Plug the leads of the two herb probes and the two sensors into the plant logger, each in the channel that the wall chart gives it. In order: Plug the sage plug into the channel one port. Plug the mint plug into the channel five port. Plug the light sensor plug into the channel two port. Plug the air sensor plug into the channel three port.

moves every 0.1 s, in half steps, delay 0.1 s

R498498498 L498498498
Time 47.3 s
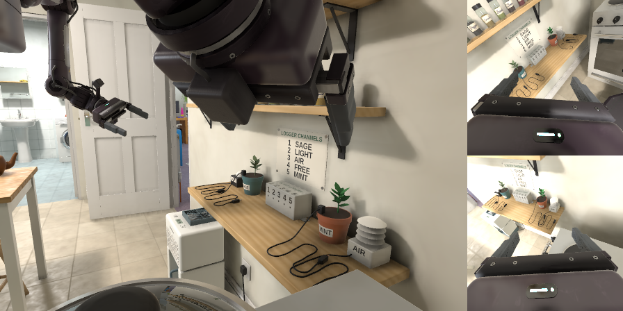C511 R515506320543554572584505446110e414469246 L420519480590539483465543416110e357417489

B503502501
B509509504
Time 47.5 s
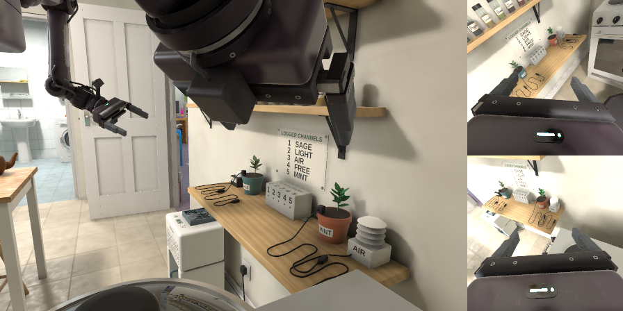C511 R515506320543554572584505446110e414469246 L420519480590539483465543416110e357417489

B518517507
B528525511
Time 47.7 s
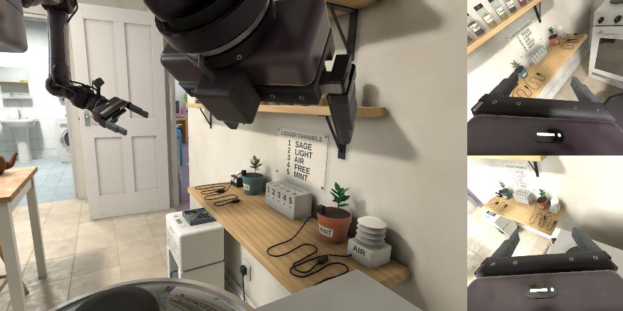C511 R517506324542554573585505447110e418469251 L420518483590539484466543416110e358417493

B535532514
R505502512 B540538516
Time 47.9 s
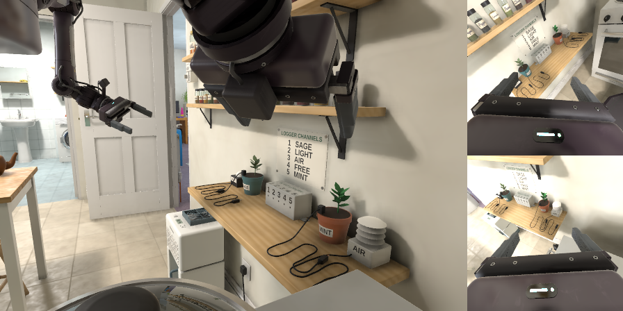C511 R523506337541554574586505449110e425469261 L423518494591539486468543415110e360417502

B544541517
L498500500 B546542518
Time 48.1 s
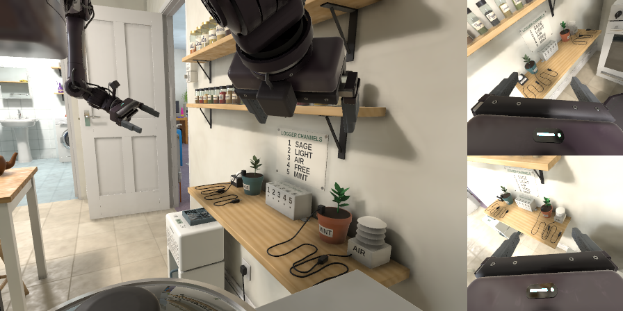C511 R530506354539554575587505451110e434469274 L426519508591540488470542414110e363417513

B545542518
B543541517
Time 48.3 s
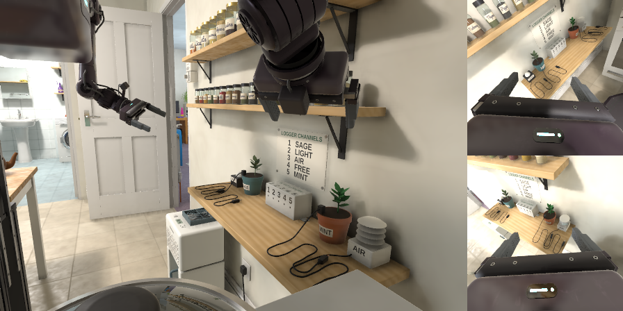C511 R536507366537554575588505453110e439469281 L428519518591540490472542414110e364417519

B539537516
B534531514
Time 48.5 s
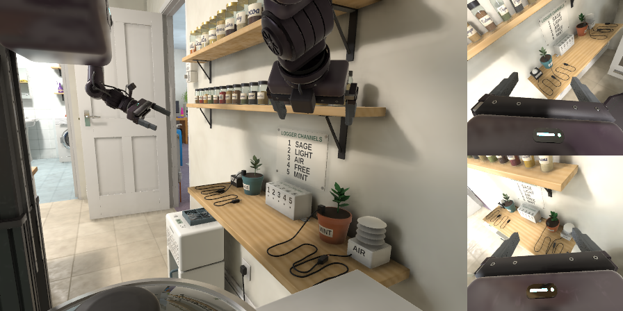C511 R541507382535554576589505455110e446469294 L430519531592540492474542413110e366417531

B527524511
B518517507
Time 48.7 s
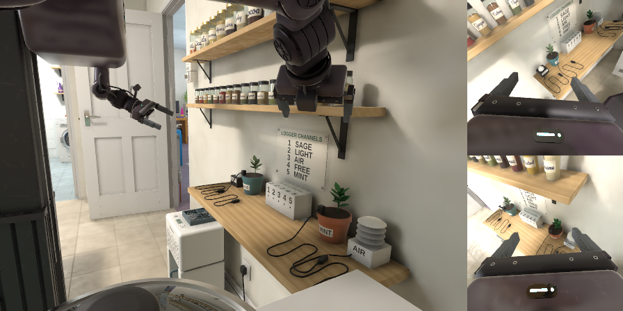C511 R545506395533555577590505457110e453469305 L431519541592540494476542412110e367417540

B509508503
hold
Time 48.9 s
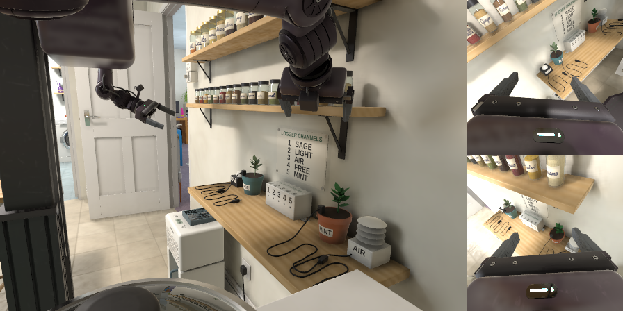C511 R547507400533555577591505458110e456469312 L432519546592540495477542412110e368417546

hold
hold
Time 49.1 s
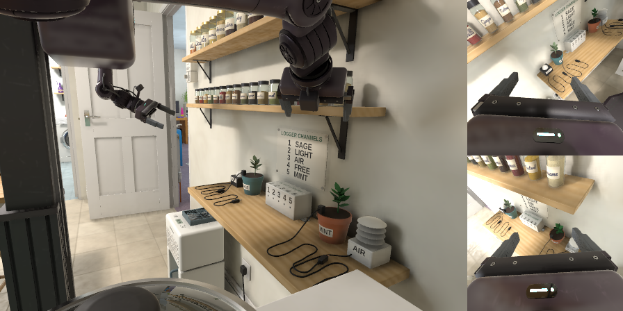C511 R547506399533554577591505458110e456469312 L431519544592540495477543412110e368417545

hold
hold
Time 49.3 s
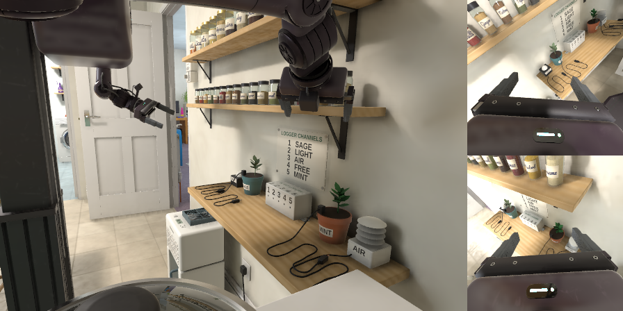C511 R547506398533554578591505458110e457469312 L431519544592539495477543413110e368417545

hold
hold
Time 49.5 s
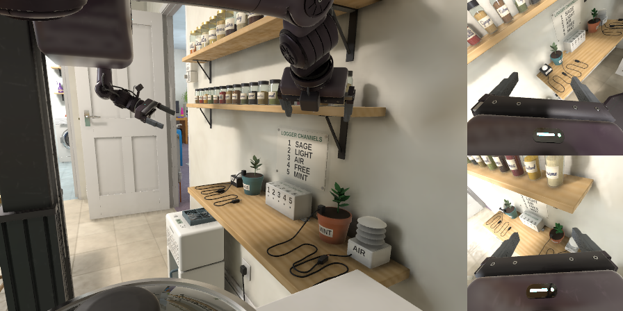C511 R547506400533554577591505458110e457469312 L432519545592540495477542412110e368417545

hold
hold
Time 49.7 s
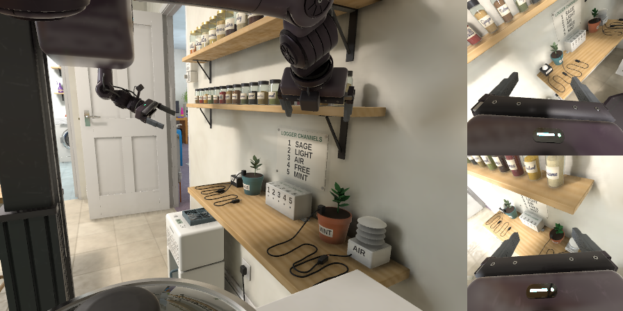C511 R547506400533554577591505458110e457469312 L432519545592539495477542412110e368417545

R498502496500500500496 L500500496500500500497
R500514498496502502500 L510508492496498504500
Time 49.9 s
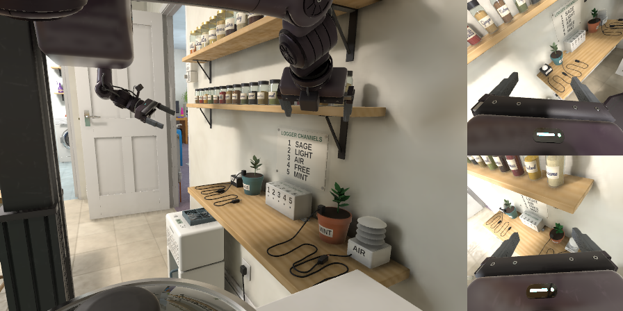C511 R547507399533554577591505458110e457469312 L431519545592540495477542412110e368417545

R502530498492504504484 L523520483492494508489
R504558496488506509500 L541536468489488515500
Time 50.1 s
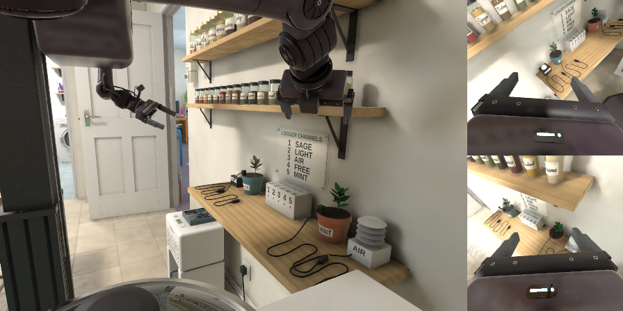C511 R547509399533556576590505457110e457469312 L433520544591541495477540411110e368417545

R506582494483510513472 L556548455483484521481
R508594492479512513500 L562552449481482523500
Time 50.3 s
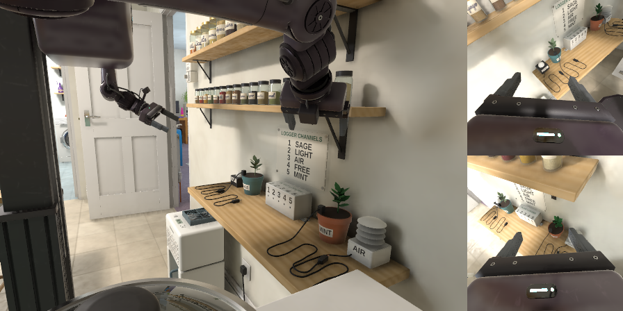C511 R548516399533561572589507454089e459469312 L438525540588547498480534408093e368418546

R508598492479512513487 L562554449481480523491
R506600492479512513500e531522525 L560554449483480523500
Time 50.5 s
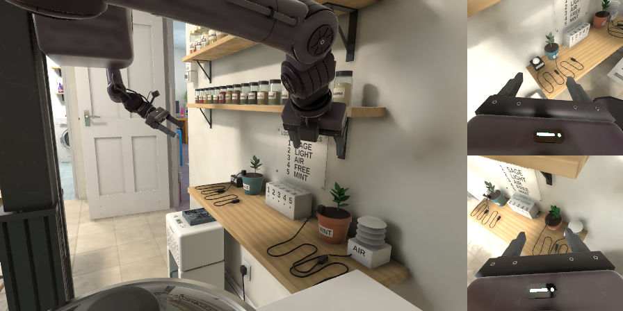C511 R549528398532569565586507450075e463469313 L446532534584554501484525405084e367422546

R504598492477514513487e527532531 L560554449483480523492
R504598494477514513500e526536535 L560554449483478523500
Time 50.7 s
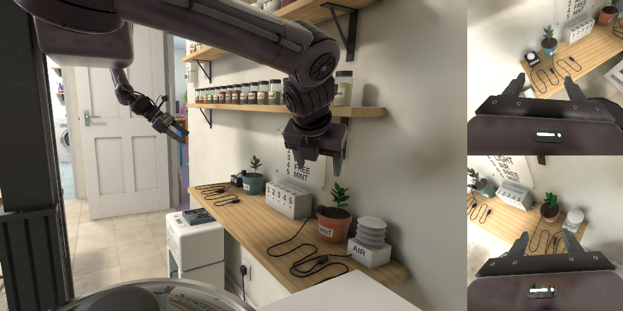C511 R550539397531576557583508445062e466471316 L453538529579561503490518402075e364428545

R506596492479514513488e526540541 L560554451485476521492
R506596492478514511500e522542547 L560554451485476521500
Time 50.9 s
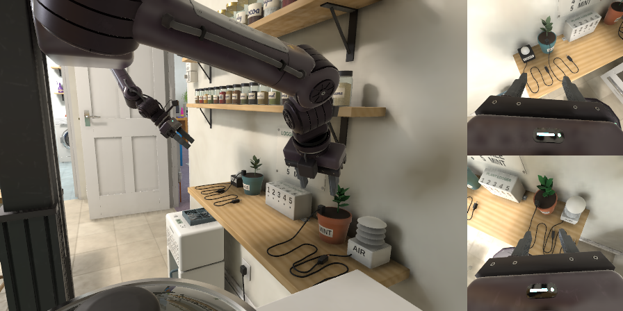C511 R551553396529583547579507439044e471477322 L462546522572569507500510400065e362445543

R504596492476514511488e520542551 L560552449485476521491
R504594492476514511500e520540553 L562552449487476521500
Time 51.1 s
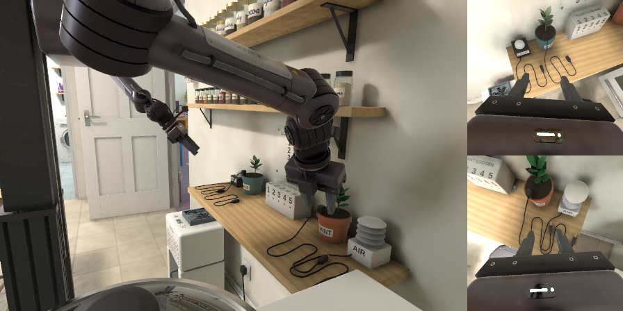C511 R551561396528587540576505435038e472479324 L467550518567574509507505400059e363452541

R504586494480514509496e518536553 L560554449489474521492
R502564494484510507500 L562552449489474521500
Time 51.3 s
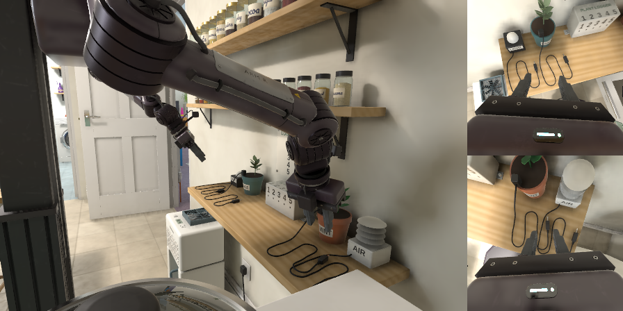C511 R552572395526591531572503431028e474484330 L474557513560579511516502401050e366466537

R500538496490506502500 L560550449489474519491
R500516496494504500500 L560550451491472518500
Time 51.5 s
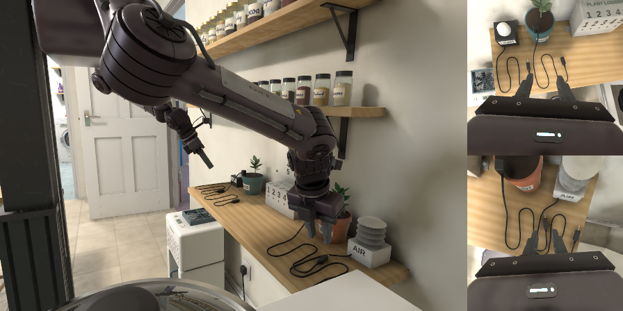C511 R553578395525593526570501428028e476487335 L481563507552584513527499404042e372478531

L560552449493472518492
R498498500500500500500 L560550449493470516500
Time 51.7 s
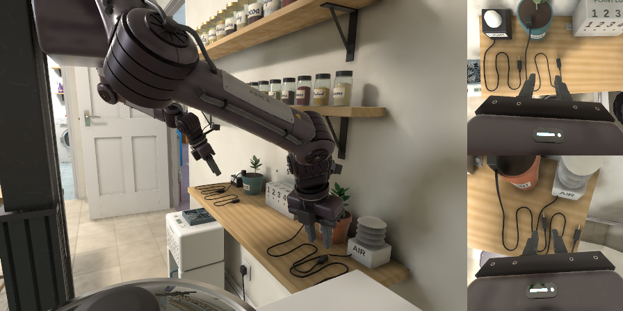C511 R553579394525594524569500428028e476488336 L489570500542589517540498408031e386492520

R498498500 L556546453495472516497
L542534464497480512500
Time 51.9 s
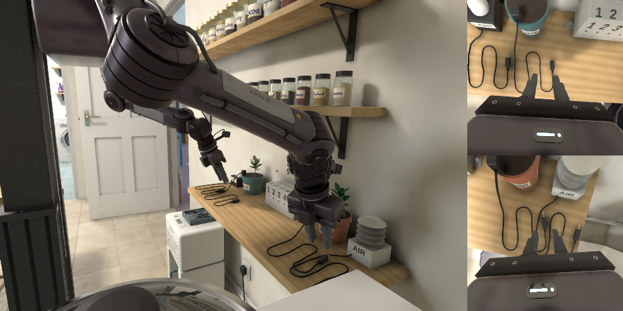C511 R553580394525594524569500428028e476488336 L494575496536591518548499412028e391496516

L525522477498486508500
L510510490
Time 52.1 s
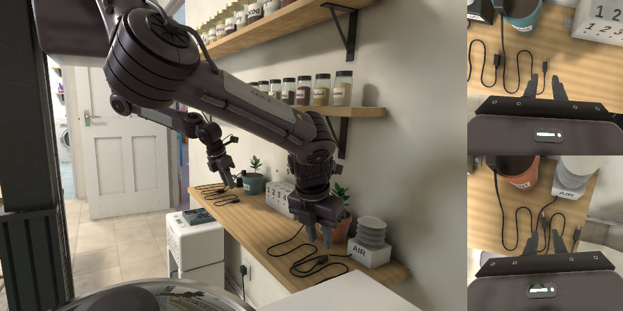C511 R553580394525594524569500428028e476488336 L499578492531593520554500416028e399499509

hold
hold
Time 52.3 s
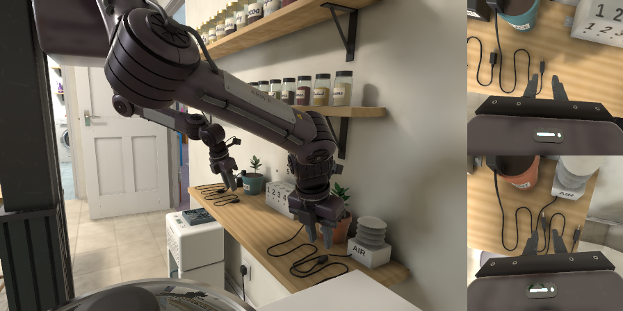C511 R553580394525594524569500428028e476488336 L500579491529593520555501417028e402500507

hold
hold
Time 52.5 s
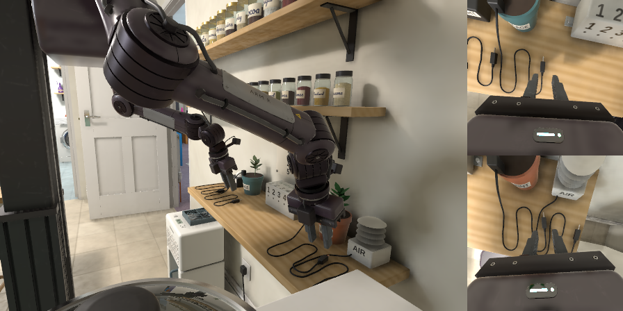C511 R553579394525594524569500428028e476488336 L499579491530593520555501417028e402500507

hold
L498498502
R496496502
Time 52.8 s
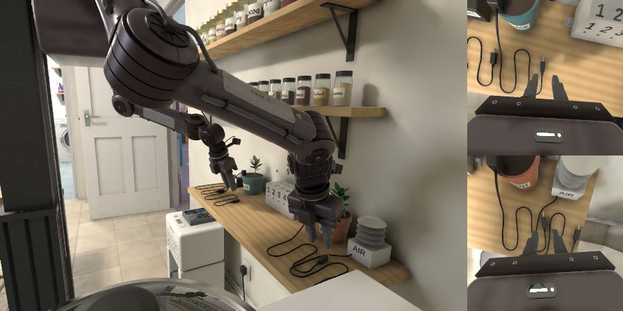C511 R553580394525594524569500428028e476488336 L500579491529593520555501416028e402500507

hold
hold
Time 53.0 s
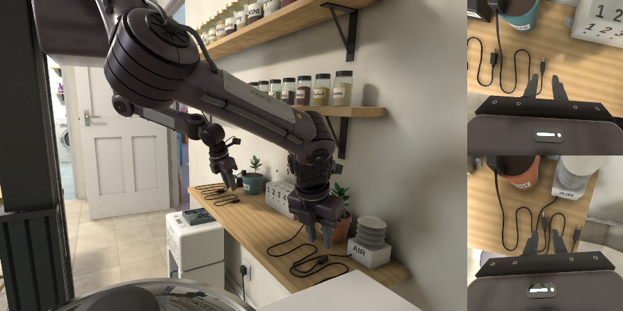C511 R553579394525594524569500428028e476488336 L500579492530593520555501416028e402500507

hold
L500508504498498500500
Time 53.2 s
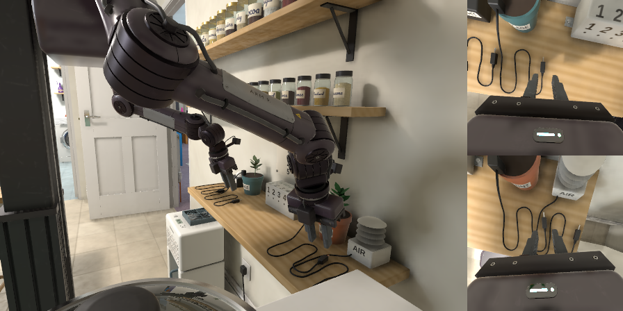C511 R553579394525594524569500428028e476488336 L500579492530593520555500416028e402500507

L502520510
L507536516500498500500
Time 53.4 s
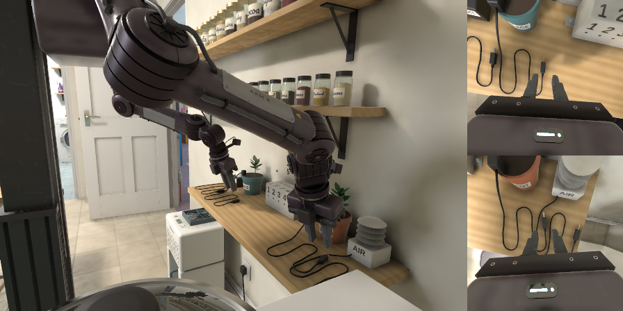C511 R553579394525594524569500428028e476487336 L500581492529594519556500417028e402500507

L509546520500498500500
L509540518
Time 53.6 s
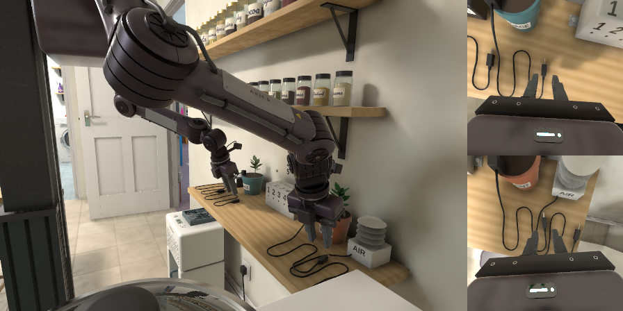C511 R553579394525594524569500428028e476488336 L501587495529594520556500417028e405500506

L507530512
L504522508
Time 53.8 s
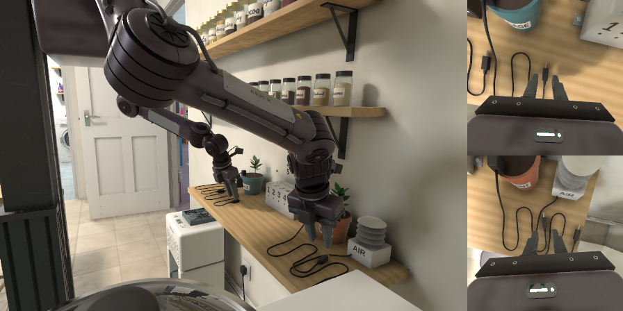C511 R553579395525594524569500428028e476488336 L502590496529594520557500418028e407500506

L502516504
L500508502
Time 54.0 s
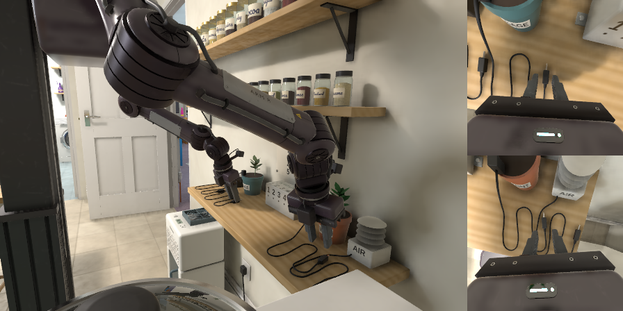C511 R553579395525594524569500428028e476487336 L503592496529594520557500418028e408500505

hold
hold
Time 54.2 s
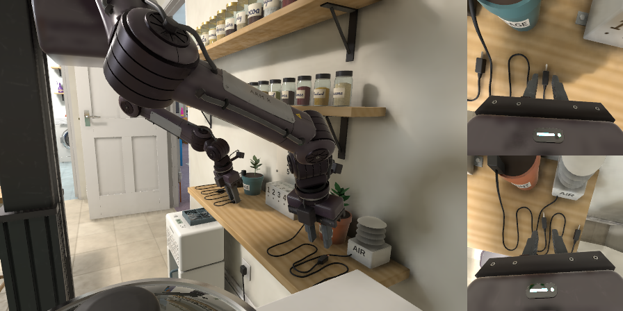C511 R553579394525594524569500428028e476487336 L503593496529594520556500417028e409500505

L498498502500500500472
hold
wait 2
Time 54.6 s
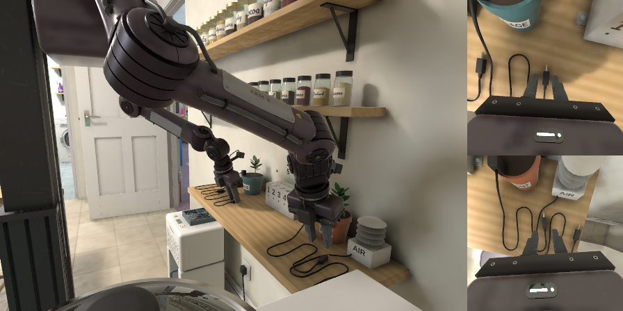C511 R553579394525594524569500428028e476487336 L503593496529594520556500417023e409500505

hold
hold
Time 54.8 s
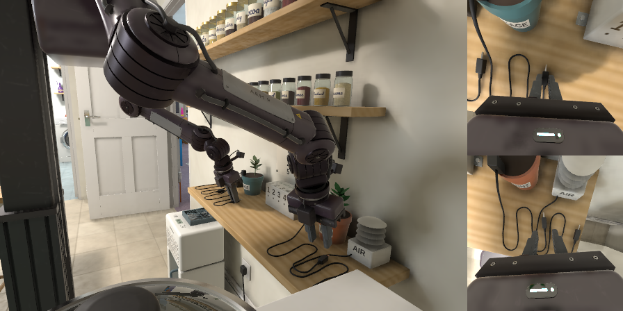C511 R553579394525594524569500428028e476487336 L503593496529594520556500417013e409500505

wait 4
L496500500
hold
hold
L498482498e494504498
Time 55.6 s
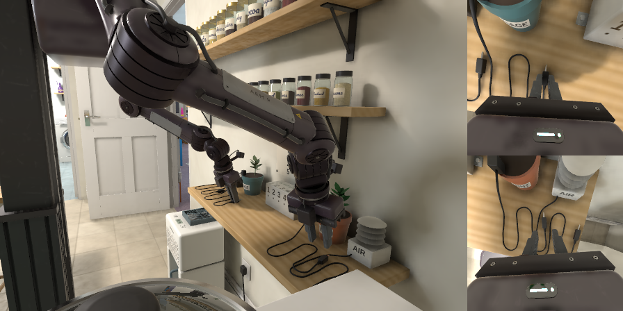C511 R553579394525594524569500428028e476487336 L503593496529594520556500417012e409500505

L500464496500504500500e488502503
L510442490500508498500e490498506
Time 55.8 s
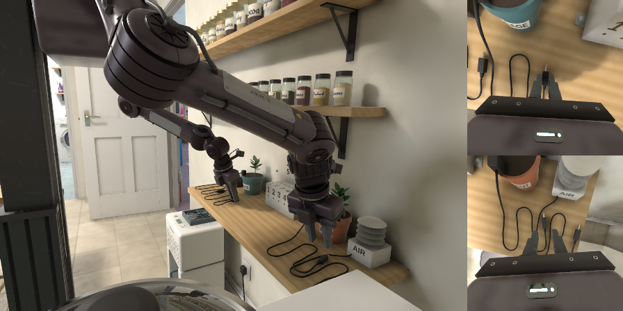C511 R553579395525594524569500428028e476488336 L503589496529594519555500417012e407500505

L519432477500510498500
L534446460500510500500
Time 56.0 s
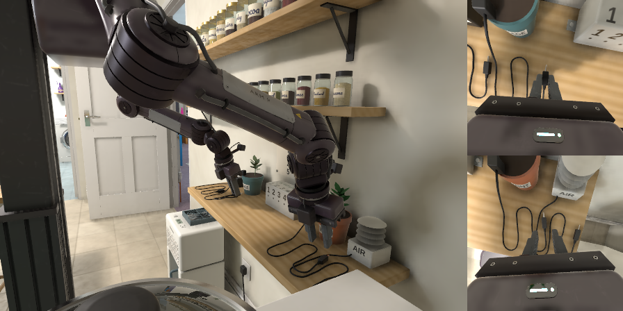C511 R553579394525594524569500428028e476488336 L505583494530593519553499415012e407500506

L548470446500510500500
L554498445500508500500
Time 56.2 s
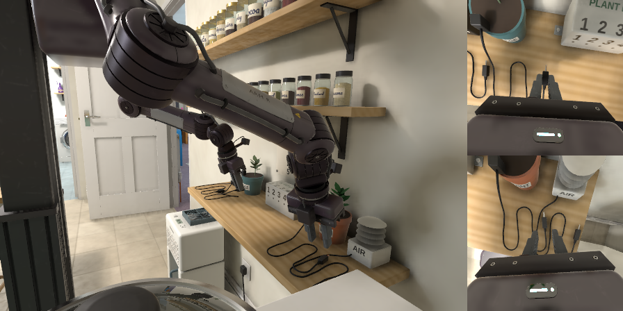C511 R552579395525594524569500428028e476488336 L509579489531594517550500413012e408500505

L550518458500506498500
L539526478500504498500
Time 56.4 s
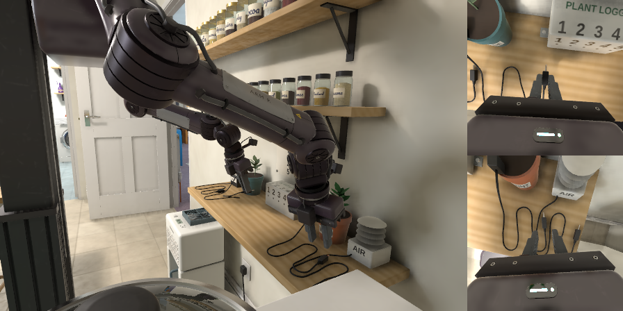C511 R553579394525594524569500428028e476488336 L515580483531594517547500412012e415500502

L522526495
L508514502
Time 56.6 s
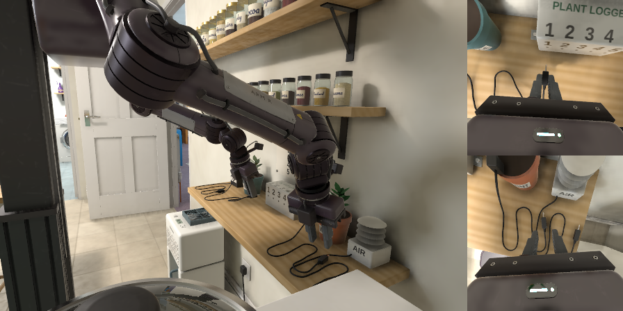C511 R553579394525594524569500428028e476488336 L520583481532593516546500411012e421499499

L500502502
hold
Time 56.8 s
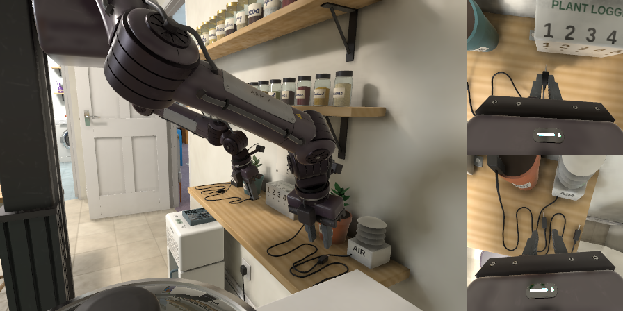C511 R553579395525594524569500428028e476488336 L520584482532593516546500411012e423498498

hold
L510500508
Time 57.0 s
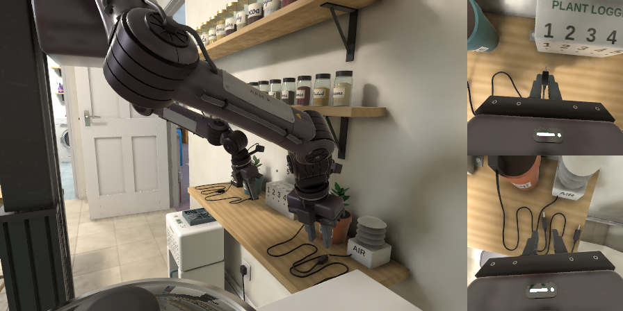C511 R553579394525594524569500428028e476488336 L520584482532593516546499411012e423498498

L521498517
L523498517
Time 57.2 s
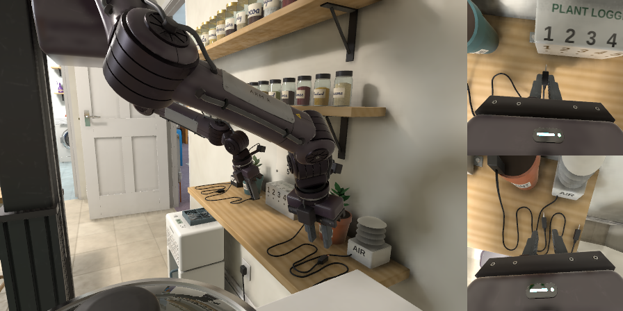C511 R553579394525594524569500428028e476488336 L522584483532593516546500411012e424498498

L521498515502498500500
L517498513
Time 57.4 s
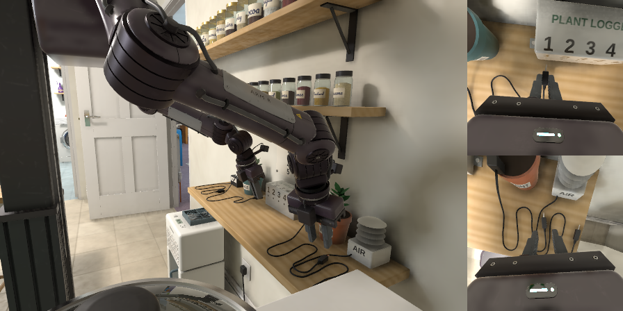C511 R553579395525594524569500428028e476488336 L525585485532593517547500412012e428496497

L515496511
L517498511
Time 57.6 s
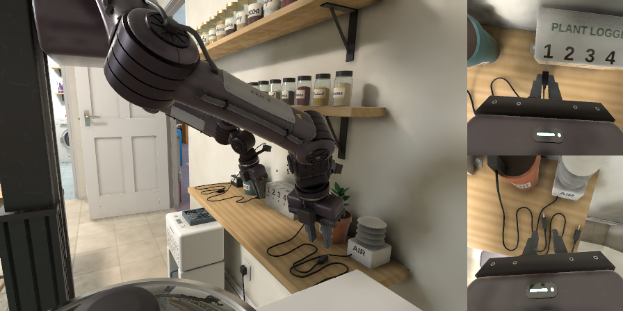C511 R553579395525594524569500428028e476488336 L527584486532593517547500412012e429496496

L519498513
L521496515500500498500
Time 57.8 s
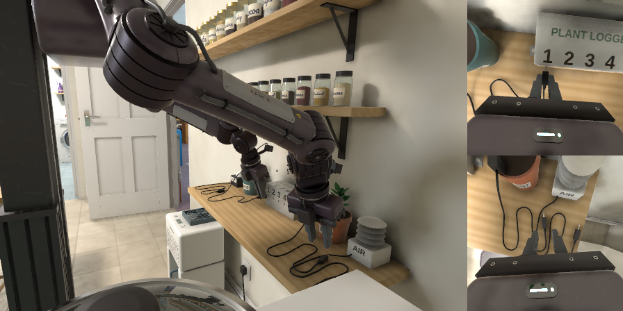C511 R552579394525594524569500428028e476488336 L529585486531594517547500412012e431495495

L521496515
L521496515
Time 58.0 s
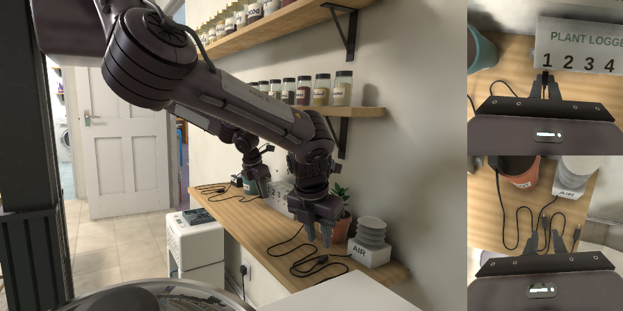C511 R552579394525594524569500428028e476488336 L530585487531594516546500411012e434493494

L512498509
L502498504
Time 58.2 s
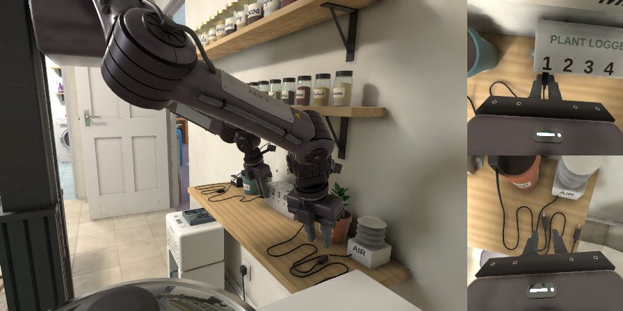C511 R552579394525594524569500428028e476488336 L530585487530594516546500411012e435493494

L492496500500498498500
L490496498
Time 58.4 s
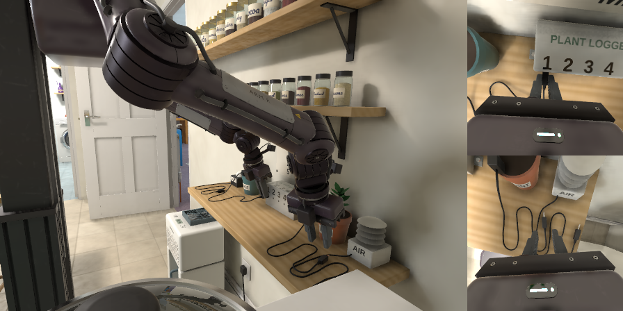C511 R553579394525594524569500428028e476488337 L530585487531594516546500411012e434493494

hold
hold
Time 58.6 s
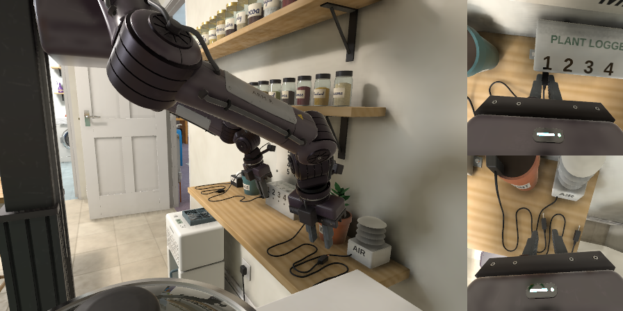C511 R553580395525594524569500428028e476488336 L530585487531594516547500412012e433494495

R496506502500500500497 L492496500500500500510
R502520506500500500492
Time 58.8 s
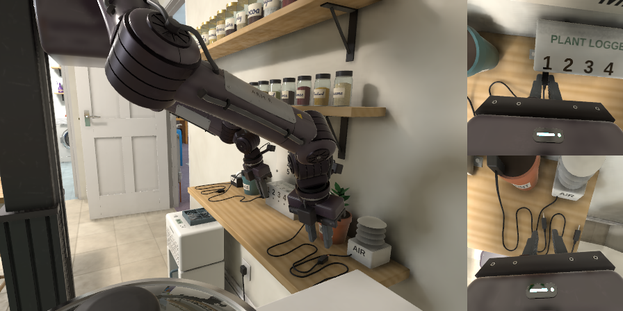C511 R553580395525594524569500428028e476487336 L530585487531594516547500412012e433494495

R507534514
R509542516500500498491
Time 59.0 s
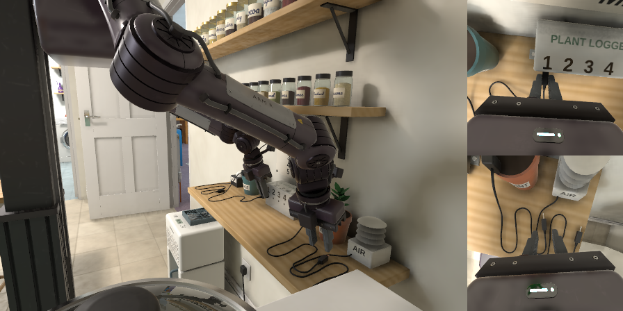C511 R554583395525594524569500428028e477488338 L530585487531594516547500411020e433494495

R509540516 L496498500
R509530512
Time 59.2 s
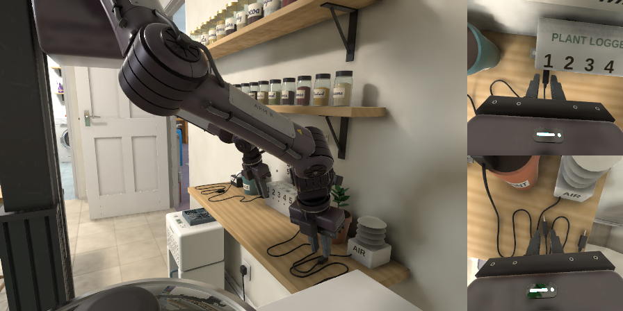C511 R555589398525594524569500428019e479491344 L529584487531594516547500412022e432494495

R506522508
R502516504
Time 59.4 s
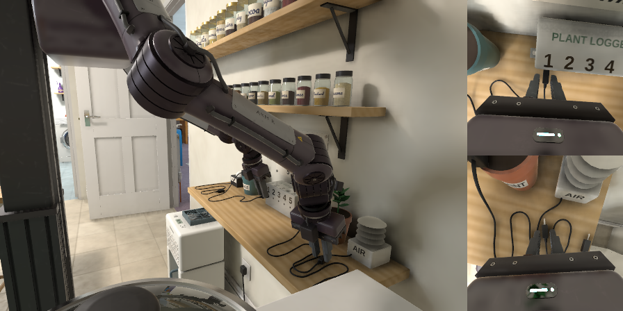C511 R556591398525594524569500428019e480491345 L529584487531594516547500412022e433494495

R498508502
hold
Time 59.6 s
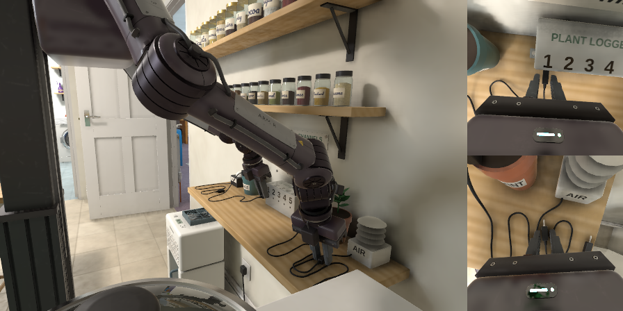C511 R556593399525594524569500428019e480492347 L530584487531594516547500412022e433494495

hold
R498500502500500502481
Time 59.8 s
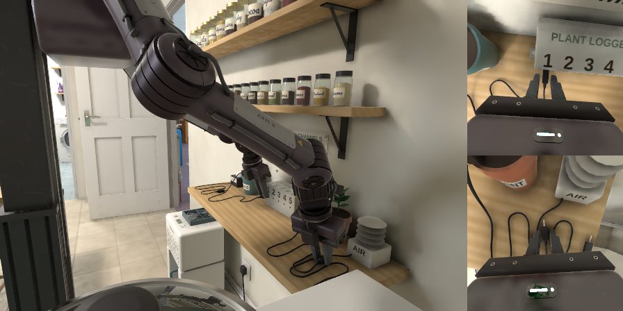C511 R556593399526594524569499428019e480492347 L529584487531594516547500412022e433494495

hold
hold
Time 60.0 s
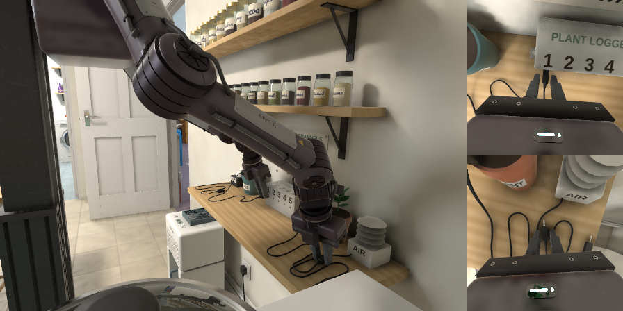C511 R557593399525594524569500428019e481492347 L529584487531594516547500412022e433494495

R496500500
hold
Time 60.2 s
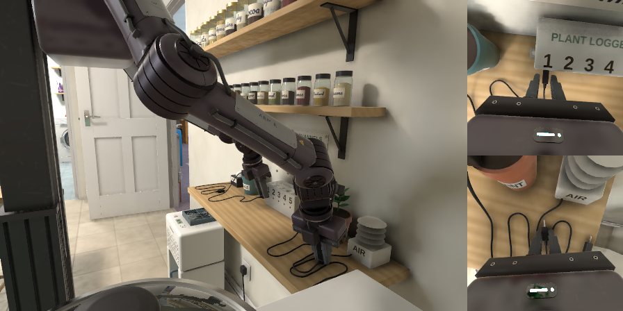C511 R557593399525594524569500428012e481492347 L530584487531594516547500412022e433494495

hold
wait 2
R494486504500502500500 L490488496e488508501
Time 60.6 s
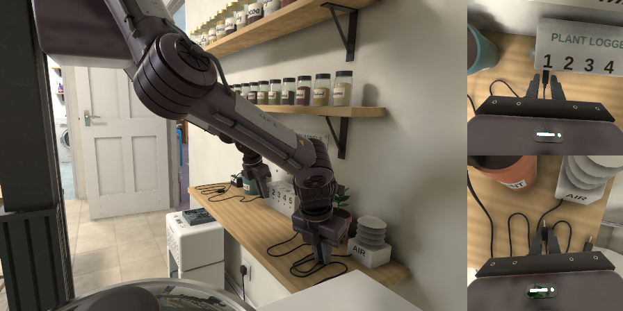C511 R557593399525594524569500428012e481492347 L530584487531594516547500412022e433494495

R492468508500504500500 L480474491e472514507
R491442514500508500500 L465456484500502500500e457516516
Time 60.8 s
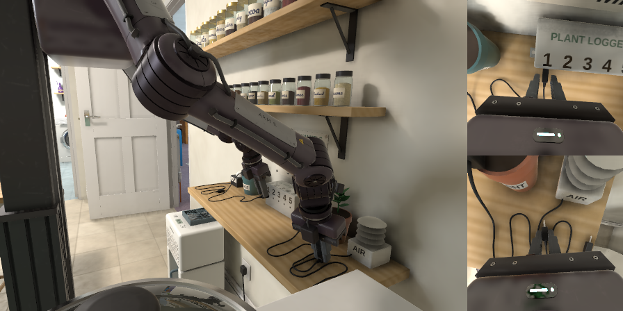C511 R556591399525594524568500427012e480492347 L528583486531594516547500412022e431495495

R485422527500510498500e485498483 L453442478
R476426543500512498500 L445442483500502500500
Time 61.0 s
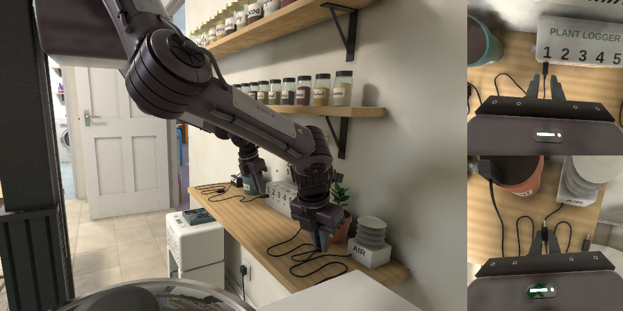C511 R556584401526594523566500425012e479491344 L525577484531594516546500411022e426497497

R469442562500512500500 L444450493500502500503
R463466576500512500500 L443470519
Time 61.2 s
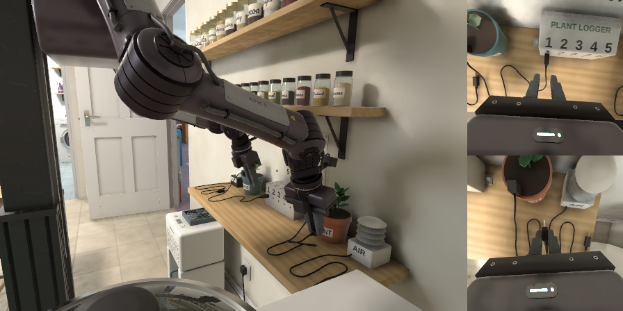C511 R552576407528594522562500422012e476491342 L518571483531594516545500411022e419499500

R460484586500512500500 L444490543500502500500
R456494590500512500500e488526547 L443500561
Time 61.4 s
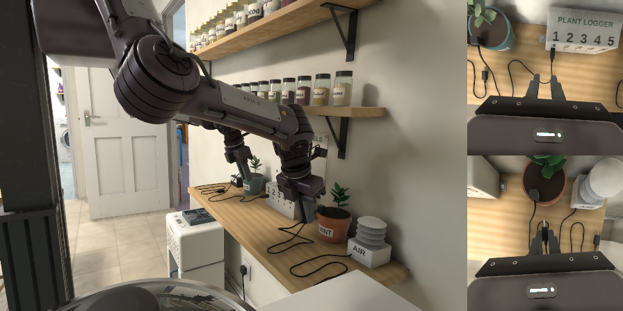C511 R549574415529594521559500419012e476493344 L512568486531594516545500411022e413500502

R454496590500512500500e488526549 L439506571500502500504
R452498588500510498500e492522548 L437508575
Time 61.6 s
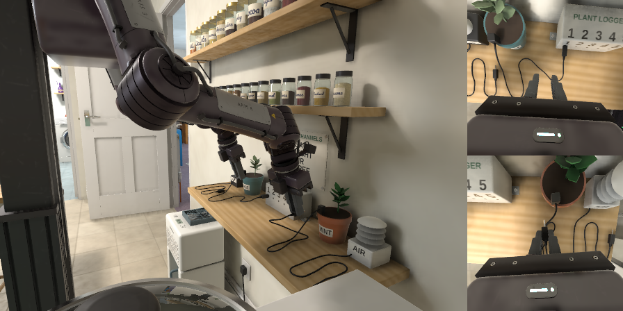C511 R543573428529594519554500416012e474497352 L505569495532594516544500410026e402500508

R456498586502510498500 L437510575
R462508582502512500500 L439518573500502500500e447488522
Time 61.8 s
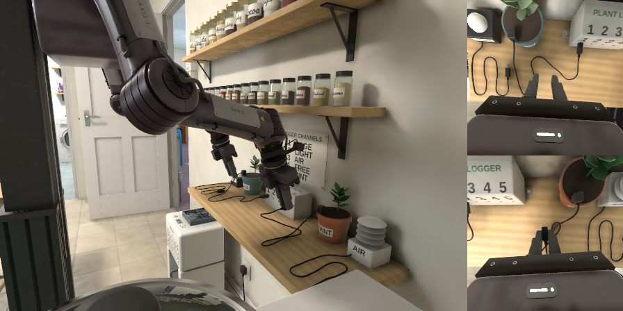C511 R539573436531593518552500414012e473498354 L500569502532593515544500410026e399499510

R469522573500510500500 L441526571e453486520
R483532559500506498500 L445534567500502502500e461484522
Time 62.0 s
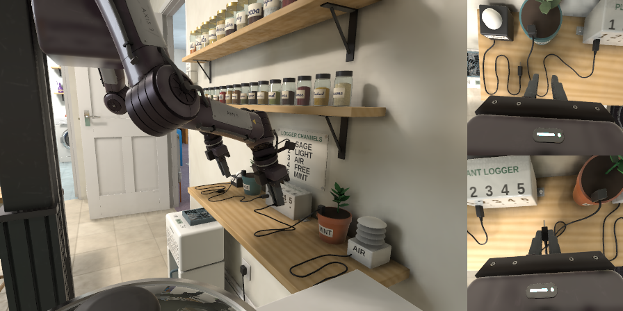C511 R535575445531594517547500412012e473500360 L493572510532593515543500410026e392498513

R492538542 L451538560
R499536526 L464532542
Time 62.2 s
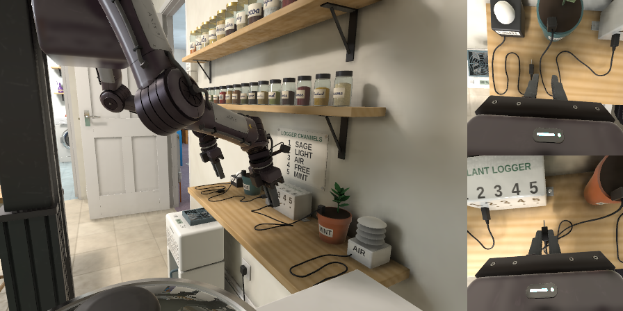C511 R534579451532593516546499411012e475500365 L487576517532594515542500409026e387496515

R501528514 L479520525
R500516504 L488508509
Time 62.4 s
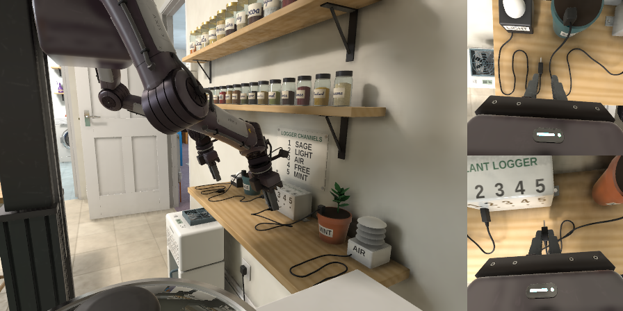C511 R534583454532593516546499411012e476500370 L484580522532594515542500409026e384494517

hold
hold
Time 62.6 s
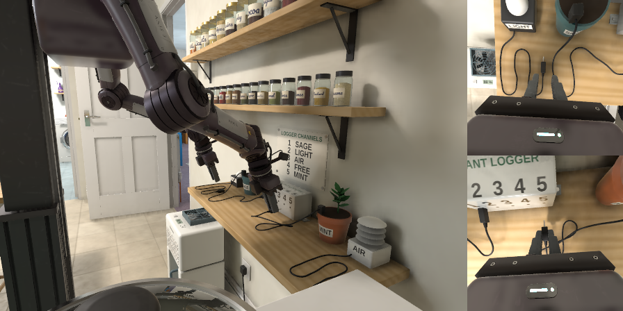C511 R534584454532593516546500411012e476500371 L483580522532594515542500409026e384494518

hold
hold
hold
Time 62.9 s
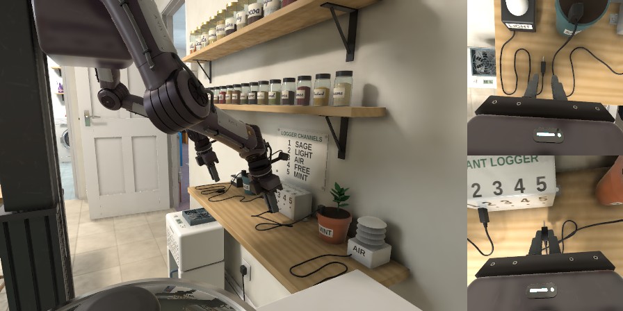C511 R534584454532593516546500411012e476500371 L483580522532594515542500409026e384494518

L500498498
R500498498 L502498496
hold
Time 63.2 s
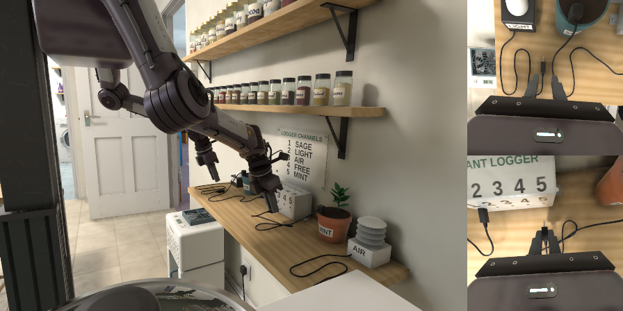C511 R534584454532593516546500411012e477500371 L483580522532594515542500409026e384494518

hold
hold
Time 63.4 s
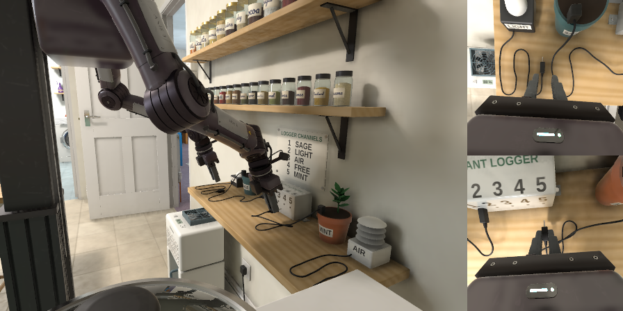C511 R534584454532593516546500411012e477500371 L484580522532594515542500409026e384494518

R512498503
R524498509500500502500
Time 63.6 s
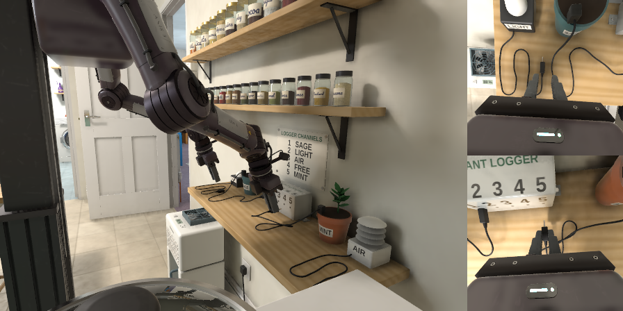C511 R536584454532593516546500411012e477500372 L484580522532594515542500409026e384494518

R529498511
R525498513
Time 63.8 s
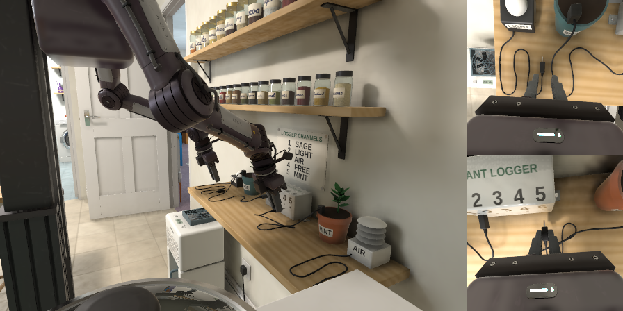C511 R538584455531594516546500411012e478500373 L484580522532594515542500409026e384494518

R520498509
R516498507
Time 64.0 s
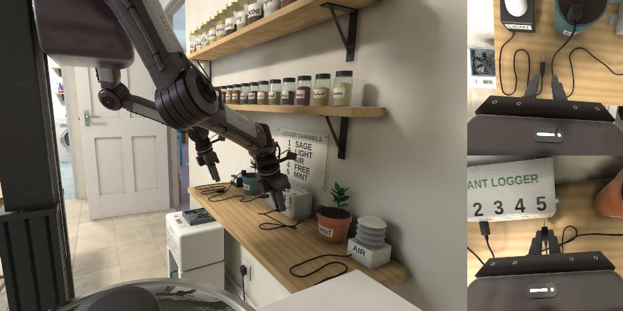C511 R542584457531594516546500411012e480499377 L484580522532594515542500409026e384494518

R516500507
R520498509
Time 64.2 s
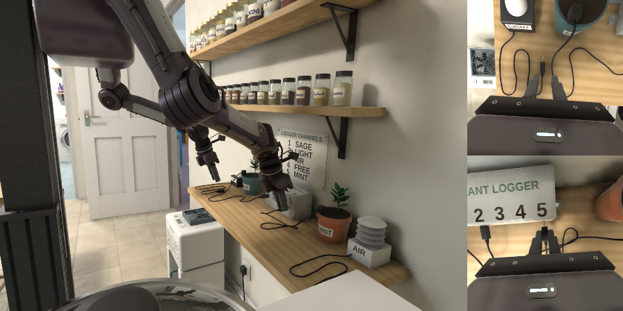C511 R543584458531594516546500411012e481498379 L483580522532594515542500409026e384494518

R525498511
R525500511
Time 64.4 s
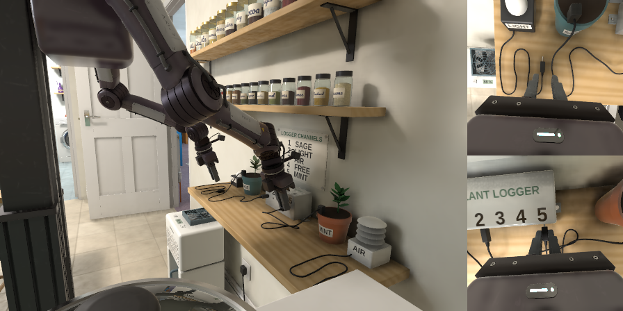C511 R544584458531594516546500411012e482497381 L483580522532594515542500409026e384494518

R523500511
hold
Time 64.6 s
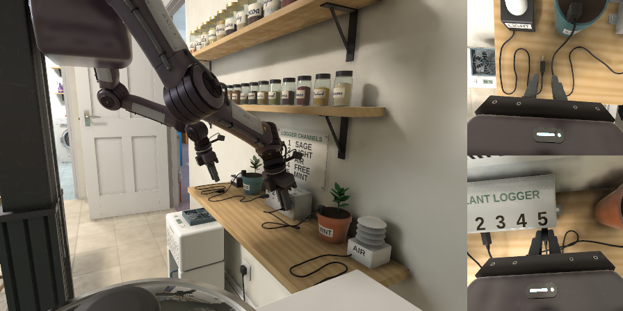C511 R545584459530594515546500411012e483497382 L483580522532594515542500409026e385494517

R506498502
R496498496502500498500
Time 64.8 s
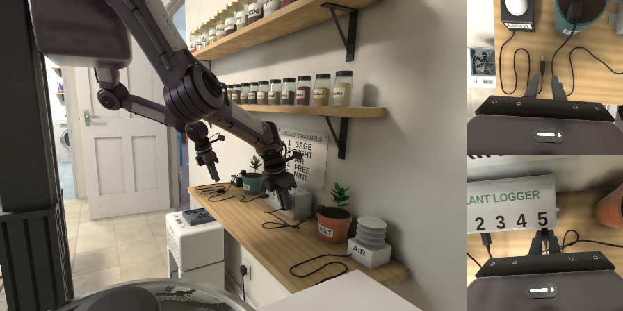C511 R545584459530594515546500411012e483497382 L483580522532594515542500409026e385494517

R494498496
R494498496
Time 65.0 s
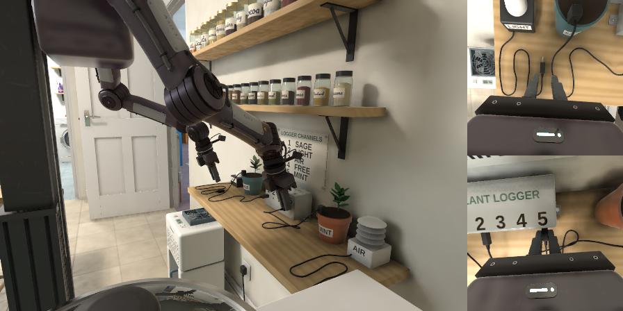C511 R545584459531594516546500411012e483497381 L484580522531594515542500409026e385494517

hold
hold
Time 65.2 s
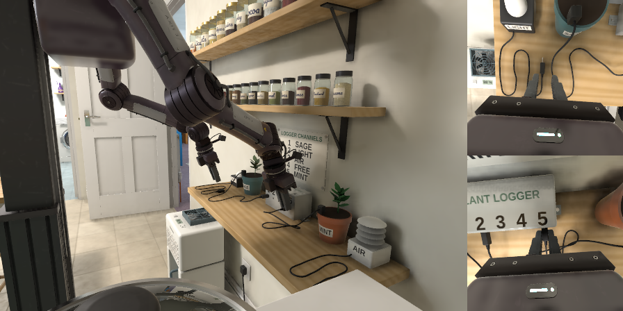C511 R545584459531594516546500411012e482497381 L484580522531594515542500409026e384494518

R496498496500500500510 L500508502
L504520506500498498497
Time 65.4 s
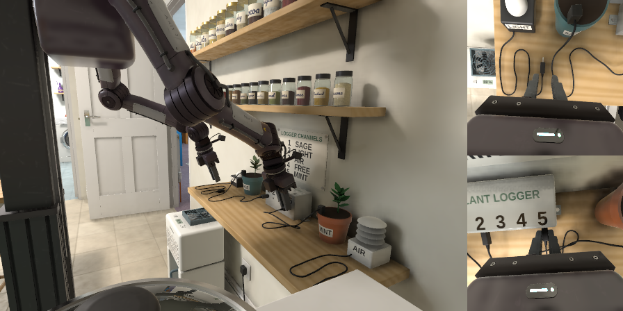C511 R545584459531594516546500411012e482497381 L484581523531594515542500409026e385494518

L508534510500496498500
L511542514500494500500
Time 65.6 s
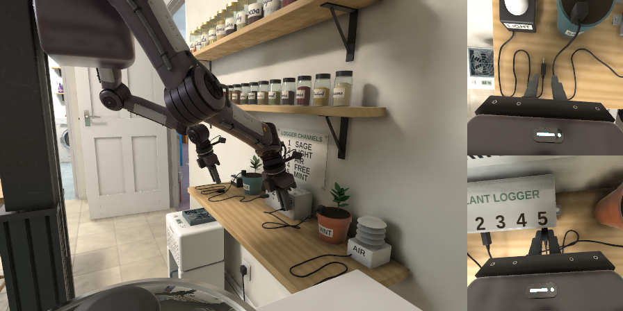C511 R545584459531594516546500411014e482497381 L485585524532594515544500410026e387495517

L511538512
L508528508
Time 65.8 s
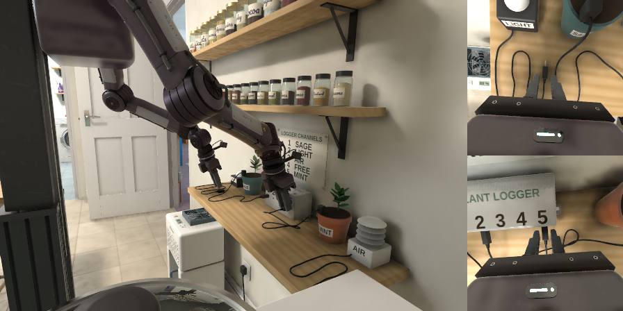C511 R545584459531594516546500411022e482497380 L486588525531594516545500411023e388495517

L506522504
L506516502
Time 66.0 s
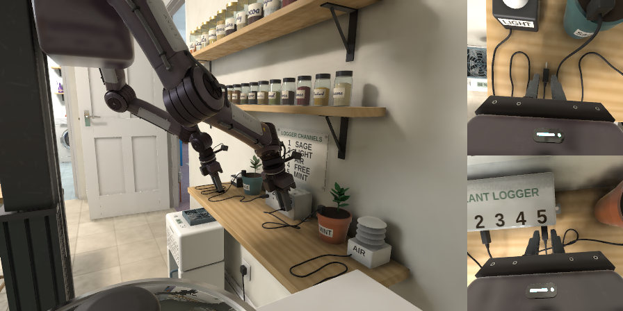C511 R545584458531594516546500411022e482497380 L487591526531594516545500411023e391496516

L502508498
hold
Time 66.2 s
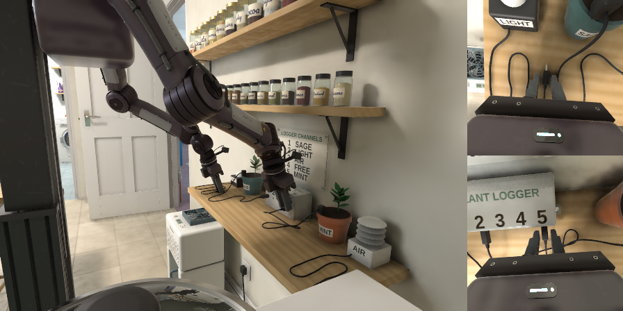C511 R545584458531594516546500411022e482497380 L487593526531594516545500411023e393496515

hold
L498498500500500498477
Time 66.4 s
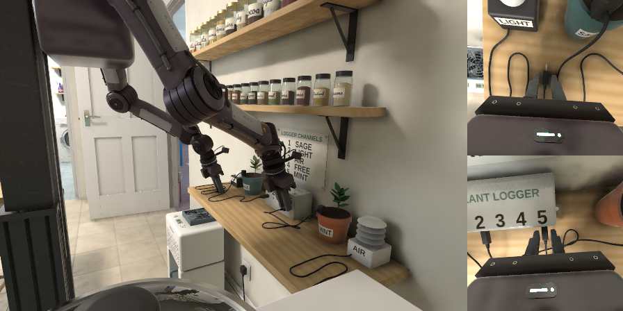C511 R545584459531594516546500411022e482497380 L487593526531594516545500411023e393496515

hold
hold
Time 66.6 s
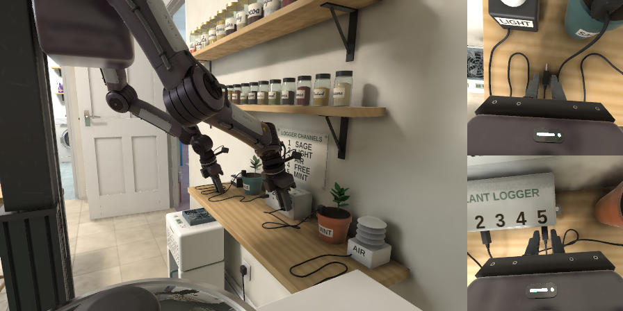C511 R545584458531594516546500411022e482497380 L487593526532593516545499411023e393496515

hold
hold
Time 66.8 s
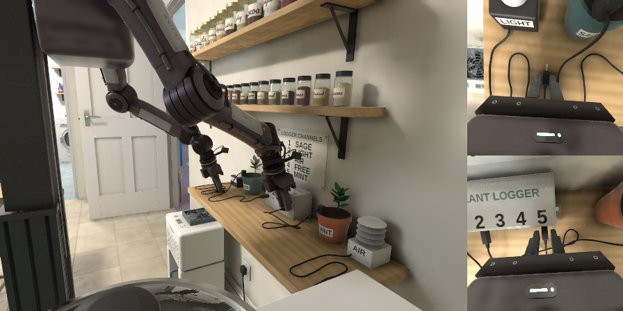C511 R545584458531594516546500411022e482497380 L487593526532593516545499411013e392496515

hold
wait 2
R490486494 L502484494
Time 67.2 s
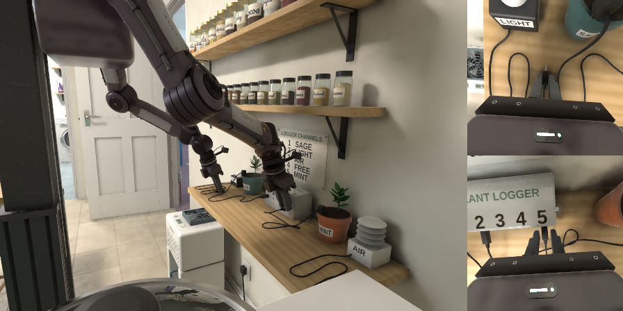C511 R545584458531594516546500411022e482497380 L487593526532593516545499411012e392496515

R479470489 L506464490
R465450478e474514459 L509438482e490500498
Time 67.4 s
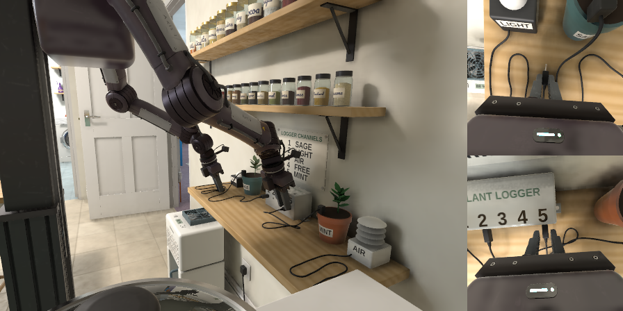C511 R543582458531594516546500411022e482498379 L488591526532593515545499411012e392496516

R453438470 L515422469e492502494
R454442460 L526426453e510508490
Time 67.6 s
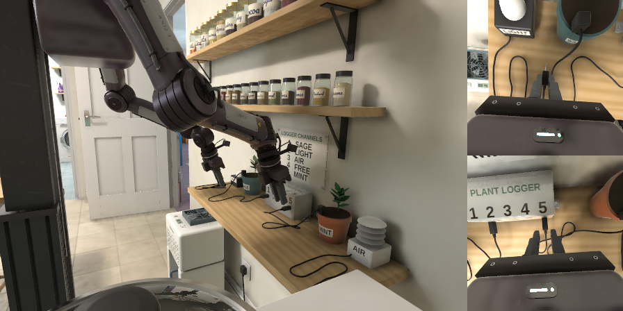C511 R539576456531594516546500411022e479499374 L489584523532593515545499411013e390496516

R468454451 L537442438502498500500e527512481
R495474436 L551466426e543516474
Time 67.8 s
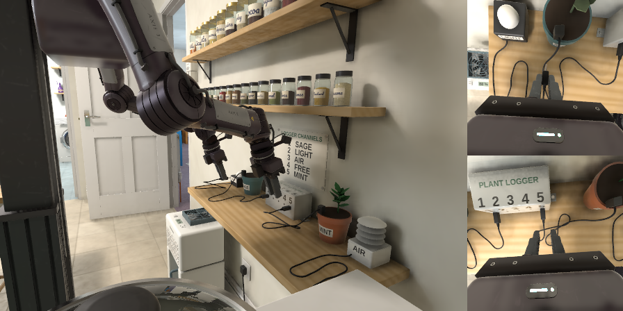C511 R533569450531594516546500411022e473501365 L494575516532593516546500411013e392497514

R516492419500500500503 L556486415
R528502407 L554496411
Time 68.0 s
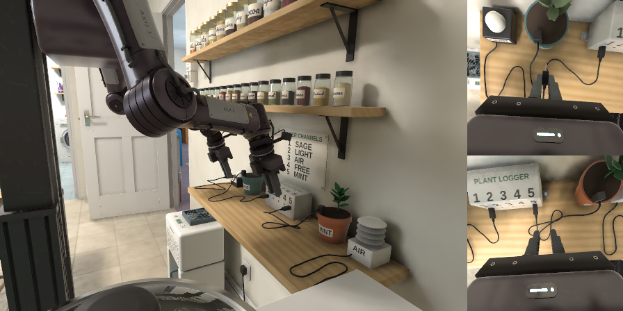C511 R534568444531594516546500411022e472501362 L498573509532593516546500411012e394498512

R534504404 L554496411
R534504402e490488454 L552498412
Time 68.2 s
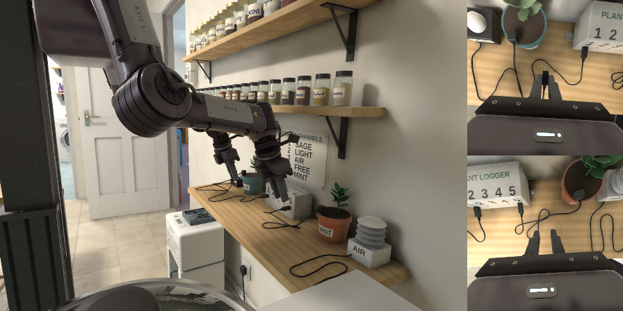C511 R539568431531594516546500411025e470499352 L506573497532593516546500411012e404500507

R534502402e490486458 L550500416
R534504402 L551508424
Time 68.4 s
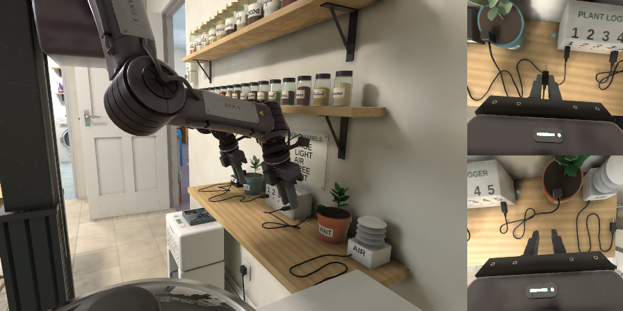C511 R542569422531594516546500411025e469498350 L511573489532593516546500411012e408500506

R534506404 L549520434502500498500
R534508404 L542532452
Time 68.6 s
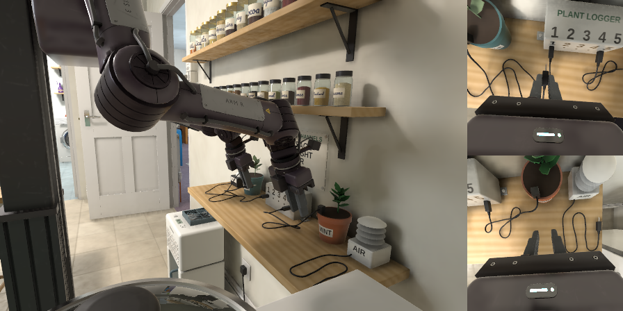C511 R547570409531594516546500411025e469495342 L518576479532593517546500411012e419499499

R534510404500502500503e502480466 L533540470
R530516407e501482472 L521538485
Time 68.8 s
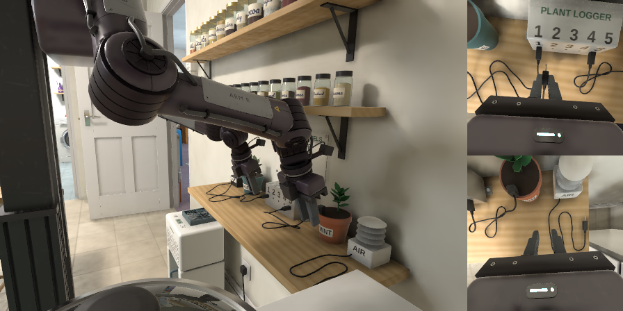C511 R550571400531594516546500411025e469493340 L521579476532593518546501411012e422499497

R528524409500500498500e507482478 L514528493
R530528413e511484483 L506516498
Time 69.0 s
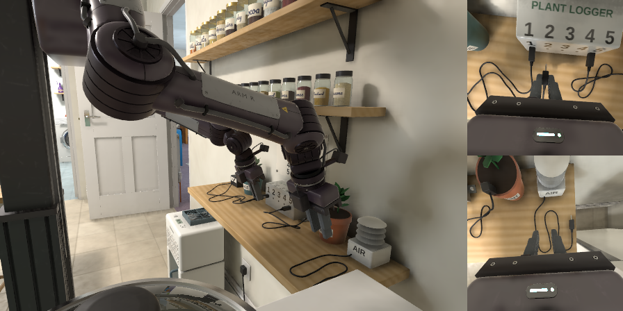C511 R554574388532593516546500411028e469490335 L524584474532593517546501411012e428497493

R528530419e514488491
R521524439 L496498502
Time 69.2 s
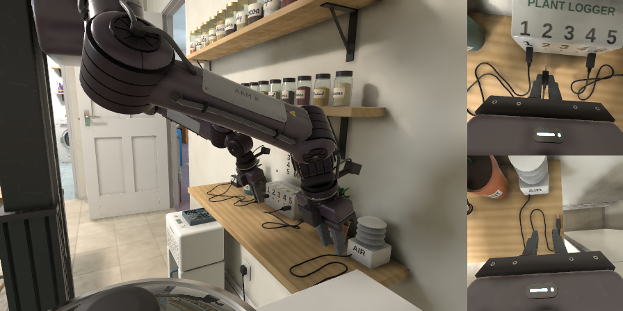C511 R557577380532593516546500411028e469489334 L524585474532593517546500411012e428497493

R512516463
R503506484
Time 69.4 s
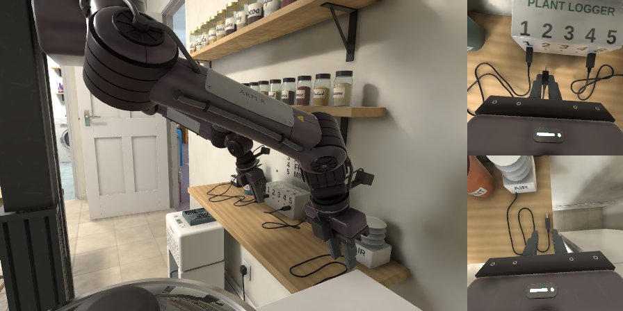C511 R559579374532593517546500411028e471488333 L524585474532593517546500411012e428497493

hold
hold
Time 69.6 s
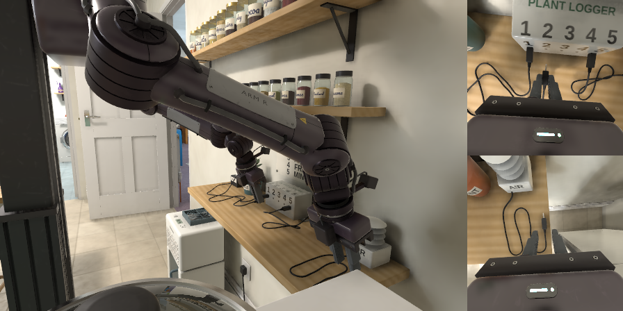C511 R560580373532593516546500411028e471488333 L524585474532593517546500411012e428497493

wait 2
R496498502 L496498502
hold
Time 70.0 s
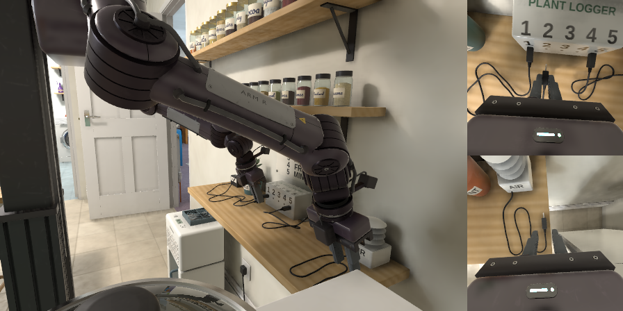C511 R559580373532593516546500411028e471488333 L524585474532593517546500411012e428497493

hold
R496496500 L498498500
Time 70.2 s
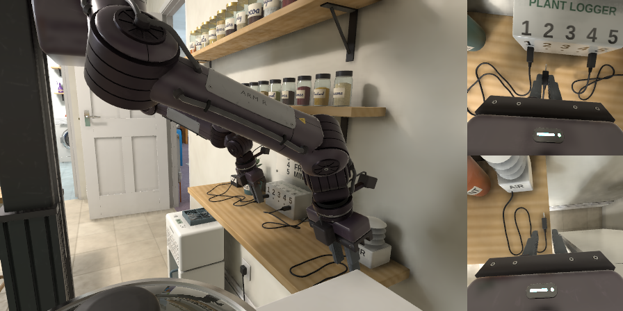C511 R559580373532593516546500411028e471488333 L524585475532593517546500411012e428497493

hold
L500498502
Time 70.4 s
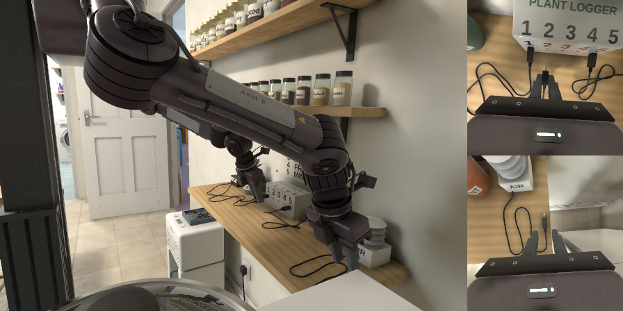C511 R559580373532593516546500411028e471488333 L524585475532593517546500411012e428497493

L508498508
L519498515
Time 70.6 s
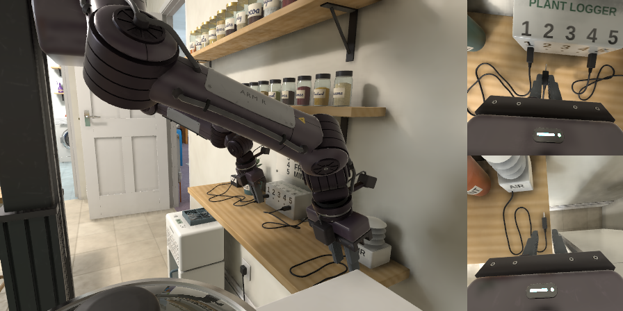C511 R559580373532593516546500411028e471488333 L525585475532593517546500411012e429497493

L523498517
L521496513
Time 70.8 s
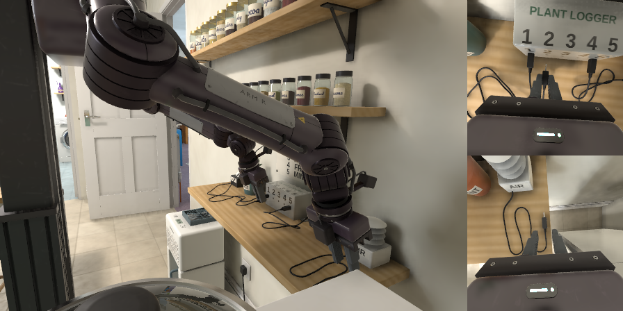C511 R559580373532593516546500411028e471488333 L527585477532593517546500411012e430496492

L517498511
L515498511
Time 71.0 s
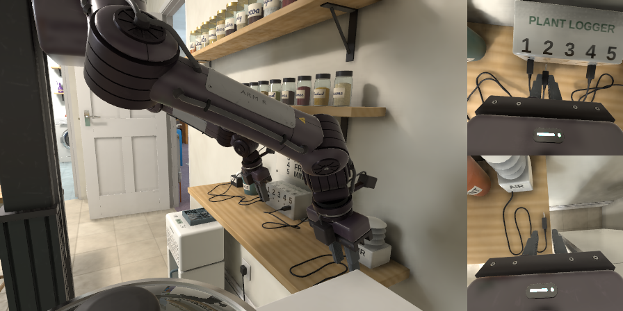C511 R559580373532593516546500411028e471488333 L530585478532593517546500411012e433495492

L517498511
L521496513
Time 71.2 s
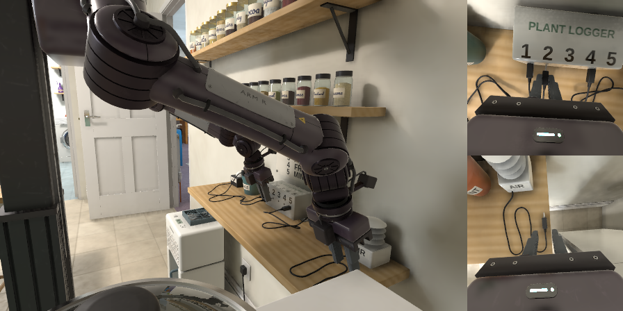C511 R559580373532593516546500411028e471488333 L531585479532593517546500411012e435494491

L523496515
L523496515
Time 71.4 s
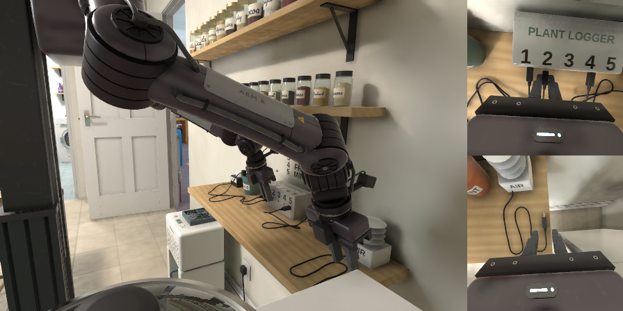C511 R559580373532593516546500411028e471488333 L533585480531594517546501411012e438492489

L521496513
hold
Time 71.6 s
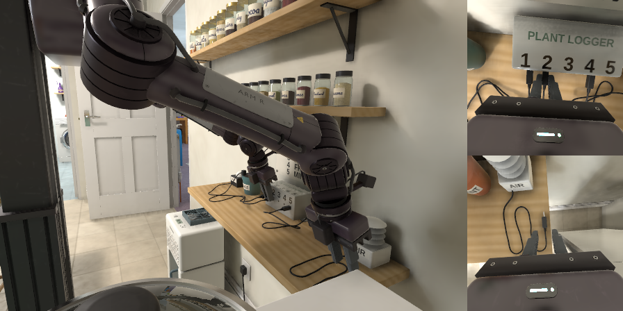C511 R559580373532593516546500411028e471488333 L534585480530594516546501411012e440491488

L504496506500500496500
L494496500
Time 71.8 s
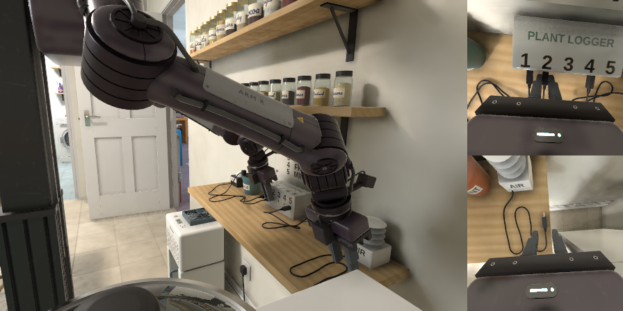C511 R559580373532593516546500411028e471488333 L534585480531594516546500411012e439491489

L494496498
L494496498
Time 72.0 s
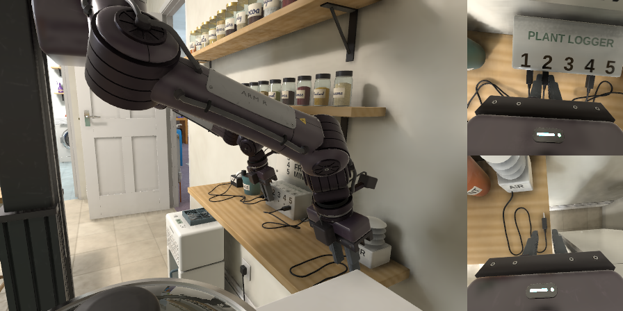C511 R560580374532593516546500411028e471488333 L534585480531594516546500411012e438492490

L494496498500500500500
hold
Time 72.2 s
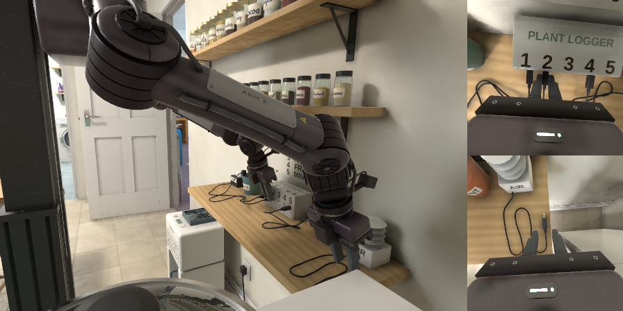C511 R559580373532593516546500411028e471488333 L534585480532593516546500411012e438492490

hold
R500508504 L494496498500500500510
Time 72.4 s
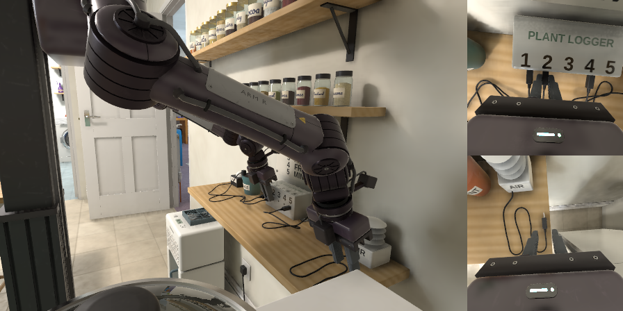C511 R559580373532593516546500411028e471488333 L534585480531594516546500411012e438492490

R504518506
R508532508
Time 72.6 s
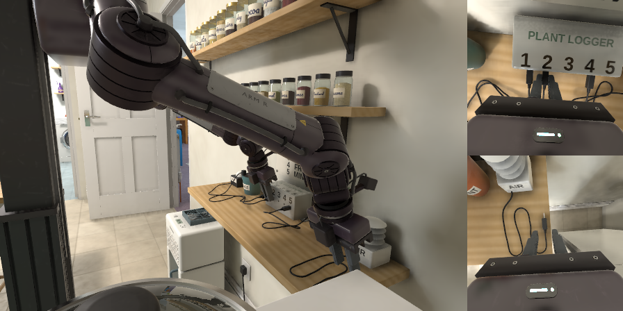C511 R560582374532593516546500411028e471488333 L534585480531594516546500411013e438492490

R512540509 L494496500
R512538509
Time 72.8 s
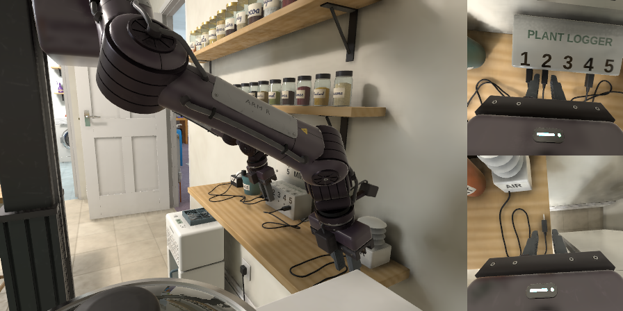C511 R562587375532593516546500411028e474490338 L533585479531594516546500411022e437492490

R510528508
R506522506
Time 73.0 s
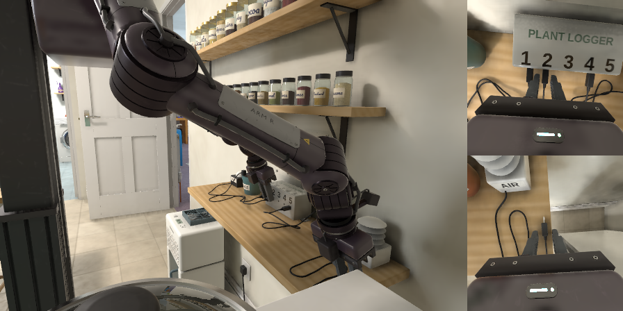C511 R563591375532593516546500411028e476491341 L533585480531594516546500411022e437492490

R502516502
R498506502
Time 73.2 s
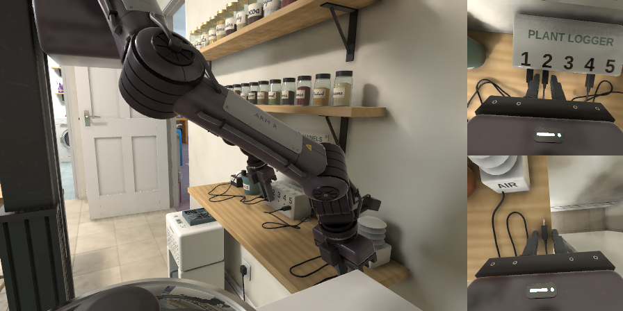C511 R564593376532593516546500411028e477491343 L533585480531594516546500411022e437492490

hold
R498496500
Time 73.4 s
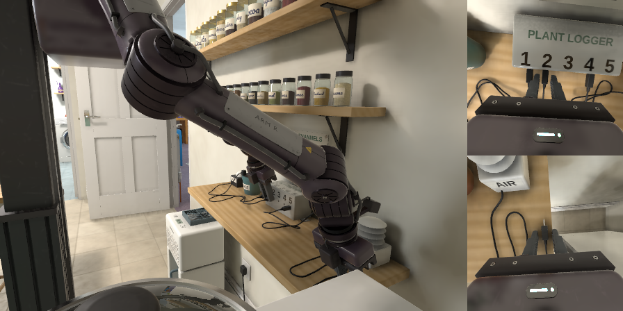C511 R564593376532593516546500411028e477491343 L533585480531594516546500411022e437492490

R498498500500500500472
hold
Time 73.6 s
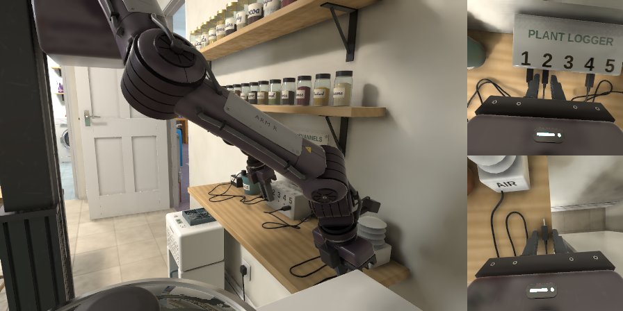C511 R564593376532593516546500411028e478491343 L533585480531594516546500411022e437492490

hold
hold
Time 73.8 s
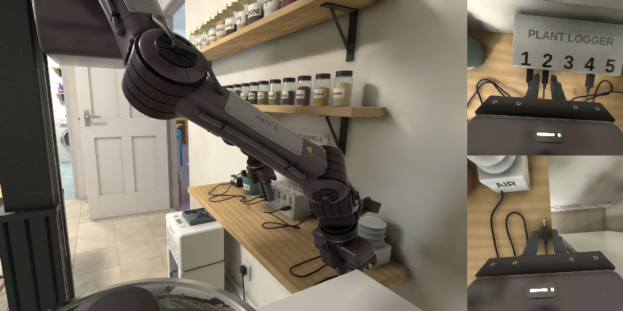C511 R564593376532593516546500411020e478491343 L533585480531594516546500411022e437492490

hold
hold
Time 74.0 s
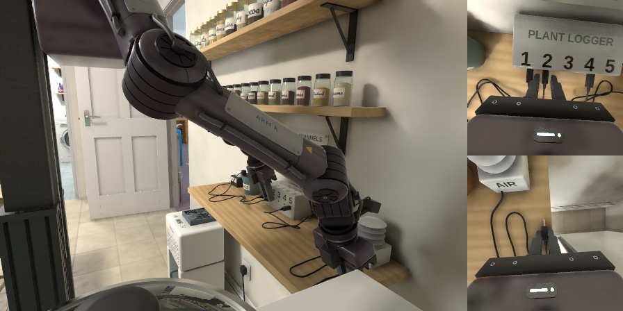C511 R564593376532593516546500411012e478491343 L533585480531594516546500411022e437492490

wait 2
R496482504 L488484497e486510501
R493464512 L478468491500500500505
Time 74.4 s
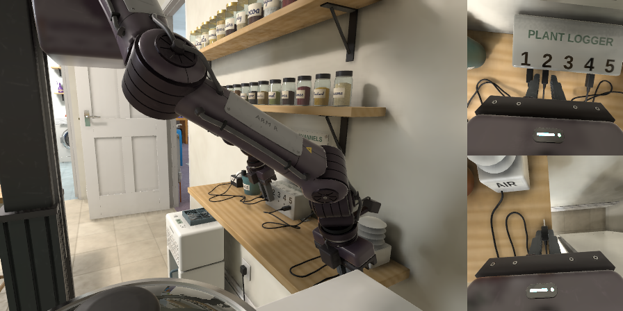C511 R564593376532593516546500411012e478491343 L533585480531594516546500411022e437492490

R485440525e483498481 L459450482
R478424537e479498479 L447438476500500500512
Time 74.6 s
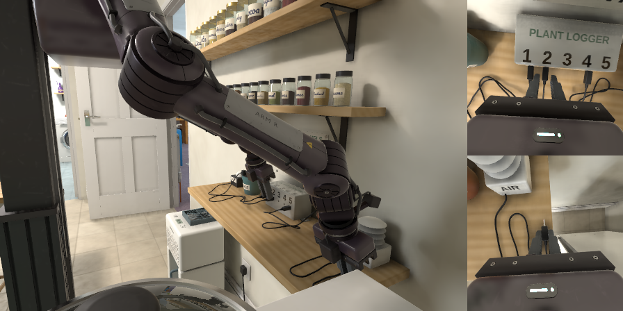C511 R563588378532593516546500411012e475491340 L530580478531594517546500411022e430496493

R472424553 L439440485
R467440572 L438450501500500500508
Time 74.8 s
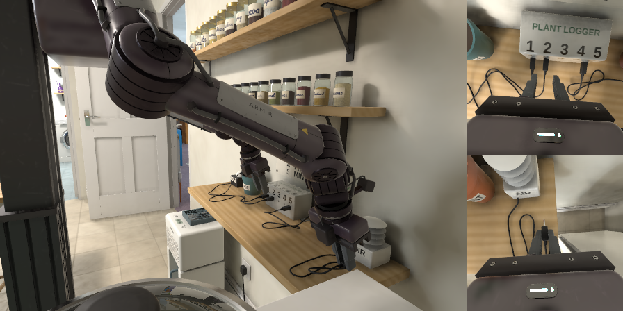C511 R562582381532593516546500411012e473490338 L526575476531594516546500411034e426498495

R462464584502500500500 L437466531
R458484592e489522529 L437482559500500500508
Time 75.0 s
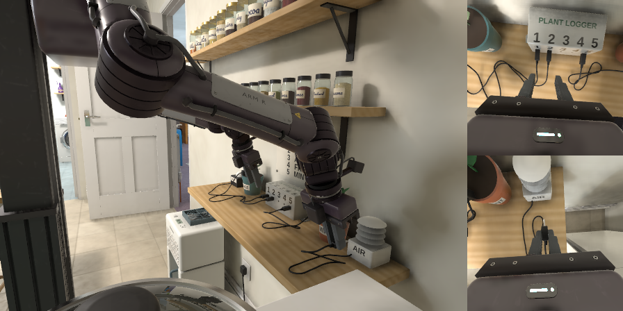C511 R558575388532593516546500411012e472491337 L519569476532593517546500411042e419500498

R456494594e490524537 L435490575
R454496594e494522536 L434490579500500500507
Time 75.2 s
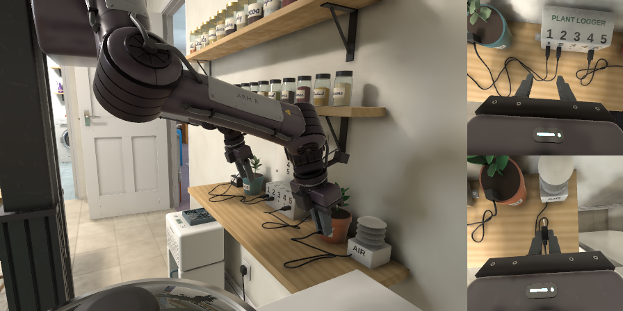C511 R554573398532593517546501411012e470493340 L512567482532593517546500411050e411501502

R454498592e498520538 L436490579
R454498592e500520540 L439492573500500502503
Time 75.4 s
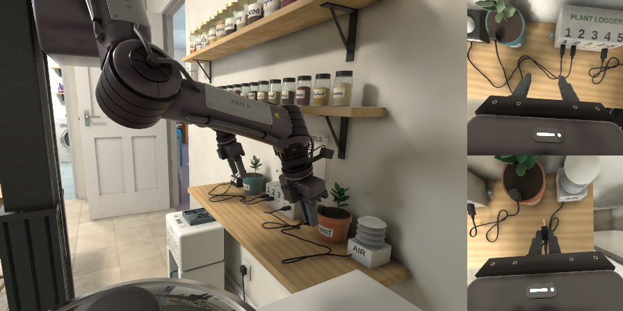C511 R549573409532593517546501411012e469495344 L505566491532593517546500411057e402501506

R456498592e500518544 L453494556
R456498592e504516546 L470496535
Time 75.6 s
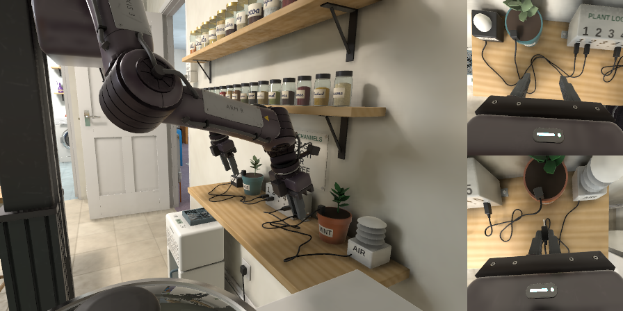C511 R544573419532593517546500411012e469497348 L499565500532593517546500411060e395500508

R456500592e506514548 L487498517
R456500592e508512550 L496498504
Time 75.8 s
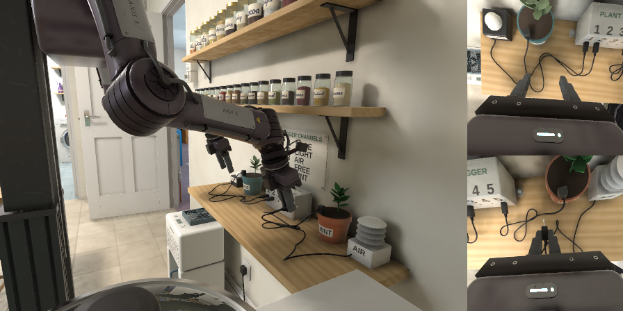C511 R539573433532593517546501411012e470500355 L495564505531594517546501411060e391500509

R456500592e510510554
R456500590e513508555
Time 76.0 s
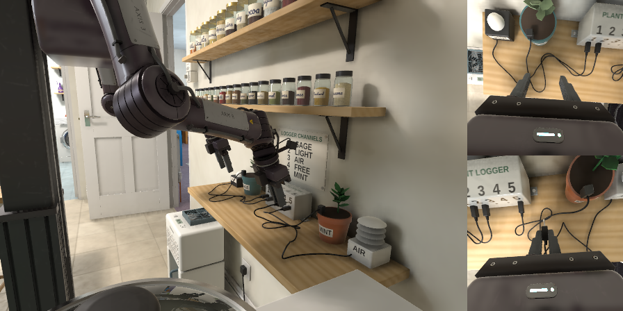C511 R535573440532593517546501411012e470500358 L495564505531594517546501411060e391500508

R462510582e515504557
R471524573e515500561
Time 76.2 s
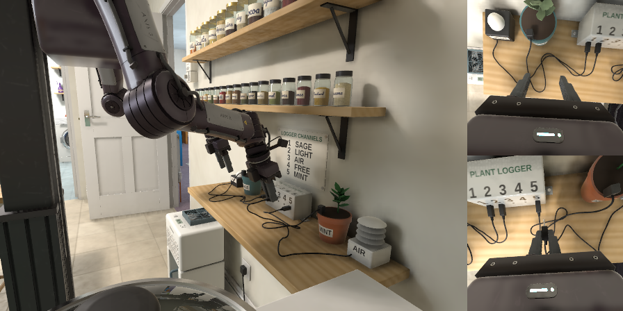C511 R531573451532593517546500411012e471501364 L495564505531594517546501411060e391500508

R483534561e513498559
R492538548502498498500e510498554
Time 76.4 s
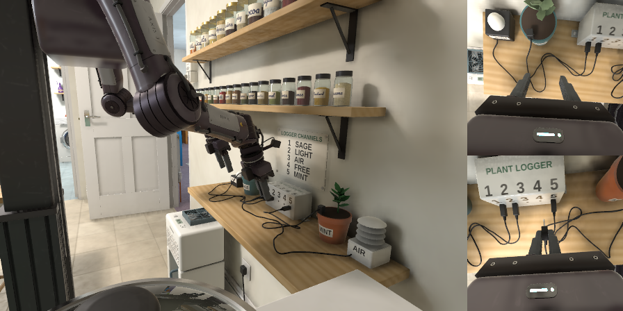C511 R527577461532593517546500411012e474501374 L495564505531594517546501411060e391500508

R497536532
R499528518
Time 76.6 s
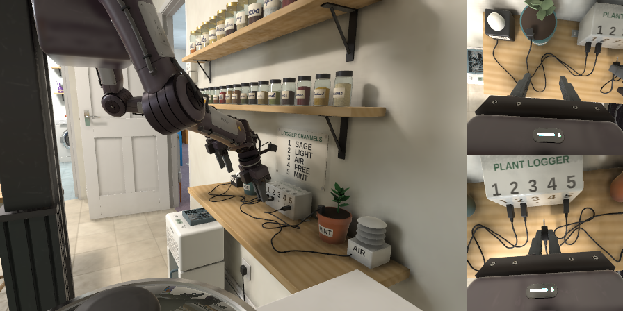C511 R527582466533593517546500411012e475501379 L495564505531594517546501411060e391500508

R498514506
R498502502
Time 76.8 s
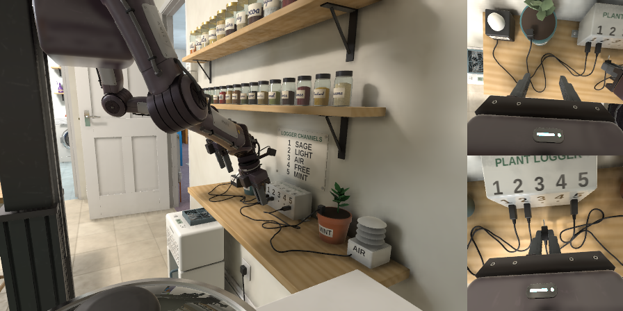C511 R527584468533593517546500411012e475501380 L495564505531594517546501411060e391500508

hold
hold
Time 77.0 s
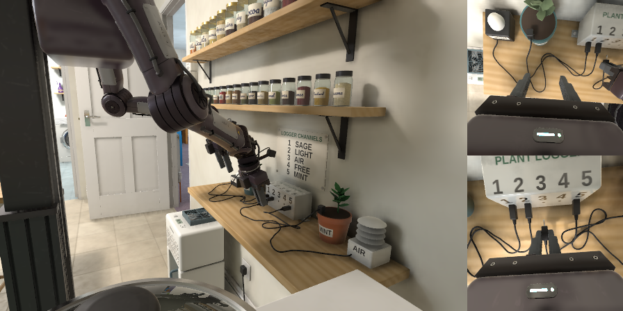C511 R527585468533593518546501411012e475501381 L495564505531594517546501411060e391500508

hold
hold
R500500496 L500500496
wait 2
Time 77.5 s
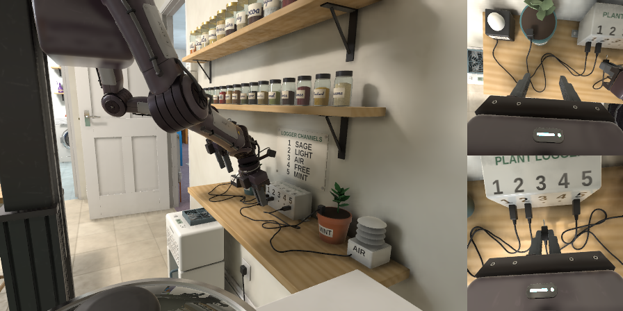C511 R527585468533593518546500411012e475501380 L495564505531594517546501411060e391500508

hold
R512498503500502500500
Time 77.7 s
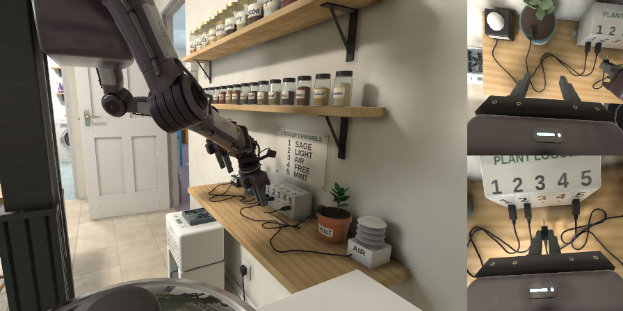C511 R527585468533593518546501411012e475501380 L495564505531594517546501411060e391500508

R524498509
R529498513
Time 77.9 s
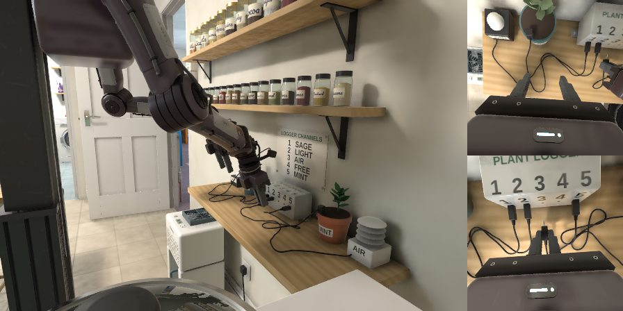C511 R528585468533593517546500411012e475501381 L495564504531594517546501411060e391500508

R527498513
R521496511500500500500
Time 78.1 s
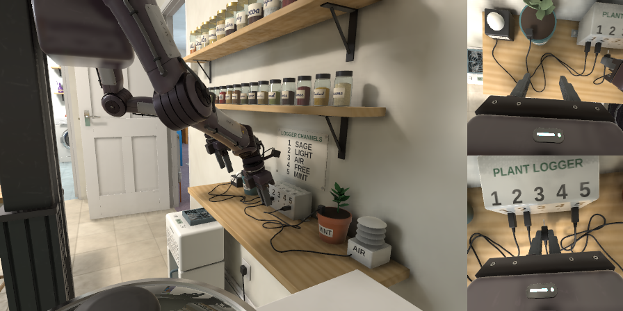C511 R532585470533593517546500411012e478499386 L495564505531594517546501411060e391500508

R516496507
R516498507
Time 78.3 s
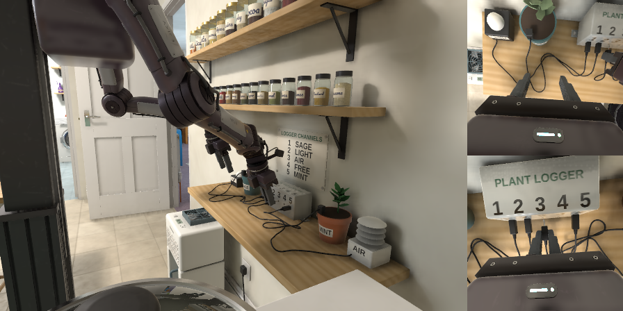C511 R535585471533593517545500411012e479498388 L495564505531594517546501411060e391500509

R520498509
R525498511
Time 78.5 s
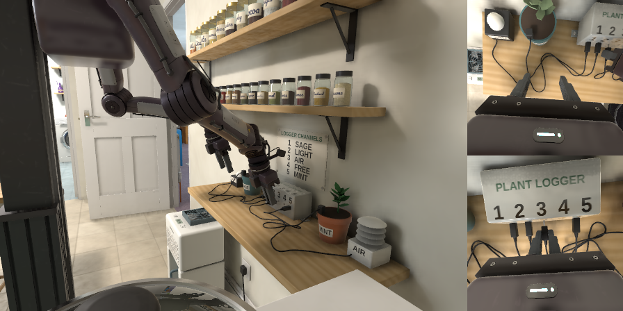C511 R536585472532593517546500411012e479498389 L495564504531594517546501411060e391500509

R525498511
R524498509
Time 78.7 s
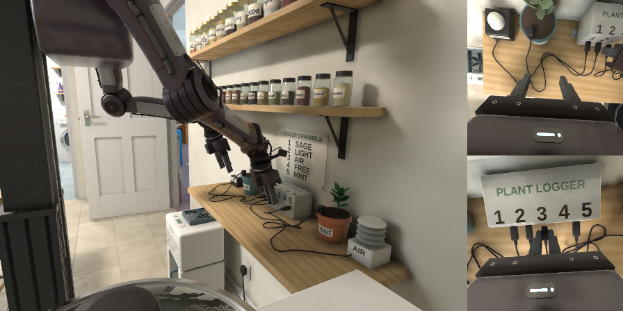C511 R537585472532593516546500411012e480497391 L494564504531594517546501411060e391500508

R514498505
R506498500502500498500
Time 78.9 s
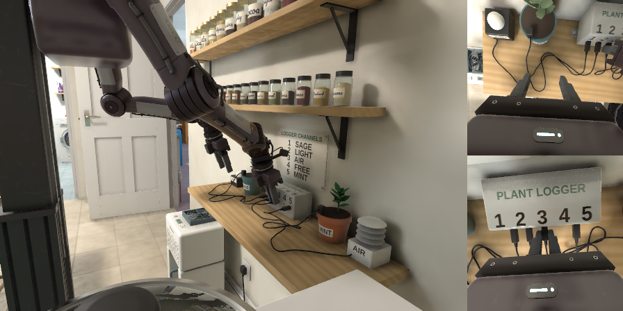C511 R538585473532594516546500411012e481496393 L494564504531594517546501411060e392500508

R498496494
R496496494500500500500
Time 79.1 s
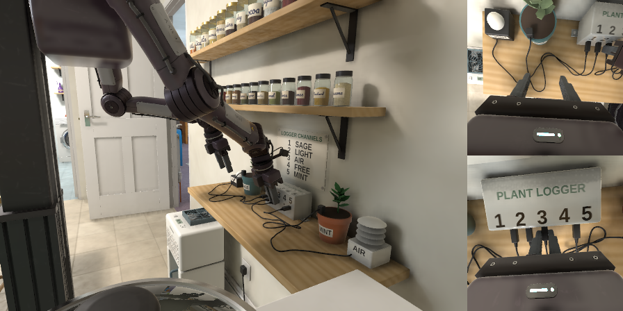C511 R538585473532593516546500411012e480497391 L495565505531594517546501411060e392500508

R496496494
hold
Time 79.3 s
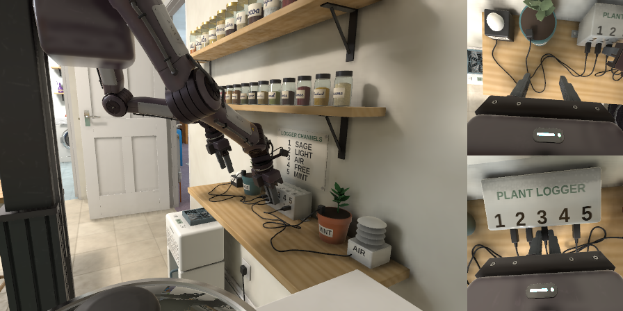C511 R538585473531594516546500411012e480497391 L495565505531594517546501411060e391500509

hold
R496496494500500498510 L498498498
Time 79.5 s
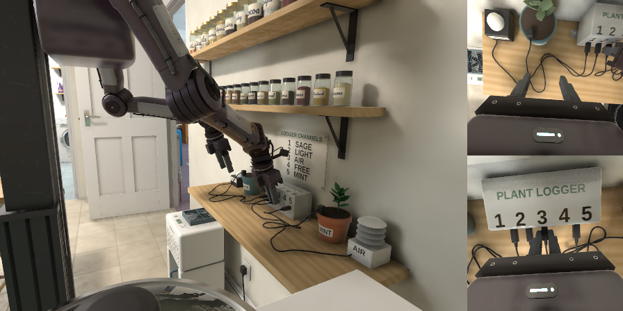C511 R538585473531594516546500411012e480497391 L495564505531594517546501411060e391500509

hold
R496496494500502500500
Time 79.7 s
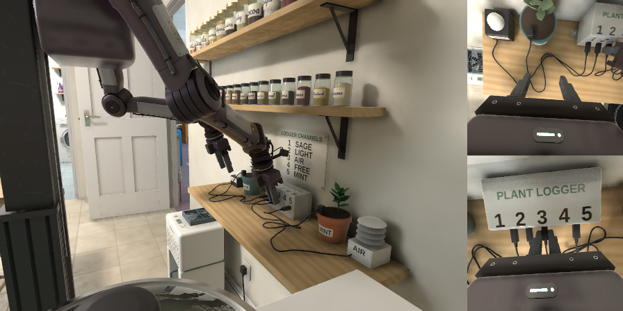C511 R538585473532593517546500411012e480497390 L495564505531594517546501411060e391500509

hold
R496496496500500500500
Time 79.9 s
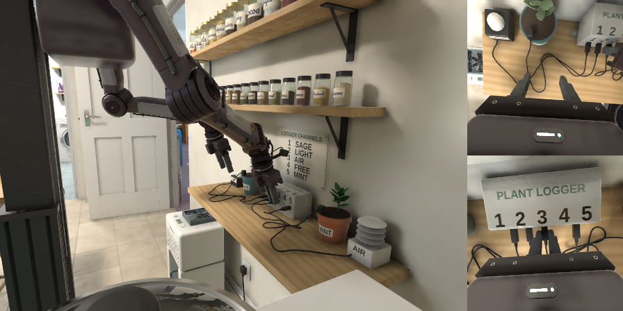C511 R538585473532593516546500411016e480497391 L495564505531594517546501411060e391500509

hold
R498498498
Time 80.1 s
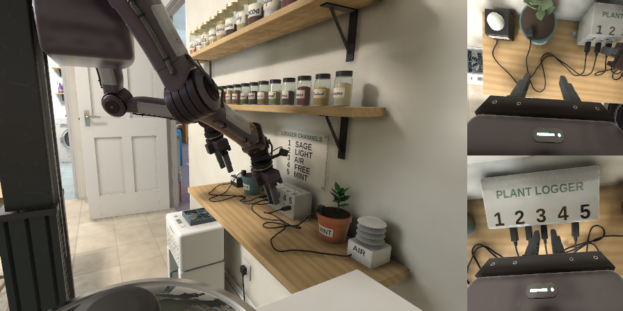C511 R537585472532593516545500411022e480497390 L495564504531594517546501411060e391500509

R492486494
R481472489500500500513
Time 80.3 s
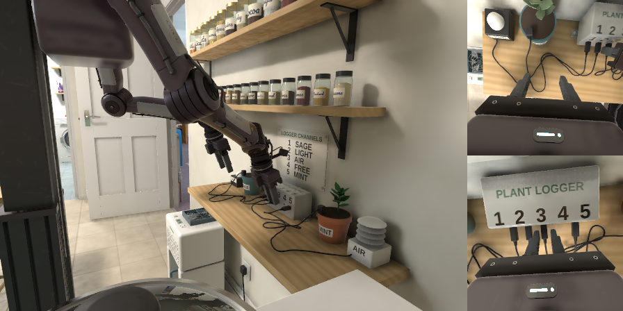C511 R537584472532593516546500411022e480497390 L495564504531594517546501411060e391500508

R465450480
R451434472500500500531e471520443
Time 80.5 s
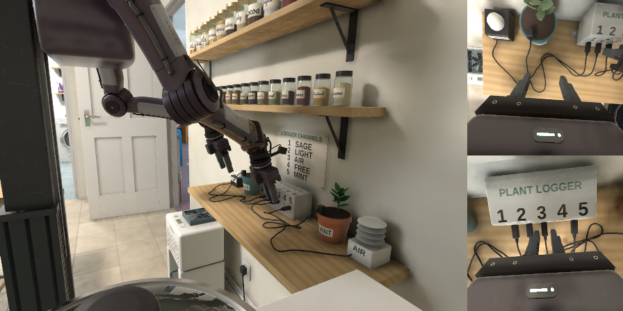C511 R535582472532593516546500411022e479498387 L495564505531594517546501411060e391500508

R446426468e465518446
R447428470500500500517
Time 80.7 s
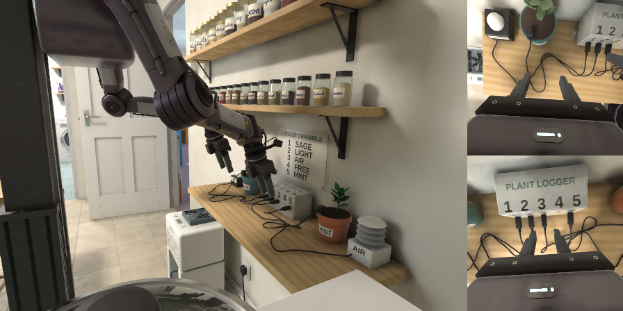C511 R528572468532593517546500411050e474501377 L495564504531594517546501411060e391500508

R459446478
R473466485
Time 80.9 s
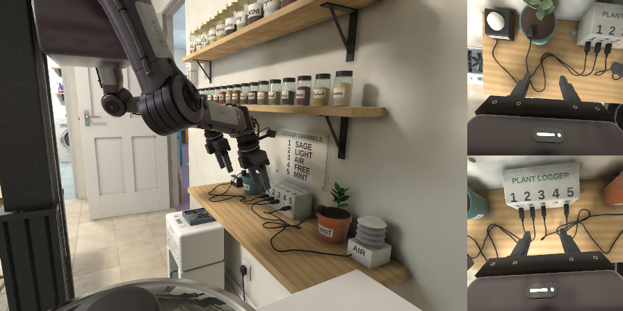C511 R524566466532593517546500411060e472502374 L495564504531594517546501411060e391500509

R488484493
R496494496
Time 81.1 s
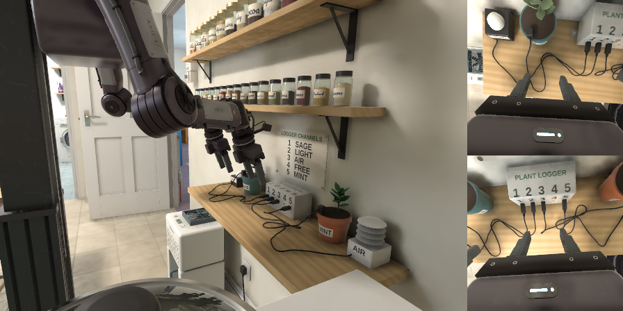C511 R521562464532593517546500411060e471502371 L495564504531594517546501411060e391500508

hold
hold
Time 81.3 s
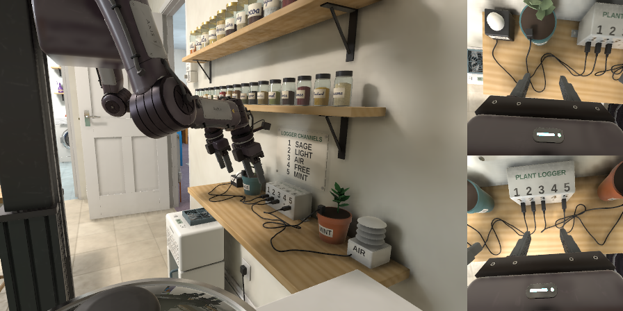C511 R521562464532593516546500411060e470503371 L495564505531594517546501411060e392500508

hold
hold
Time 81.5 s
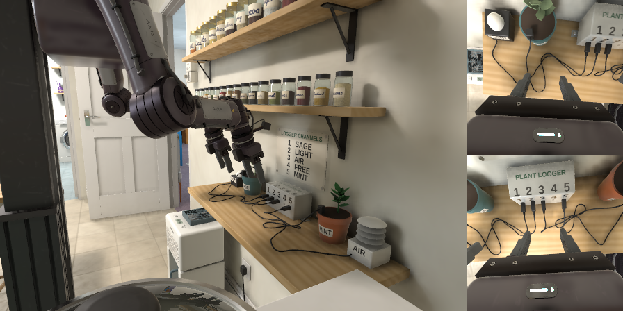C511 R521562464532593516546500411060e470503371 L495564505531594517546501411060e392500508

hold
hold
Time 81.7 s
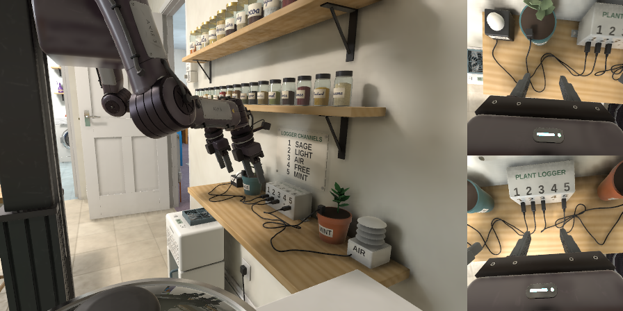C511 R521562464532593516546500411060e470503371 L495564505531594517546501411060e391500508

hold
hold
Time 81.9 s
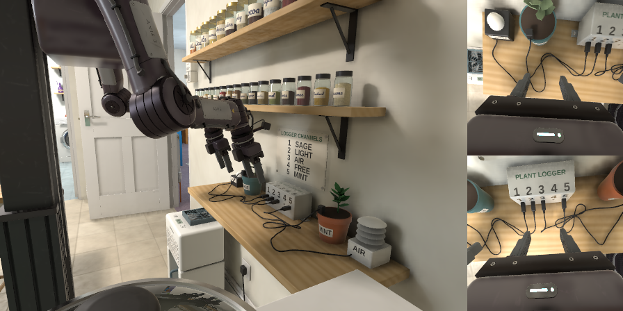C511 R521562464532593516546500411060e470503371 L495564505531594517546501411060e391500508

hold
hold
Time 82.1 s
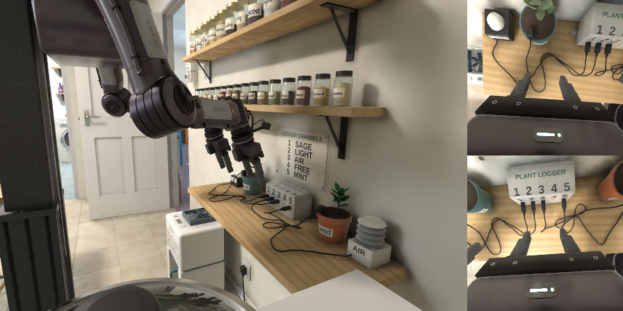C511 R521562464532593516546500411060e470503371 L495564505531594517546501411060e391500508

done
